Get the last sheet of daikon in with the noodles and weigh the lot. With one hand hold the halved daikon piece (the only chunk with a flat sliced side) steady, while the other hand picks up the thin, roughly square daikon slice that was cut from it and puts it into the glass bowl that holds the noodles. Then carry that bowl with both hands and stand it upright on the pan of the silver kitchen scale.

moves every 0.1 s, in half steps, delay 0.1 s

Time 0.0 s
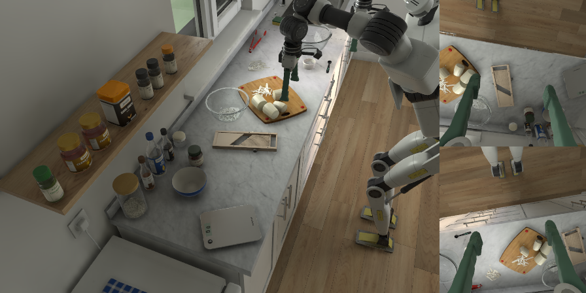C544 R630719630500600500459500409124e667639693 L547721553500600500459500409124e606642509

hold
R500504500 L500506500
R498516501e490520503 L500518500e497514502
R498530501499500498500e484538505 L498530501499500498500e497528502
R498540501e482550506 L498542501e497536502
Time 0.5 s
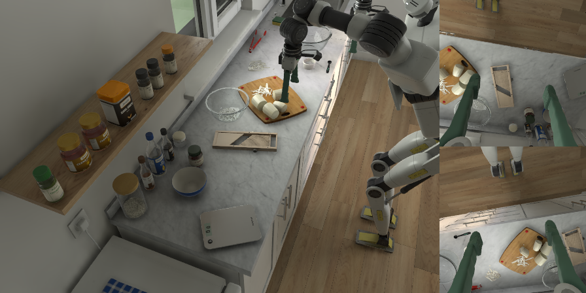C544 R630721630500600500459500409124e666641694 L548724553500600500459500409124e606643509

R498546501e484550505 L498546501e498540497
R502552499e485550506 L500552500e497544492
R502546499e490544503 L502544499e498540494
R500540500e494540502 L500538497e499538496
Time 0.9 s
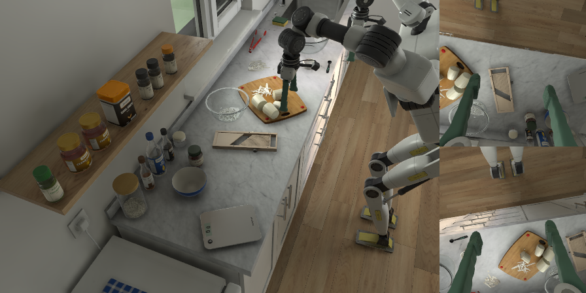C544 R630733630501600500459500409124e662654696 L547735554501600499459500409124e605654508

R500538500e494538502 L500538500e500538497
R500538500e494538502 L500540500e499538498
R500540500e494540502 L500538500e499538498
R500540500e492542503 L500538500e500538497
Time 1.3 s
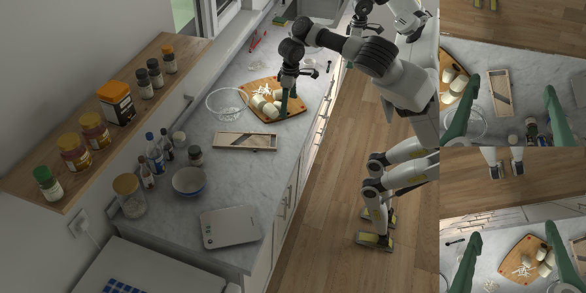C544 R630741630501600500459500409124e661661696 L547743553501600499459500409124e604660508

R500542500e491544504 L500540500e499538496
R497544500499500498500e489544506 L500540500e499538496
R494548502498500497500e486546505 L500540500e499538496
R495548504499500496500e485548506 L500540500e499536496
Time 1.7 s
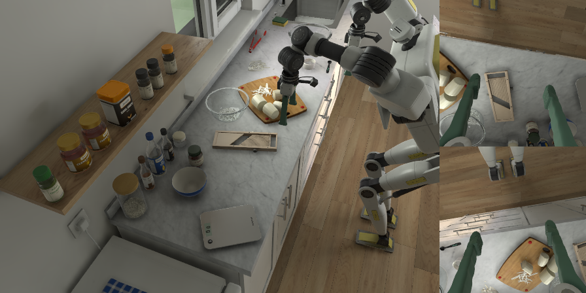C544 R629750630502600499459500409124e659671697 L547752553501600500459500409124e604669507

R495542504498500497500e486544505 L500536500e502534496
R496532501e492538503 L500526500501500502500e504530499
R498518501499500498500e497524500 L503514500e507520500
hold
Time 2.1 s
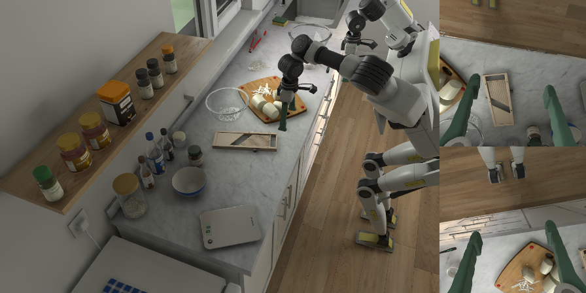C544 R628759630504600498459500409124e656680698 L547759553500600500459500409124e604676507

hold
hold
hold
hold
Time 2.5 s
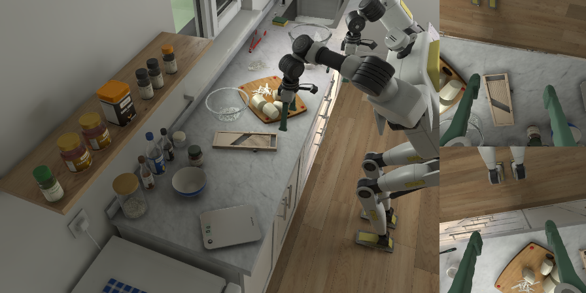C544 R628759630504600498459500409124e656681698 L548759553500600500459500409124e605677507

L488506484497508502500
L475512466493518508500
L463518453491524512500
L457522442491530514500
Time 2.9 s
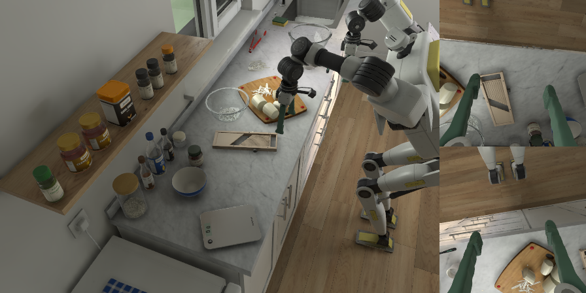C544 R628759631504600498459500409124e656681698 L543761547495600496449494414124e605677505

L450526433490536517500
L444528424489540518500
L442530421489542518500
L440530422489542516500
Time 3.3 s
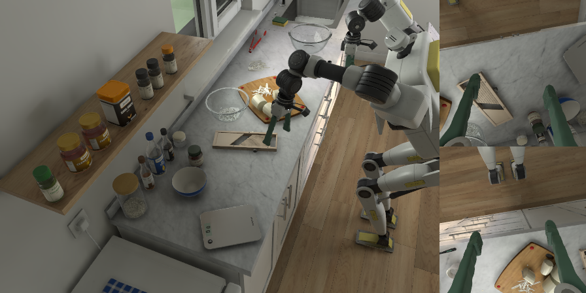C544 R628759630504600498459500409124e656681698 L532766533483598492430482431124e606680499

L440530420490542513500
L440530420491542512500
L442530418490540510500
L442530418488538507500
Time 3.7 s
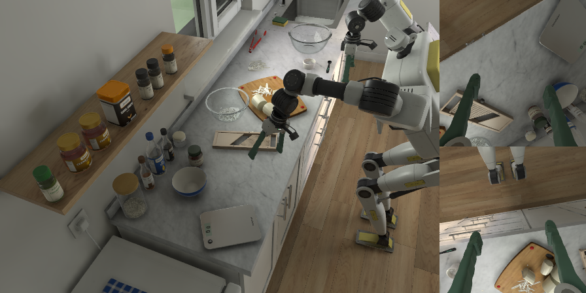C544 R628759630504600498459500409124e656681698 L518774514471595493413471461124e606688488

L440528420485538504500
L440528420484536502500
L440526420483534500500
L441526417480532500500
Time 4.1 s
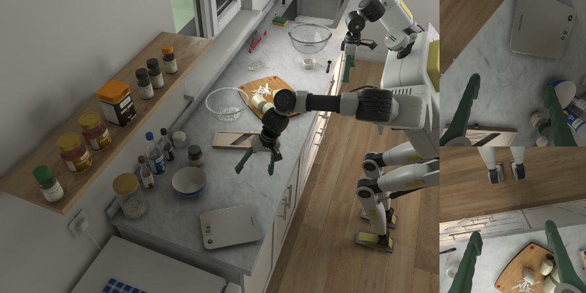C544 R628759630504600498459500409124e656681698 L505780496469595491406468490124e601692488

L439526418476530498500
L440524420475530496500
L439524421475528496500
L439524418472526496500
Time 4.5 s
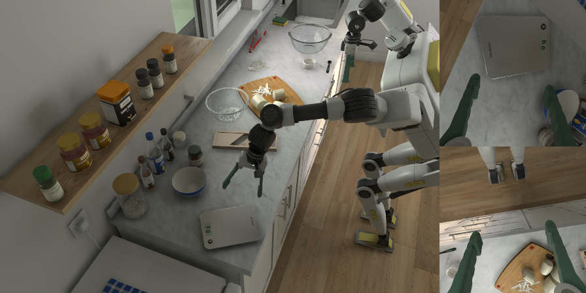C544 R628759631504600498459500409124e656681698 L494785480469594483405471514124e594696493

L439526418470526497500
L438526419469524498500
L438526419468522497500
L436526420466522495500
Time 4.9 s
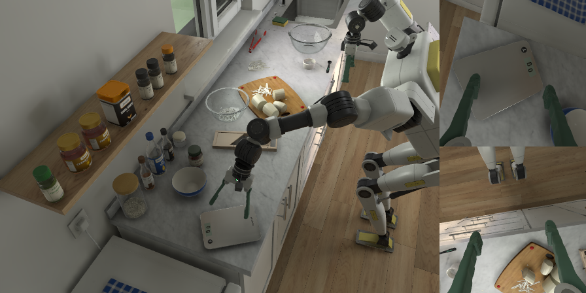C544 R628759630504600498459500409124e656681698 L479791460468589467410482540124e578710505

L437528425468520497500
L442530428470518500500e458598521
L450528440473514500500e472596513
R502500499 L460526453478512501500e481594501
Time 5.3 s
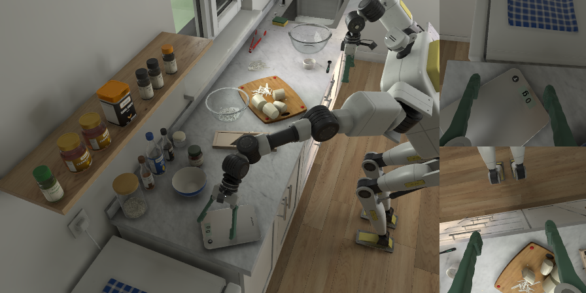C544 R628759630504600498459500409124e656681698 L467797444465581453416496554124e569732510

L470526470484508502500e488576494
L480526480488504501500e498560494
L488516491e502536496
L498508497498502501500e498514497
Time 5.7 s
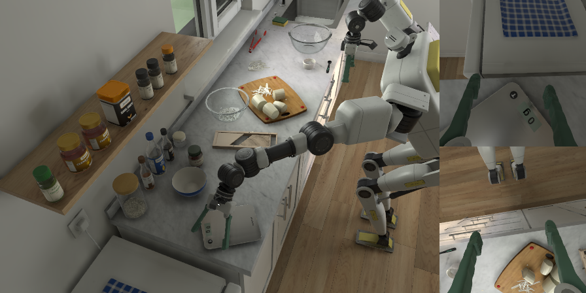C544 R628759630504600498459500409124e656681698 L463802439464577447418501558124e568746509

L497500500
hold
L500500500
hold
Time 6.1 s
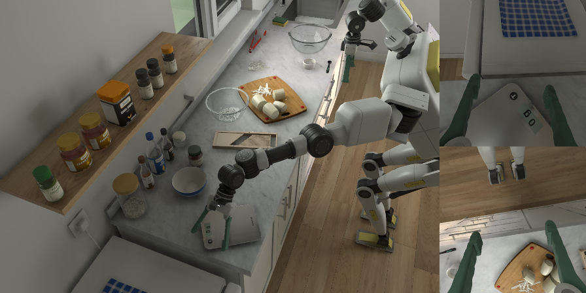C544 R628759630504600498459500409124e656682698 L463802439463577447419500558124e568747509

hold
L502512506
L503526510
L505536514
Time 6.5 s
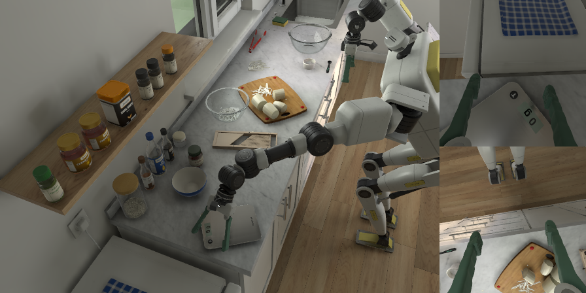C544 R628759630504600498459500409124e656682698 L463805440463576448419500558124e567745510

L508540517
L514530529503500500500
L522516546
L530506560
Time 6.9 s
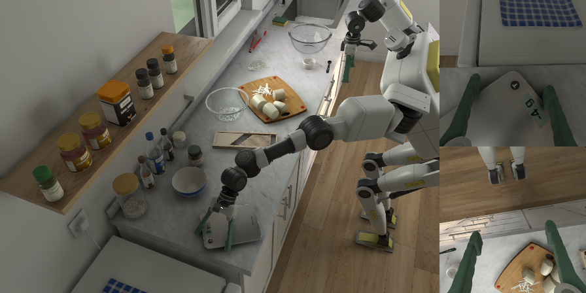C544 R628759630504600498459500409124e656682698 L465811444462577448419499559124e567740511

L532506566e507434512
L527506567e511450502
L526506565e512460496
L528506564502498499500e514468492
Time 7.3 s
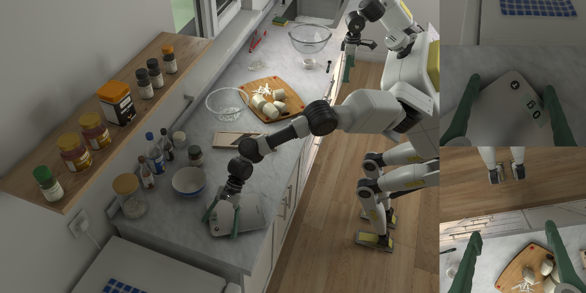C544 R628759630504600498459500409124e656681698 L471811458462576448419500559124e570724513

L529506566e508478491
L529506566e509484486
L528506564e508488487
L526506563e508494484
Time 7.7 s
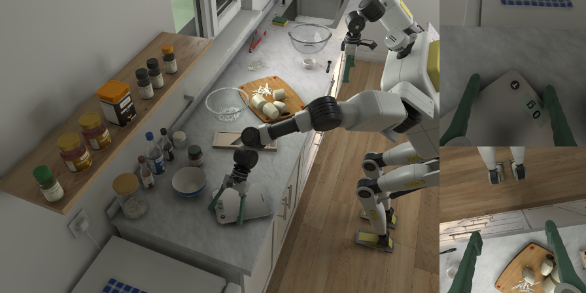C544 R628759630504600498459500409124e656682698 L477811472462576448419500559124e573718511

L528506564e504496492
L528506564e501500494
L528506564e498506494
L526506563e496508498
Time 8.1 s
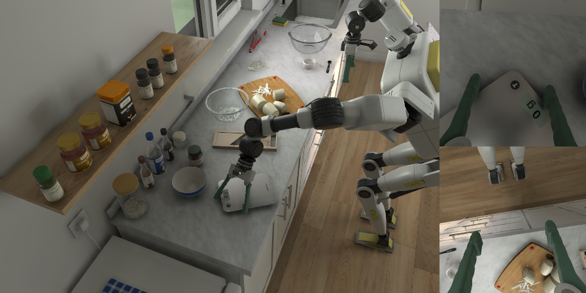C544 R628759630504600498459500409124e656681698 L484810488462576448419500559124e574716509

L528506564e498500507
L528506564
L526506563
L524506559
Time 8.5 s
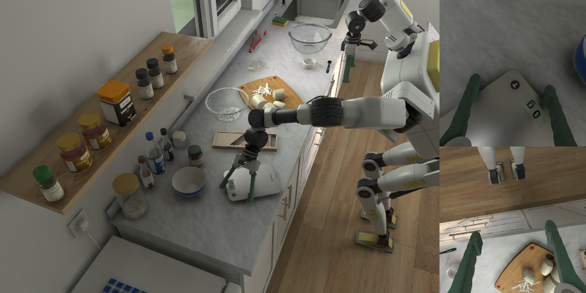C544 R628759630504600498459500409124e656681698 L489810500462576448419500559124e574715510

L522506553
L519506546
L516506538
L513506530
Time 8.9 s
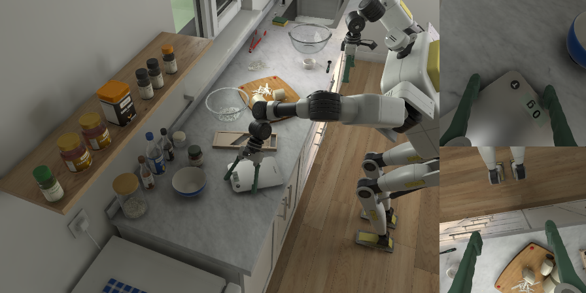C544 R628759630504600498459500409124e656681698 L494810511462576448419500559124e573713516

L508506521
L501506504
L493506490
L487498482
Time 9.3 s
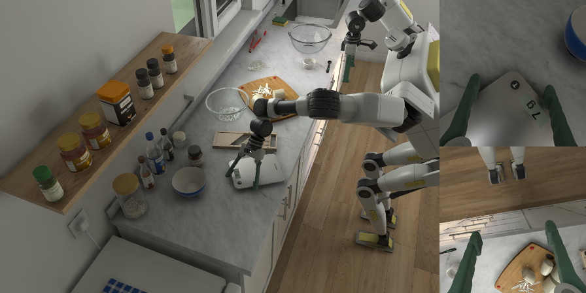C544 R628759630504600498459500409124e656681698 L495811513462577448419500559124e573713518

L487484480
L491466484
L493456488
L495470494
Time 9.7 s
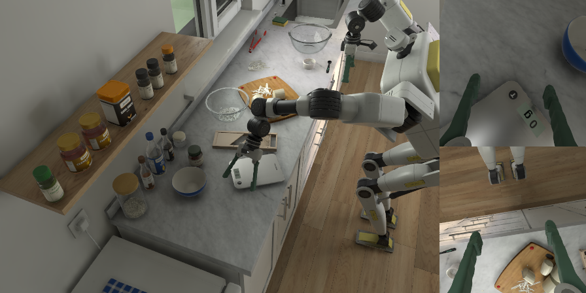C544 R628759630504600498459500409124e656681698 L492804509463577448419500558124e574710516

hold
hold
hold
hold
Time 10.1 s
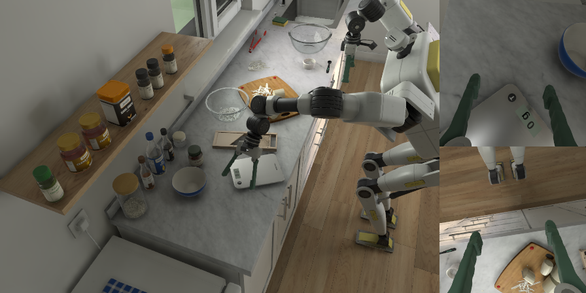C544 R628759630504600498459500409124e656681698 L491803509463577448419500558124e575710516

R484500502494508505460e506502518 L503478498501504504500
R464502502487516510460e511506539 L505456496501508512500
R451504504480520513460e504522556 L505442496503516520500
R441508504474524515500e495542571 L509438498506522528460
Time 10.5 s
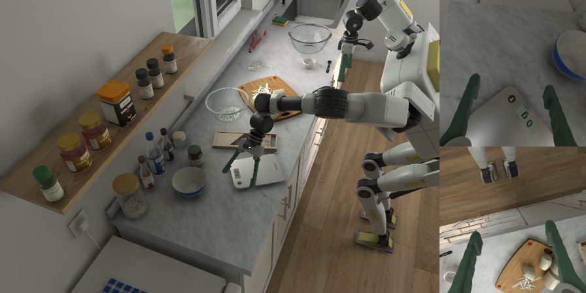C544 R623759631499600491452492412122e657682702 L492797509456575451422494562124e577707512

R431514504468530517460e492558583 L512436506511528534460e571490378
R424518504463534517460 L514434512513532540460
R427520502465534516460 L516438518513532540460
R432520503466532515460 L518444524512530536470
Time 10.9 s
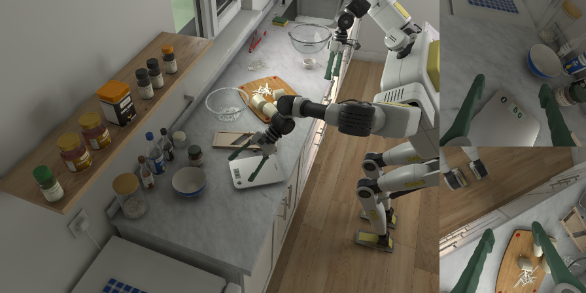C544 R608763632483594469436466431068e656694718 L495783510428562469442470576101e592704487

R442520503470528513460 L515454524510526530500
R457518502476522508460 L511464522508522524500
R466514501480518507468 L510470520508518521500
R467512502482518509500 L510472520507516520500
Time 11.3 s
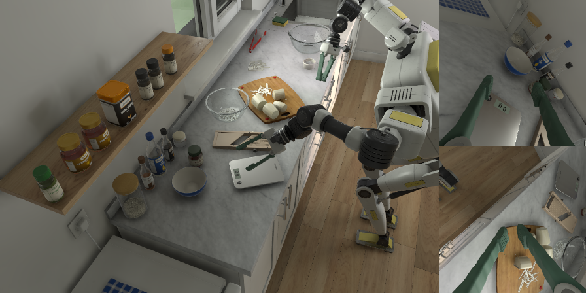C544 R596767632469584456428449453010e655708730 L498773516412546488465454581078e606719465

R468514501482518506500 L512472523507518520500
R470514503482516506500 L513472530506518518500
R471514501482516506500 L511474532508518517500e518652484
R471514504482518506500 L513470530508518517500
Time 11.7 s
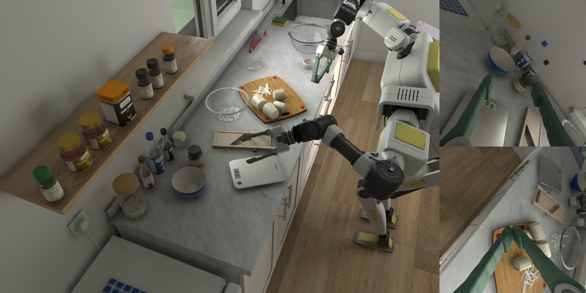C544 R589770633458575449425439473000e655719738 L501766522405532504485445582078e613752454

R471514504482518506500 L515470531508518517500
R462516503475524506500 L521460549508524521500
R452522506466534508500 L531448572511532524500
R447526509463538510500e505576524 L534444587509536523500e514560515
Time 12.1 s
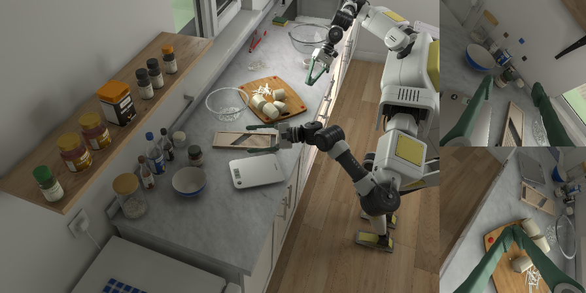C544 R582773633447565445425434494000e655727741 L505759531404520520504440580078e616773456

R446524510463540510500 L535448591507534520500e501536514
R450522510462542509500 L537456594505532514500e489508508
R454520512463542507500 L536462595502530509500e480470500
R461516511468540507500 L531470592498526504500e474438495
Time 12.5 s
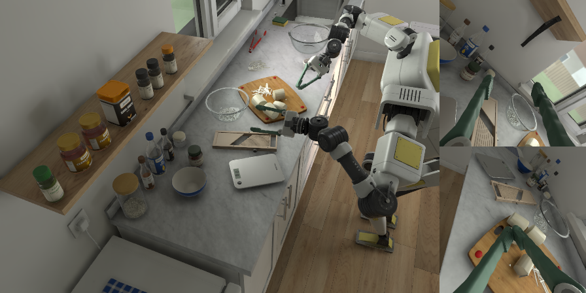C544 R570779635427546449434434536000e656744745 L513748551410507544531438573078e616780458

R467512512470536507500 L528476584496522501500
R473510510475530506500 L524484572494520499500
R483506508482522503500 L517492550495514496500e490418493
R491504504490514503500 L510498527498508497500e494452499
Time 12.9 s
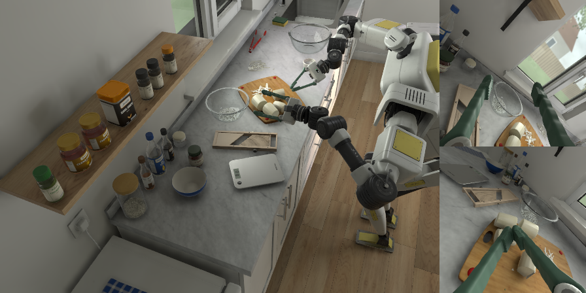C544 R563781638414533461449442563000e654757743 L519743568418508556542441569078e611762456

R494502502494510502500 L505498516498506497500
R494502502493508500500 L503500518496506498500e484502509
R492502503493508500500 L505496521497506500500e479516515
R492504503494510502500 L507498522496506498500
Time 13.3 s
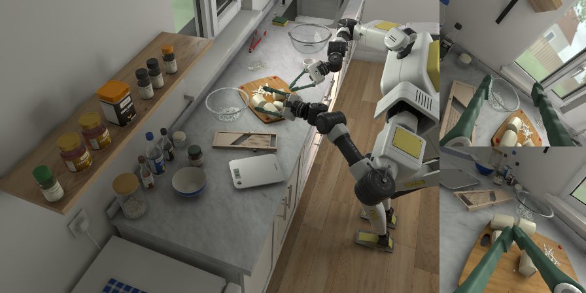C544 R562782639411530467455446571000e653762741 L521742573421510560544442568078e608758458

R494502502494510502500 L507498522
R492500503493510500500 L505498521497504500500
R492502503493510500500 L507498520496506498500e472526526
R491502504490514503500 L510498530495508496500
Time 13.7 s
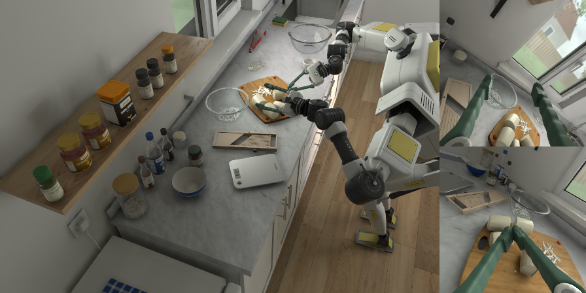C544 R560782639408528472461450577000e651765739 L523742578423513563547443568078e601764463

R486502508486520501500 L513498545492510496500
R484504512484522502500 L515500554489510496500
R484504512482524503500 L516500555488512494500
R484502512480528503500 L522500563484514492500
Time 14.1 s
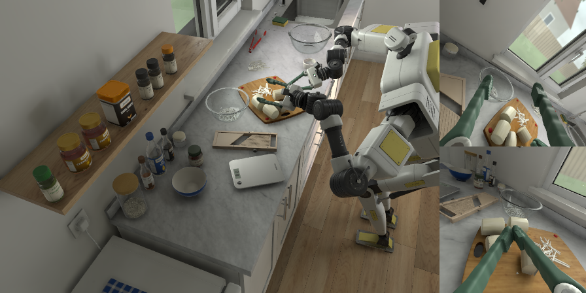C544 R557783641404524484475459588000e648770735 L526741589429520568550447568078e589766475

R484498515478534501500 L524504572481516491500
R481500519476538501500 L525508581478518491500
R480498520473542500500 L527516590473522487500
R479496523473546500500 L529520596468524487500
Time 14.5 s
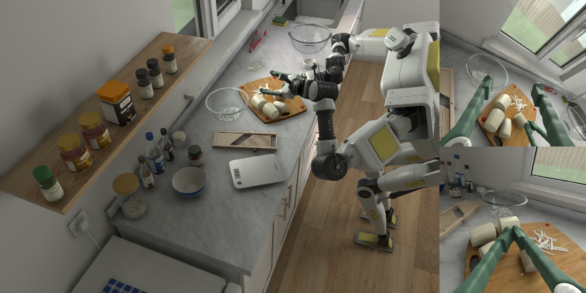C544 R553783645403523503497474597000e644775728 L531743604439533572555453569078e578762489

R483498525474546499500 L530526597466524488500e454422596
R486496525477542499500 L530532595463526487500e470408580
R489498523480536500500 L529536590462528489500e479402583
R493502520484530499500e488500477 L528544589460528490500e486406592
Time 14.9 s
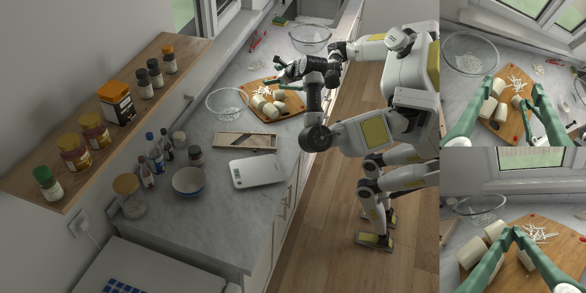C544 R549783651409528532532494595000e637781713 L538750627460561569567468567078e566741515

R494512519489522498500e491506474 L525550588458530491500e495414604
R496516515493514498500e495508484 L526556585458530491500e502418613
R498510507497506500500e498502494 L527562580458532494500e513420615
L525566574459534495500e525420618
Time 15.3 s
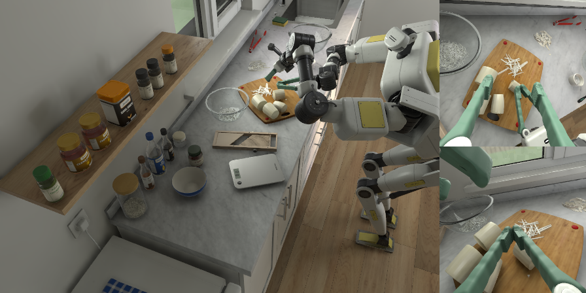C544 R548785654414531540542500591000e635782709 L544763646479583552580484558078e567723539

R500500500500500500500 L522572571462534496500e536428625
L519578563463532497500e544444634
R500500500 L515580554467530499500e550460627
L512578543473528500500e551474616
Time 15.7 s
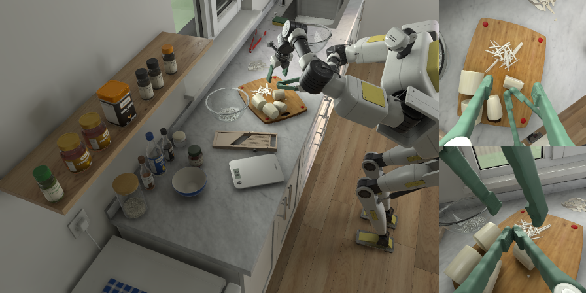C544 R548785654414531541543500590000e635782709 L548777659491594533591494541078e573712561

L510570530478524501500e542494593
L507560520484520502500
L504550509490514500500
L501538504494508499500
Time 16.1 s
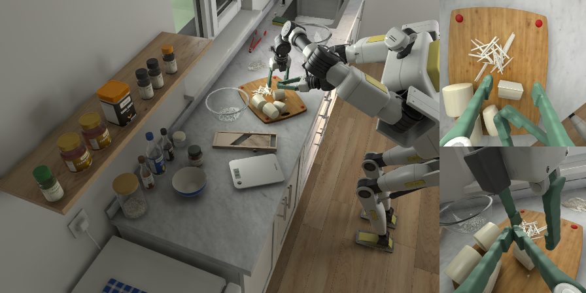C544 R548785654414531541542500591000e635782709 L550793665496598518597499524078e583711584

L500518503
hold
hold
hold
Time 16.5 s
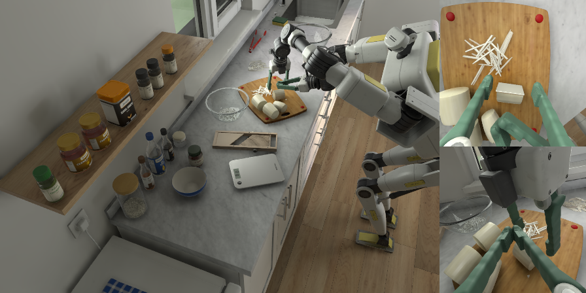C544 R548785654414531541542500591000e635782709 L550795666497598517597499523078e583713585

R496510505 L498512497498500501500
R494520509 L498526494498498501500
R493526510 L498534494
R493526510498500501500 L498534494
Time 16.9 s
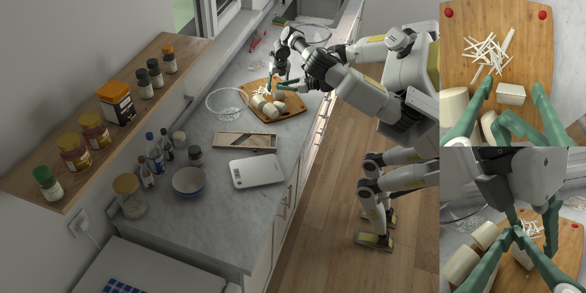C544 R547789655414531541542499591000e636782711 L550800665496598517597500524078e582715584

R495524506 L498532494
R498522504 L499528496
R501518502 L499522498
R500514500 L500516500
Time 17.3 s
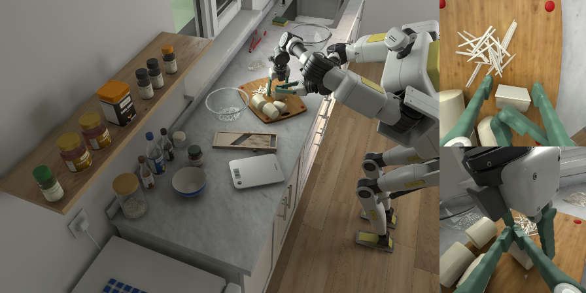C544 R547793656414530540543500591000e637781712 L549806664496598517597500524078e579718583

R500506500 L502510499
hold
L500500500
R500502500 L500500500498500501480
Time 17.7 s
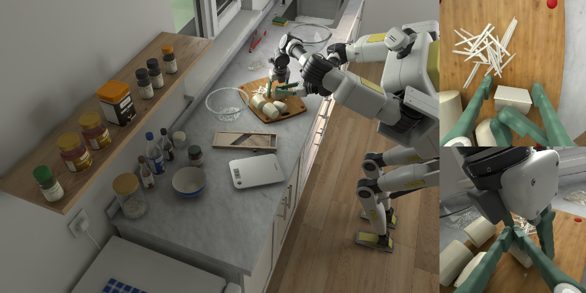C544 R547794656414530540542500591000e637781712 L550807664496598517597500524078e579719583

L500500500
hold
hold
hold
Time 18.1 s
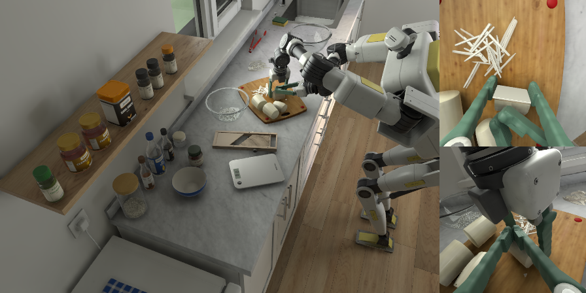C544 R547794656414530540542500591000e637781712 L550807664495599516597501524061e579719583

hold
L498500501500500500496
hold
hold
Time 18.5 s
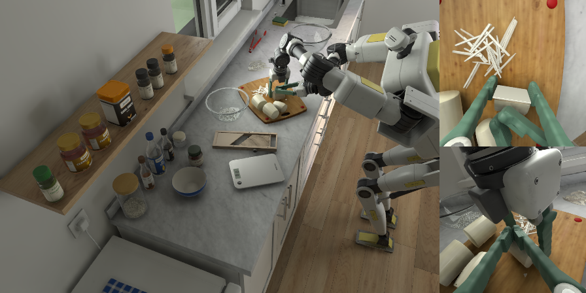C544 R547794656414530540542500591000e637781712 L550807664495599516597501524061e580719584

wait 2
Le494510495
Le491518494
Le490520497
R500502500 L498492504e498512504
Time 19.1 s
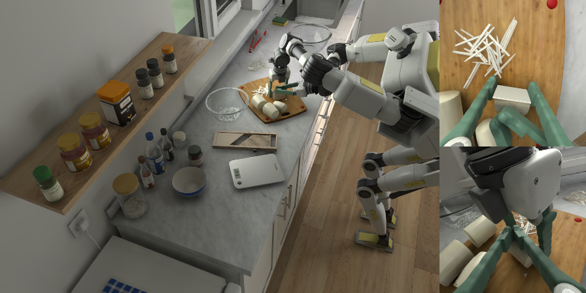C544 R547794656414530540542500591000e637781712 L550807664495599516597501524061e579719583

R500504500 L497482512e507502512
L496470515500500500500e521478522
L496456515e525468521
L494442515503498500500
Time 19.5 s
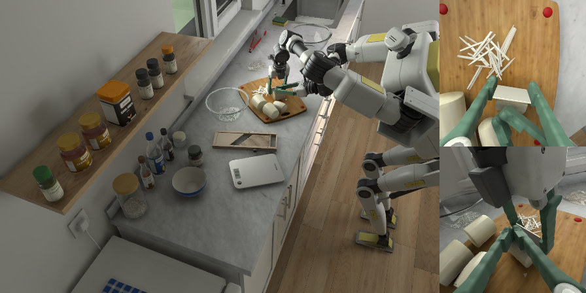C544 R547794656414530540542500591000e637781712 L549800667495599517597501524061e582717587

L486434511504498499500
L465438496510494497500
L443444480520490497500
L426456468528486497500
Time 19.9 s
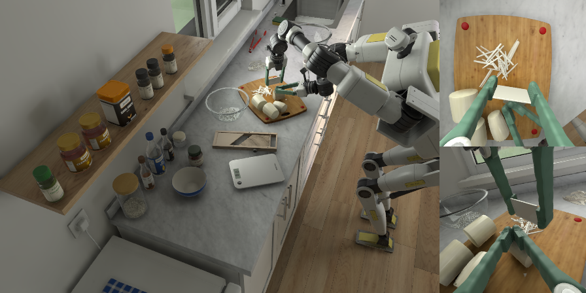C544 R547794656414530540542501591000e637781712 L544788667495597522596498527061e585712587

R499504498 L418464464530484497500
L417472465530484500500
L415476463528484504500
L413480460526482505500
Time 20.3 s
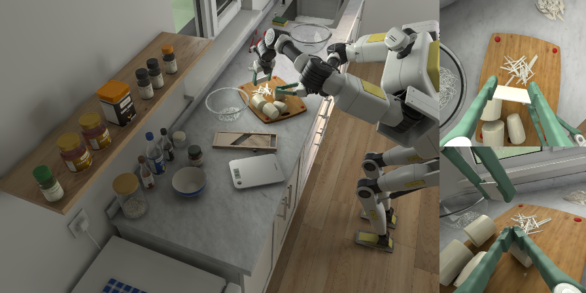C544 R547794656414530540542500591000e637781712 L524780658491589544592490538061e573714563

L413484457523480508500
L412490455520480510500
L414496454515480514500
L415508453511478514500
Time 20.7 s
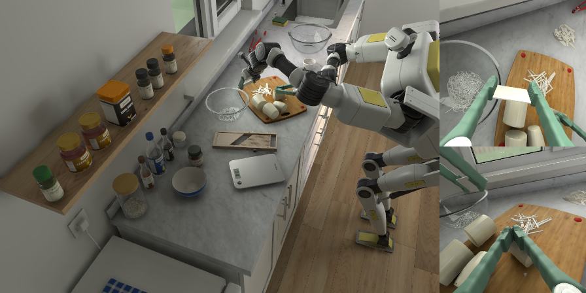C544 R547794656414530540542500591000e637781712 L505777648478581555586490550061e568720548

L416516450509478516500
L424534452505480516500
L432548456501482514500
L449558468498486511500
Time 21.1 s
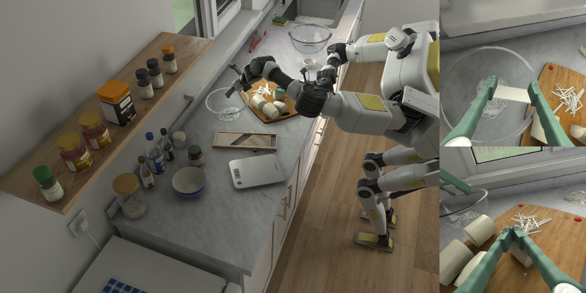C544 R547794656414530540542500591000e637781712 L490782639462576554579496561061e566725540

L463562480498490507500
L477562489498492504500
L486554498
L493542500
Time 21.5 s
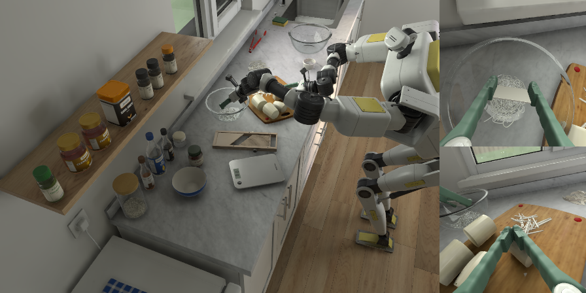C544 R547794656414530540542500591000e637781712 L482796635455574550575500567061e564732539

L494532499500500500517
L496518501
L498508501
hold
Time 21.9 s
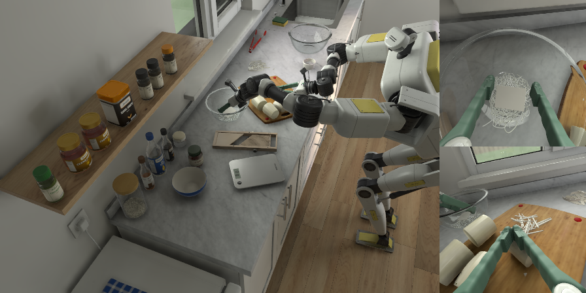C544 R547794656414530540542500591000e637781712 L481801635455574550574500567078e564736539

hold
hold
hold
hold
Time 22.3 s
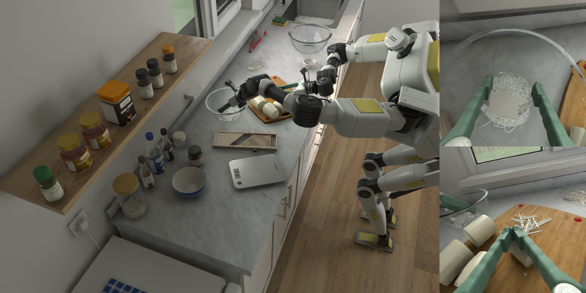C544 R547794656414530540542500591000e637781712 L481801635455574550574500567078e564736539

R497482502499498498500 L500482497
R492462503499494498500 L504464495
R475456506495480504500 L504448492
R456466511492466506540 L503440488501498502467
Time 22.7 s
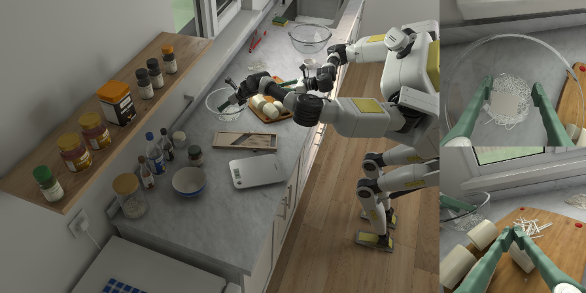C544 R545789656412531536539501592000e637783713 L482796634455574550574500567078e564734538

R442476516492458506540 L496436481504496499500
R437486512493452508540 L487438472505494496500
R434490509494450509540e549538539 L475448459509492496500
R433494510497450510540e539544519 L466458451517490492500
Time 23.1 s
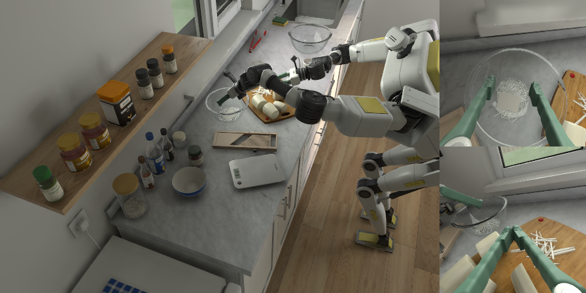C544 R533784659404528506508507599000e646789722 L480782629454573551572497569062e565728535

R432498508500450510540e526540501 L462468446522488489500
R434504504500448510540e509528488 L460482445526486488500
R438506501501448512540e493514478 L461492447527488490500
R448512496501452512533e481498474 L468506457524490492500
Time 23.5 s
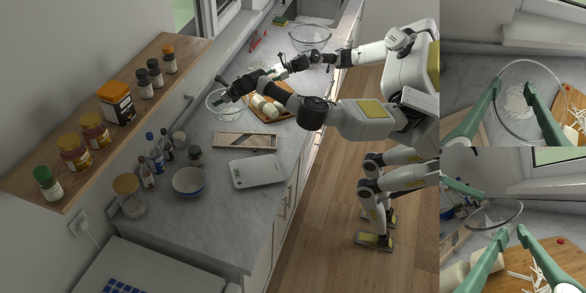C544 R518784661407522470471507595024e651796723 L472777617454567558564479574045e566729527

R457514492501454512500e470472480 L476516471521492495500
R466516491501458512500 L485526484516496495500
R473516490500462510500 L492526493510498497500
R479518485500468507500e457434482 L497524500
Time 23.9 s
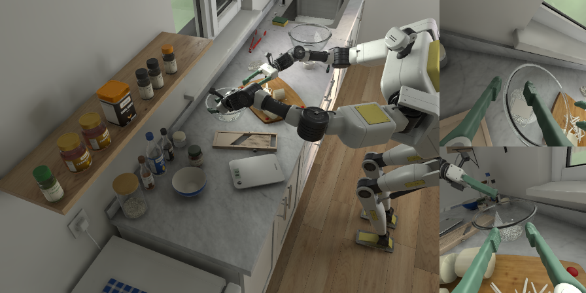C544 R508788659423515438438501578050e642788717 L467781612455560566559466573045e566738519

R482516486499476506500e461440477 L498512501
R485514486498484504500
R491508492 L500500500
hold
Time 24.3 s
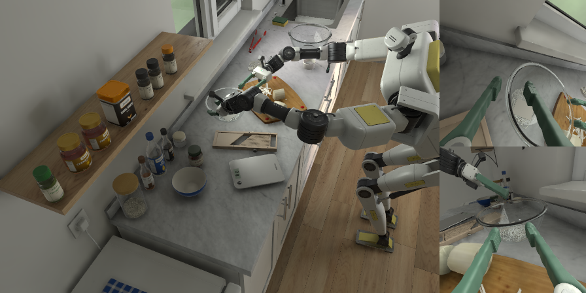C544 R505791656431511429428500570050e636779713 L467783612454560566559465573045e565739519

hold
L501500502
R499504498 L501504502
R494512495502500499500 L500514503
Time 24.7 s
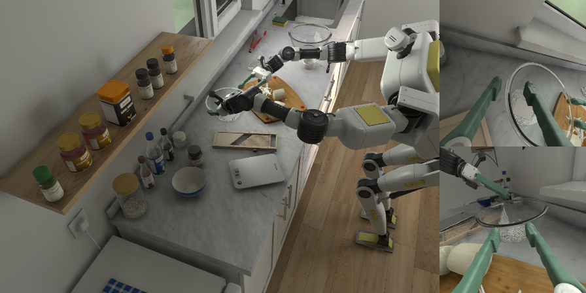C544 R505791656431512429428500570050e636779712 L467783612454560566559466573045e565739519

R490518490 L499524506
R486516488 L502530509
R486512488 L501534512
R489506488 L501534512502500499500
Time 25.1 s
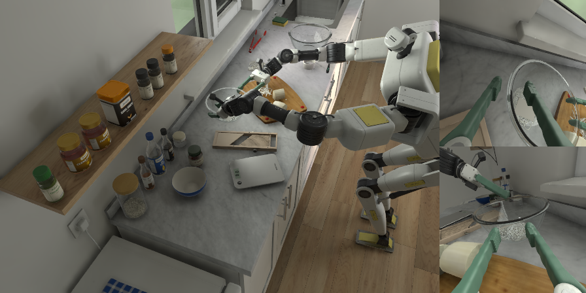C544 R503794654431512429428500570050e634778708 L467788613454560566559466573045e565741520

R491504492 L502532509
L500528507
L500524507
L502518506
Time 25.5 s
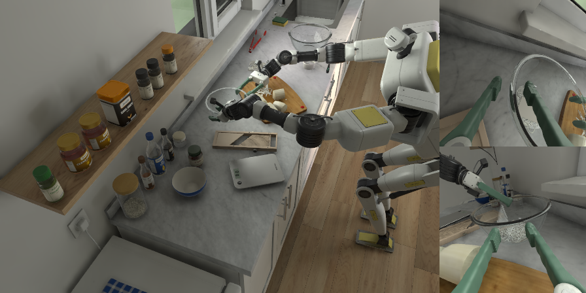C544 R501795652431512429428500570050e632776705 L467795615455560566559465573045e565745521

L502514503
R500500500
hold
L500500500500500500460
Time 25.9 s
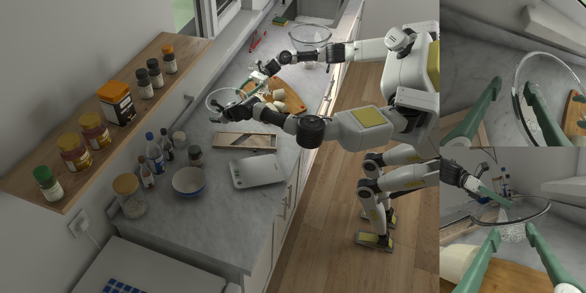C544 R501795652431512429428500570050e632776705 L467797616455560566559465573045e564747521

L500500500500500500460
L500500500500500500460
L500500500500500500463
hold
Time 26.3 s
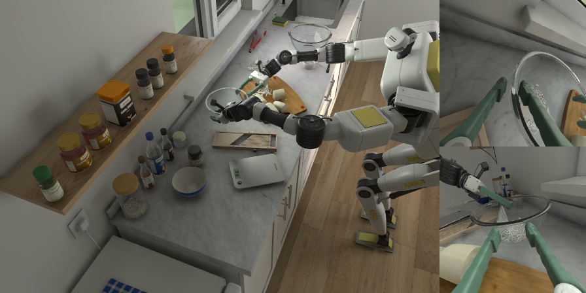C544 R501795652431512429428500570050e632776705 L467797616455560566559465573011e564747521

hold
hold
hold
hold
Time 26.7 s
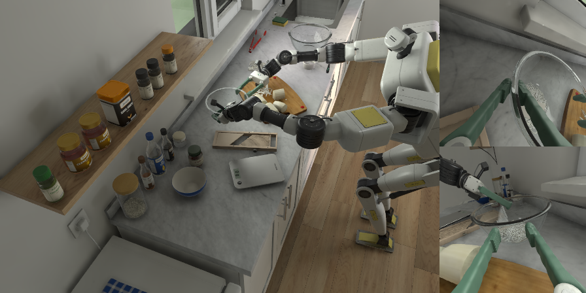C544 R501795652431512429428500570050e632776705 L468798616455560566560465572007e565747521

R496500498 L497498502
R491500492
R491500492
hold
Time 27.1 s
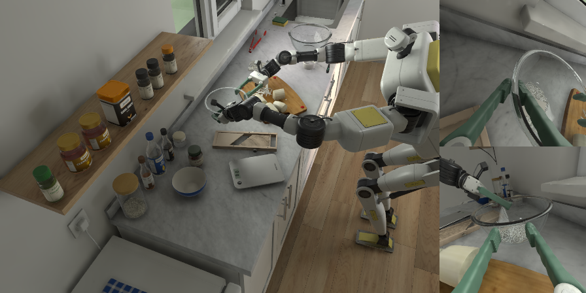C544 R500795652431512429428500570050e631775703 L467798615454560566560466573006e565747521

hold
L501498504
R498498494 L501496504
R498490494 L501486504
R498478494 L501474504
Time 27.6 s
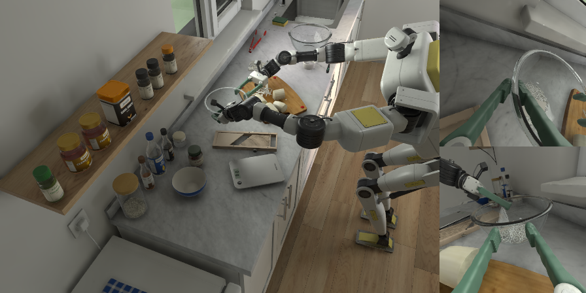C544 R500795652431512429428500570050e631774703 L467798615454560565560466573006e564747521

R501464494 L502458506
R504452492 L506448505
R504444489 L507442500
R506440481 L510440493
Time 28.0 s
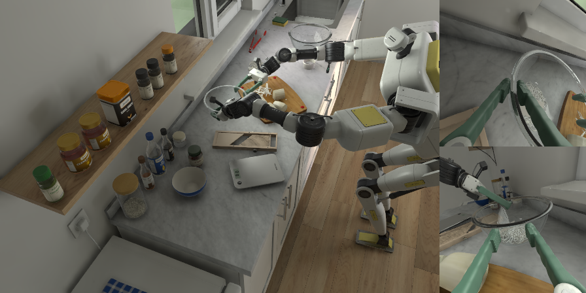C544 R500790652431513429429500570050e631773705 L467792615455561565559465573010e565744521

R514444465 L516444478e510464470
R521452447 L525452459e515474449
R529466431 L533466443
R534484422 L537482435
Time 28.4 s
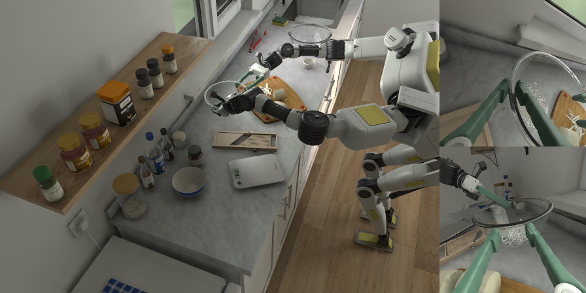C544 R503779644430513430429500570050e633776708 L470781607454561565558465573010e568738511

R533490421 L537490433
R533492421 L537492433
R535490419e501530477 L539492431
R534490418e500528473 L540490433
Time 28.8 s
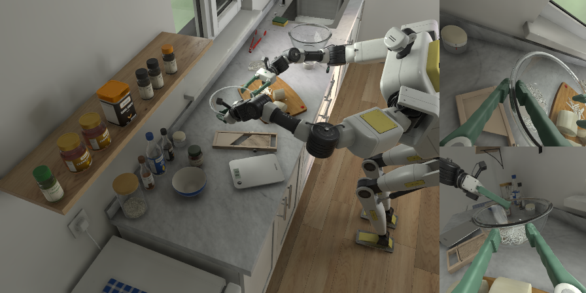C544 R509779630430513430429500571050e635782707 L476781593454561565558465573007e572739498

R534492418e499524471 L540490433
R534494418e497522470 L538490434
R534494418 L538490434
R534494418 L538490434502500499500
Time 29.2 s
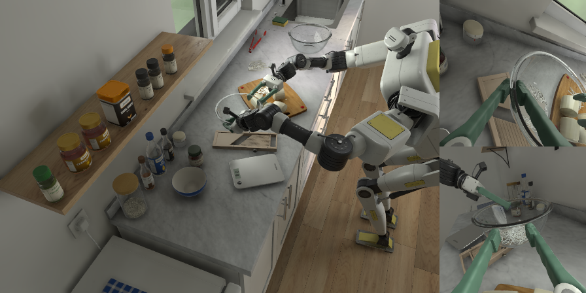C544 R517778612430513429429500570050e636790701 L484781575454560565559466573006e583741481

R534494418 L538490434
R534494418 L538490434
R534494418 L538490434
R532494419 L538490434
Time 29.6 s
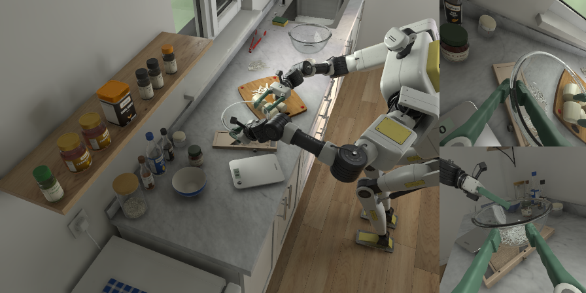C544 R523778598430513429429500570050e635793696 L490781561454561565559466573006e590743472

R532494419 L538492434
R532494419 L538490434
R534494418 L540490436
R535496419500498500500e496508448 L540492436
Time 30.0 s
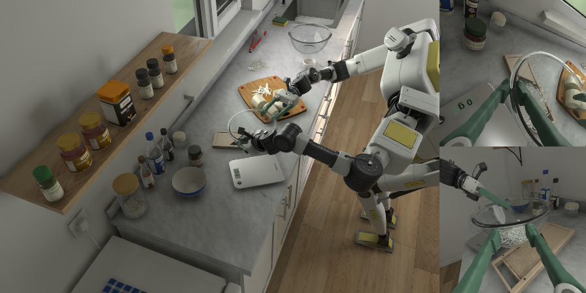C544 R530778582430513429429500570050e635795688 L497781545454561565559466573006e600745463

R532496422e498506447 L538492440
R528498427 L534494445
R525506437 L530502453
R521516447 L525512464
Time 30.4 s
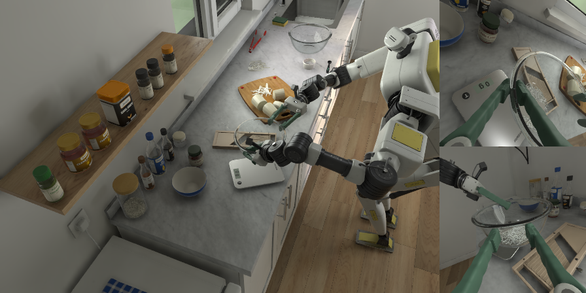C544 R537778567430513429429501570050e635797678 L504781530454561565559466573006e610747456

R513526463 L519522479
R507530475 L512528493
R502528486 L508524504
R501522492 L506520508
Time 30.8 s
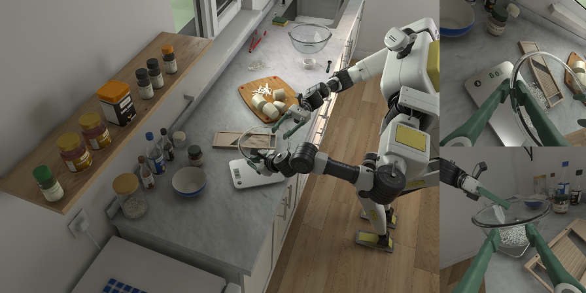C544 R540785559431513429429501570050e637801674 L507788522454561565559466573006e616749453

R501512492 L505516506
R501504492 L501512502
R500500493 L496508491
R503502498 L489510481
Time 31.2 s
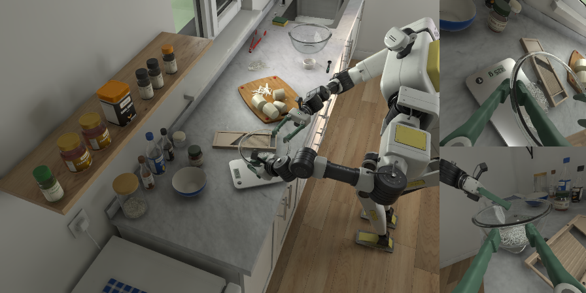C544 R540788559431512429429500570050e637802673 L507791522454560566559465573006e616749453

R510502510 L480510470
R519500523 L479510468
R529494533 L481508471
R539490543 L487510475
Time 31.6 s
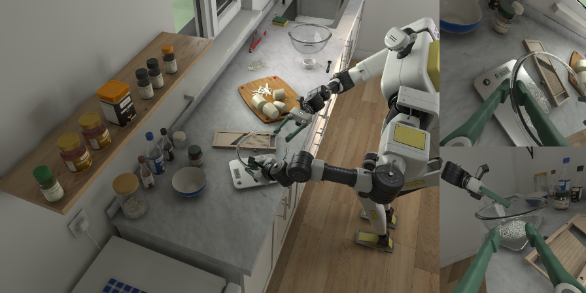C544 R543788561431512429428500570050e638803676 L504791517455559567560464572005e614749454

R549486549e523524551 L490512483
R553482555 L492514486497498500534
R554480557
R553476558
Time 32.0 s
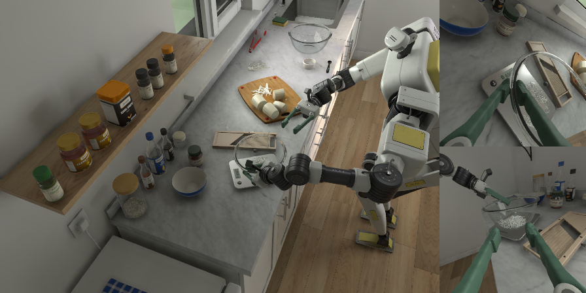C544 R554785572431512429428500570050e643808688 L502791514455559567559464572005e612749455

R553474558
R554474557
R550476550
R541480542
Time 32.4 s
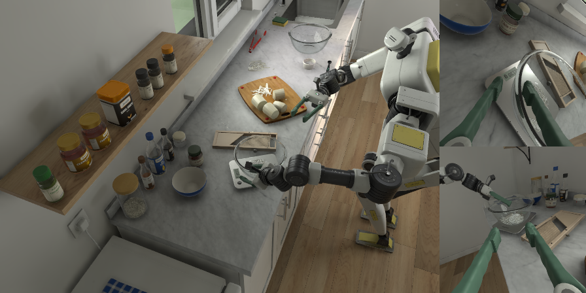C544 R566779584431513429428500570050e648809701 L501793513454560566559465573040e613749455

R529484533
R522490523
R511494512
hold
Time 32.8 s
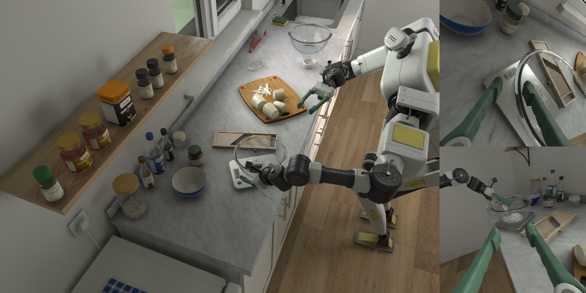C544 R573776592431513429428500570050e651808708 L501793513454560565559465573040e613749455

hold
hold
R500500500
L500500500500500500522
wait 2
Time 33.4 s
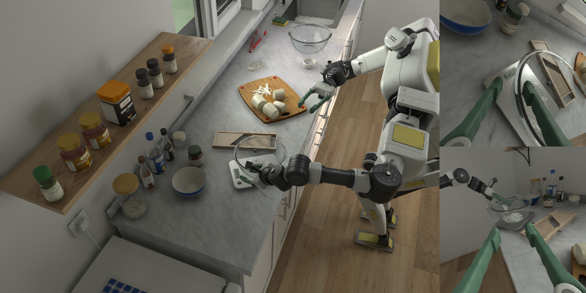C544 R573776592431513429428500570050e651808709 L501793513454560565559465573040e613749455

hold
hold
hold
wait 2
R500498500 L500496500
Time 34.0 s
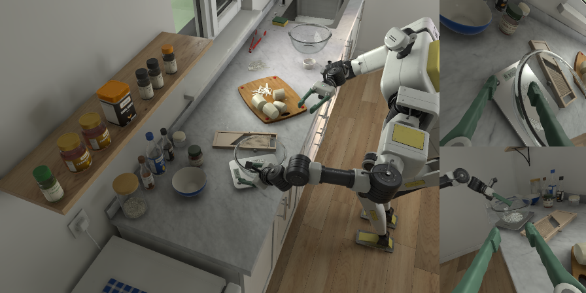C544 R573776592431513429428500570050e651808709 L501793513454560565559465573062e613749455

R502488499e502488499 L500486500e500490500
R502472499501500502500e502470499 L500472500e500474500
R500456500e501454502 L500458500e498464501
R501448502e495444504 L500448500e498462501
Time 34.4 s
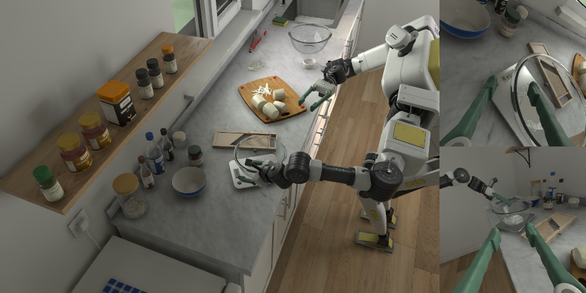C544 R573771592431512429428500570050e651805709 L501788513454560566559465573062e613746455

R501450502e495446504 L500450500500500500500e498464501
R500460500e500454503 L500456500e498468501
R499464498e504458502 L500464500e498470501
R500462500e504456502 L500464500e497468502
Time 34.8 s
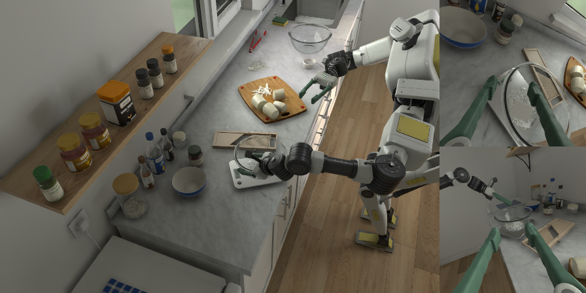C544 R573761592431512429428500570050e650793709 L502778513454560566559465573062e612738455

R498460501e504456502 L500464500e497468502
R498462501e504456502 L500464500e497470502
R500468500e507458502 L500468500e497470502
R500480500e512470503 L500480500e497474502
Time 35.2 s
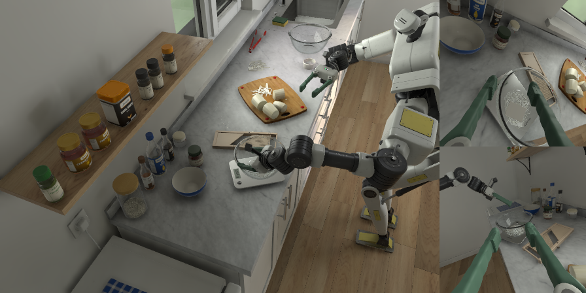C544 R573751592431513429428500570050e651781710 L501769513454560566559465573062e612730456

R500494500499500498500e508488501 L500494500
R500502500e503500500
Re498502501
L500498500500500500500
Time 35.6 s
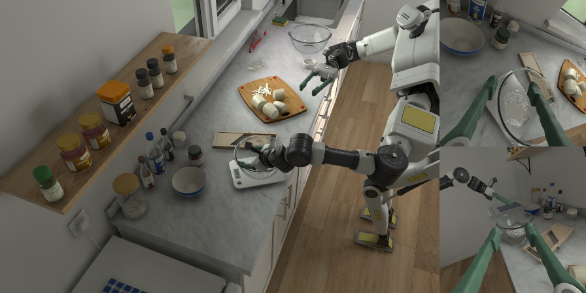C544 R573751592431513429428501570050e652780710 L501768513454560566559465573062e612728456

hold
L501496504500498497532
L506488518498490491500
R500500500 L512480536497482482500
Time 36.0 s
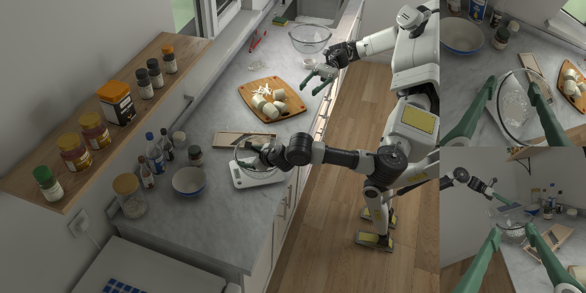C544 R573751592431513429428500570050e652780710 L502767515454562564555463575073e611728456

L520478550497476475500
L525484561495470469500
L534488572492462466500
L535492571491462467500
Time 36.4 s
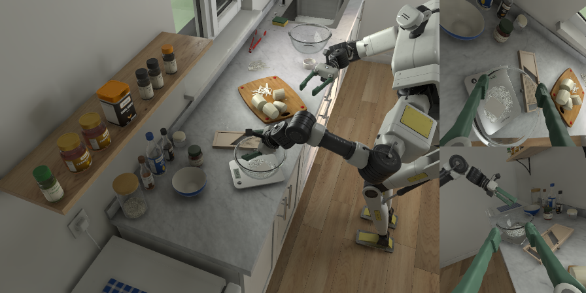C544 R573751592431513429428500570050e652780710 L508764528456574551527457586094e604730461

L528496554492470476500e453498540
L520500537495480484500e471478524
L517500530498484487500e481464514
L517502530498484487500e485462514
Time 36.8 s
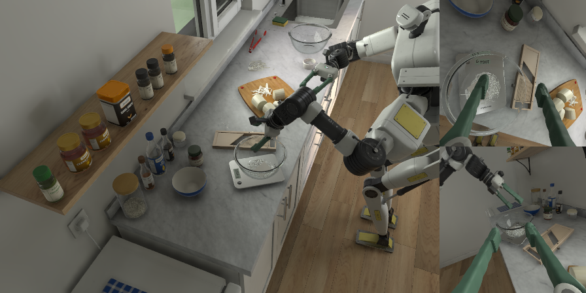C544 R573751592431513429428500570050e652780710 L512763537458581540507459591094e598728466

Re500498500 L518502531498484487500e483460518
Re501498502 L519504533496482485500e483456520
L523508538494480485500e479452528
L524508539494478485500e478448531
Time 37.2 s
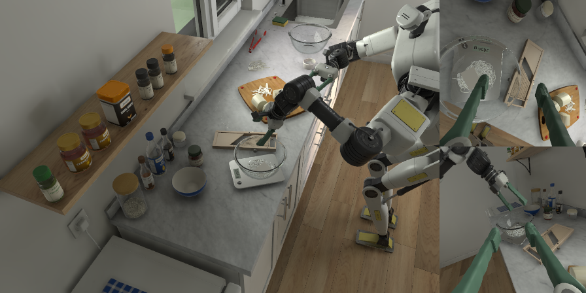C544 R573751592431513429428500570050e652780710 L517764545462587531488462592094e593717472

L526508538494478485500e477446537
L532516546491470482500e471438551
L544528562488460477500e461422579
L550538567483452478500e456418602
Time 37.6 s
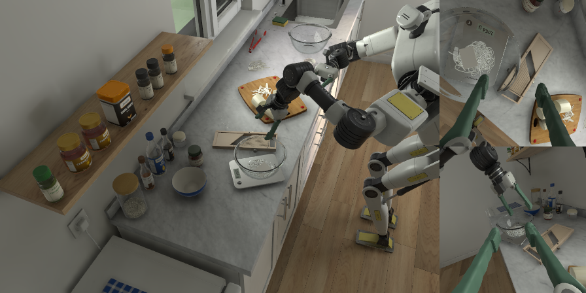C544 R573751592431513429428500570050e652780710 L523767554468593520466469589094e589707479

L550546560480448480500e457428617
L545558544478448484500e460446621
L536568525476448488500e466460625
L522576503474450495500e475468618
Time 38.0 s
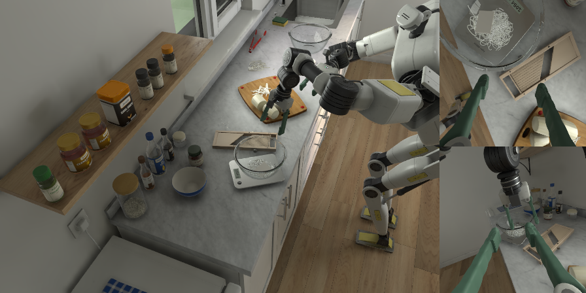C544 R573751592431513429428500570050e652780710 L534780566479597490428491569094e578690510

L506582481473454500500e482480610
L492576466478464504500e484500586
L485562459484476505500e484520549
L484550462490486503500e487526522
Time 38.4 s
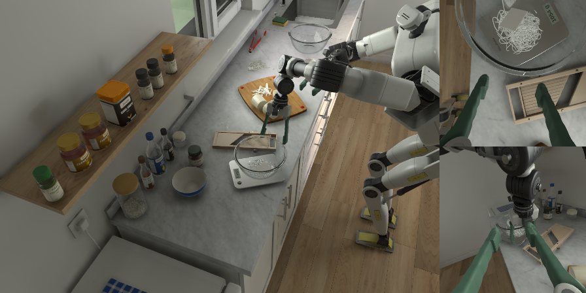C544 R573751593431513429428500570050e652780710 L534795561483594469412500548094e575688526

L489540471494494502500e489526506
L492524483497498502500e493518498
Le498506497
hold
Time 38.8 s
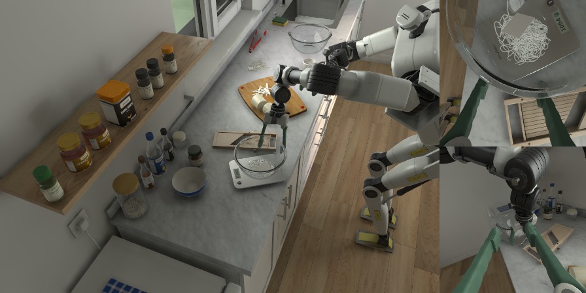C544 R573751592431513429428500570050e652779710 L531802555484592464410501544094e573693529

hold
hold
L496514495
L494528492
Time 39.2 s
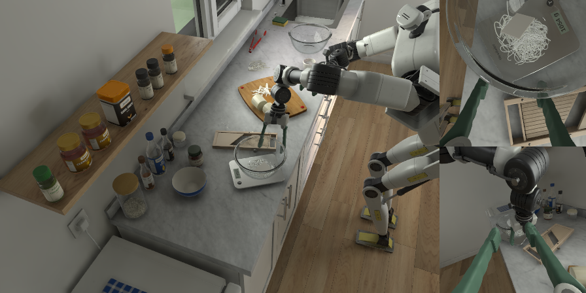C544 R573751592431513429428500570050e652779710 L531803555483592465410501544094e572694529

L492540486
L489542481501498502500
L483530468
L477512455
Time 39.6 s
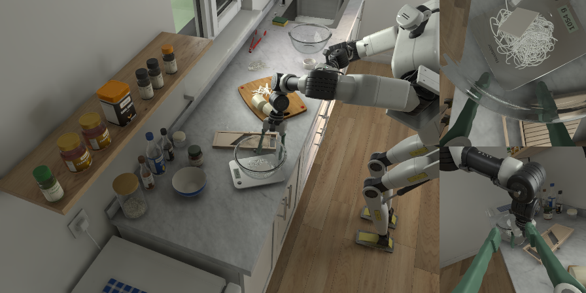C544 R573751592431513429428500570050e652779710 L529811551484592465410500543094e571698528

L472504446e505500464
L469502431e507498460
L470502425e507502460
L472502429e507504465
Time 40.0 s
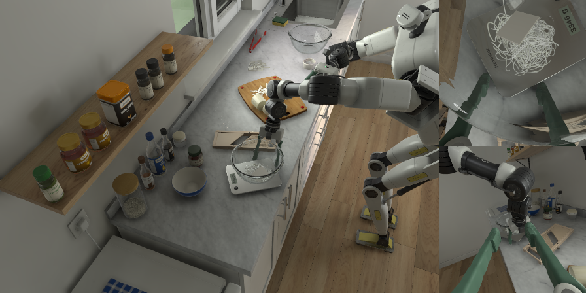C544 R573751593431513429428500570050e652779710 L524812542483593466410499544096e572699521

L472500429e507508460
L472500429e507520452
L471502427
L472502429
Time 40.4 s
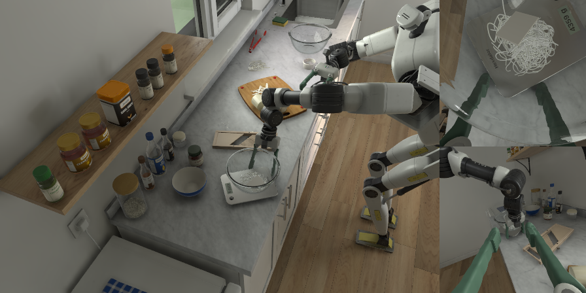C544 R573751593431513429428500570050e652780710 L519812529483592466410500544095e573701512

L472500429498498501500e507520462
L474502427e507524462
L474502427
L472502429e507520472
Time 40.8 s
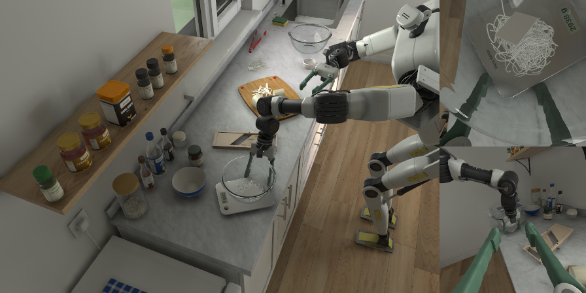C544 R573751593431513429428500570050e652779710 L513812515483593466411500545096e575705502

L470502430e507526470
L473502433e506518478
L472500429
L472500429
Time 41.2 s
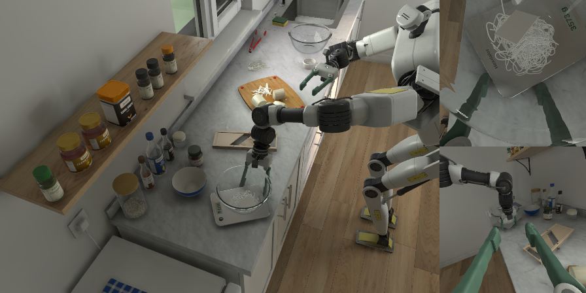C544 R573751593431513429428500570050e652780710 L507812502483593467411500545096e577709496

L472502431e502524486
L474500432e502520489
L473502430e501516492
L476502433e498522497
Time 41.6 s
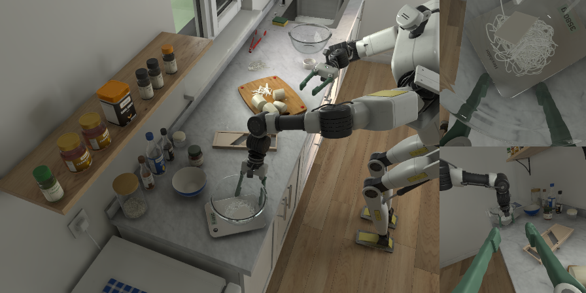C544 R573751593431513429428500570050e652780710 L502812491483593466411500545096e578712494

L479502441e499522498
L482504449e497512502
L486502458
L487500465
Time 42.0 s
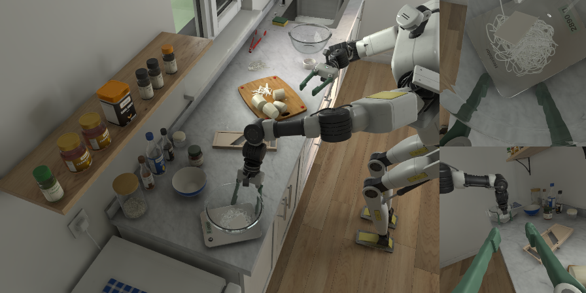C544 R573751593431513429428500570050e652779710 L498812481483593466410500544095e577716494

hold
L495502484
hold
L498502491
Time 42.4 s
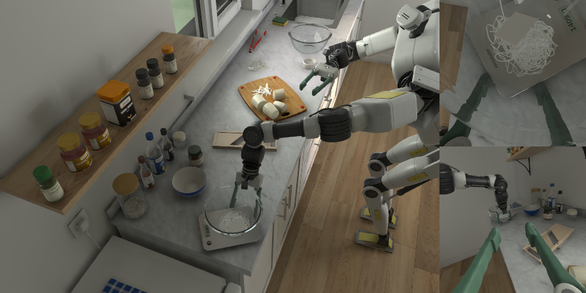C544 R573751593431513429428500570050e652780710 L497812479483592466410500544095e577716494

hold
L499500496
L504502502
L510500510
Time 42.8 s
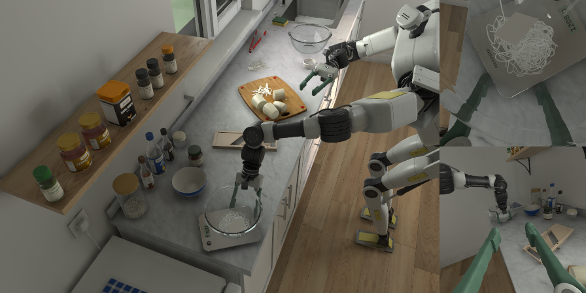C544 R573751593431513429428500570050e652780710 L497812479483592465410500544095e577716494

L513492518
L511480519
L510464517
L509454516
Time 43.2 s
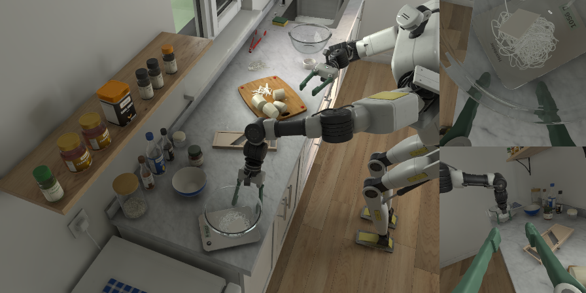C544 R573751592431513429428500570050e652780710 L500809482483592465410500544094e579714492

L512456523
L517462532
L521458542
L524454549
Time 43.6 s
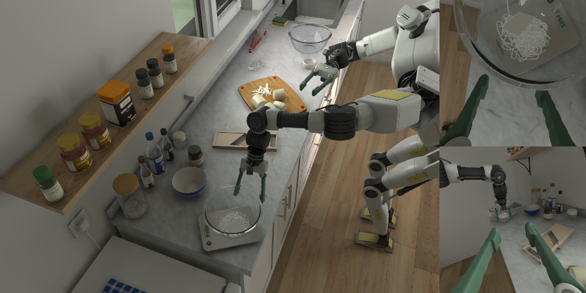C544 R573751592431513429428500570050e652780710 L503799487483592465410500544094e580710490

L524452552e504458512
L524452552e502444523
L522454546e503444525
L520462540e502456523
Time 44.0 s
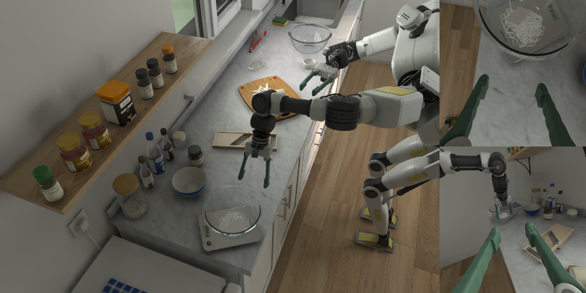C544 R573751592431513429428500570050e652780710 L509788500482592465410499544094e582698493

L517470532e503466518
L513478525e504472515
L507488512
hold
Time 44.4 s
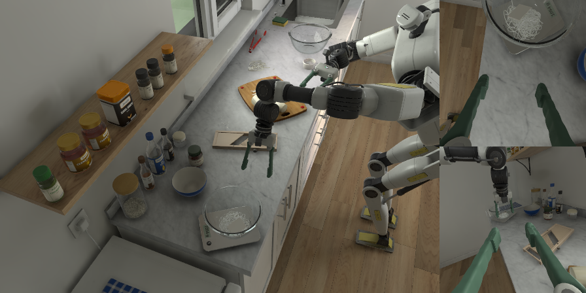C544 R573751592431513429428500570050e652780710 L512783505483592465410500544094e583693496

L500500500
hold
hold
hold
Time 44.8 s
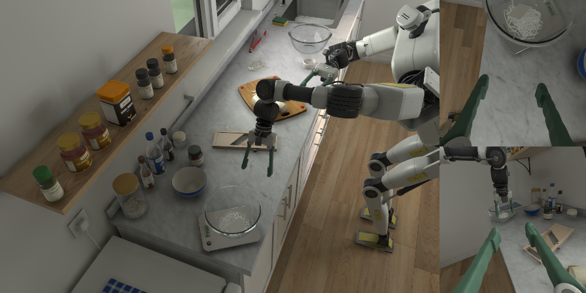C544 R573751592431513429428500570050e652780710 L512783505483592465410500544094e583692496

hold
hold
hold
hold
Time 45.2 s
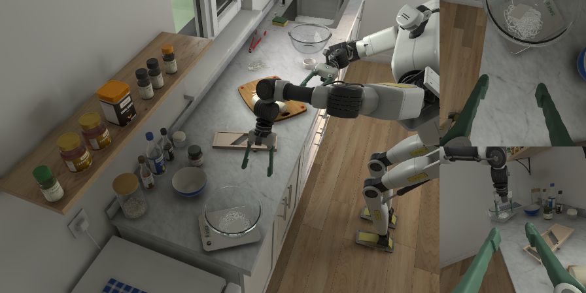C544 R573751592431513429428500570050e652780710 L512783505483592465410500544094e583692496

done
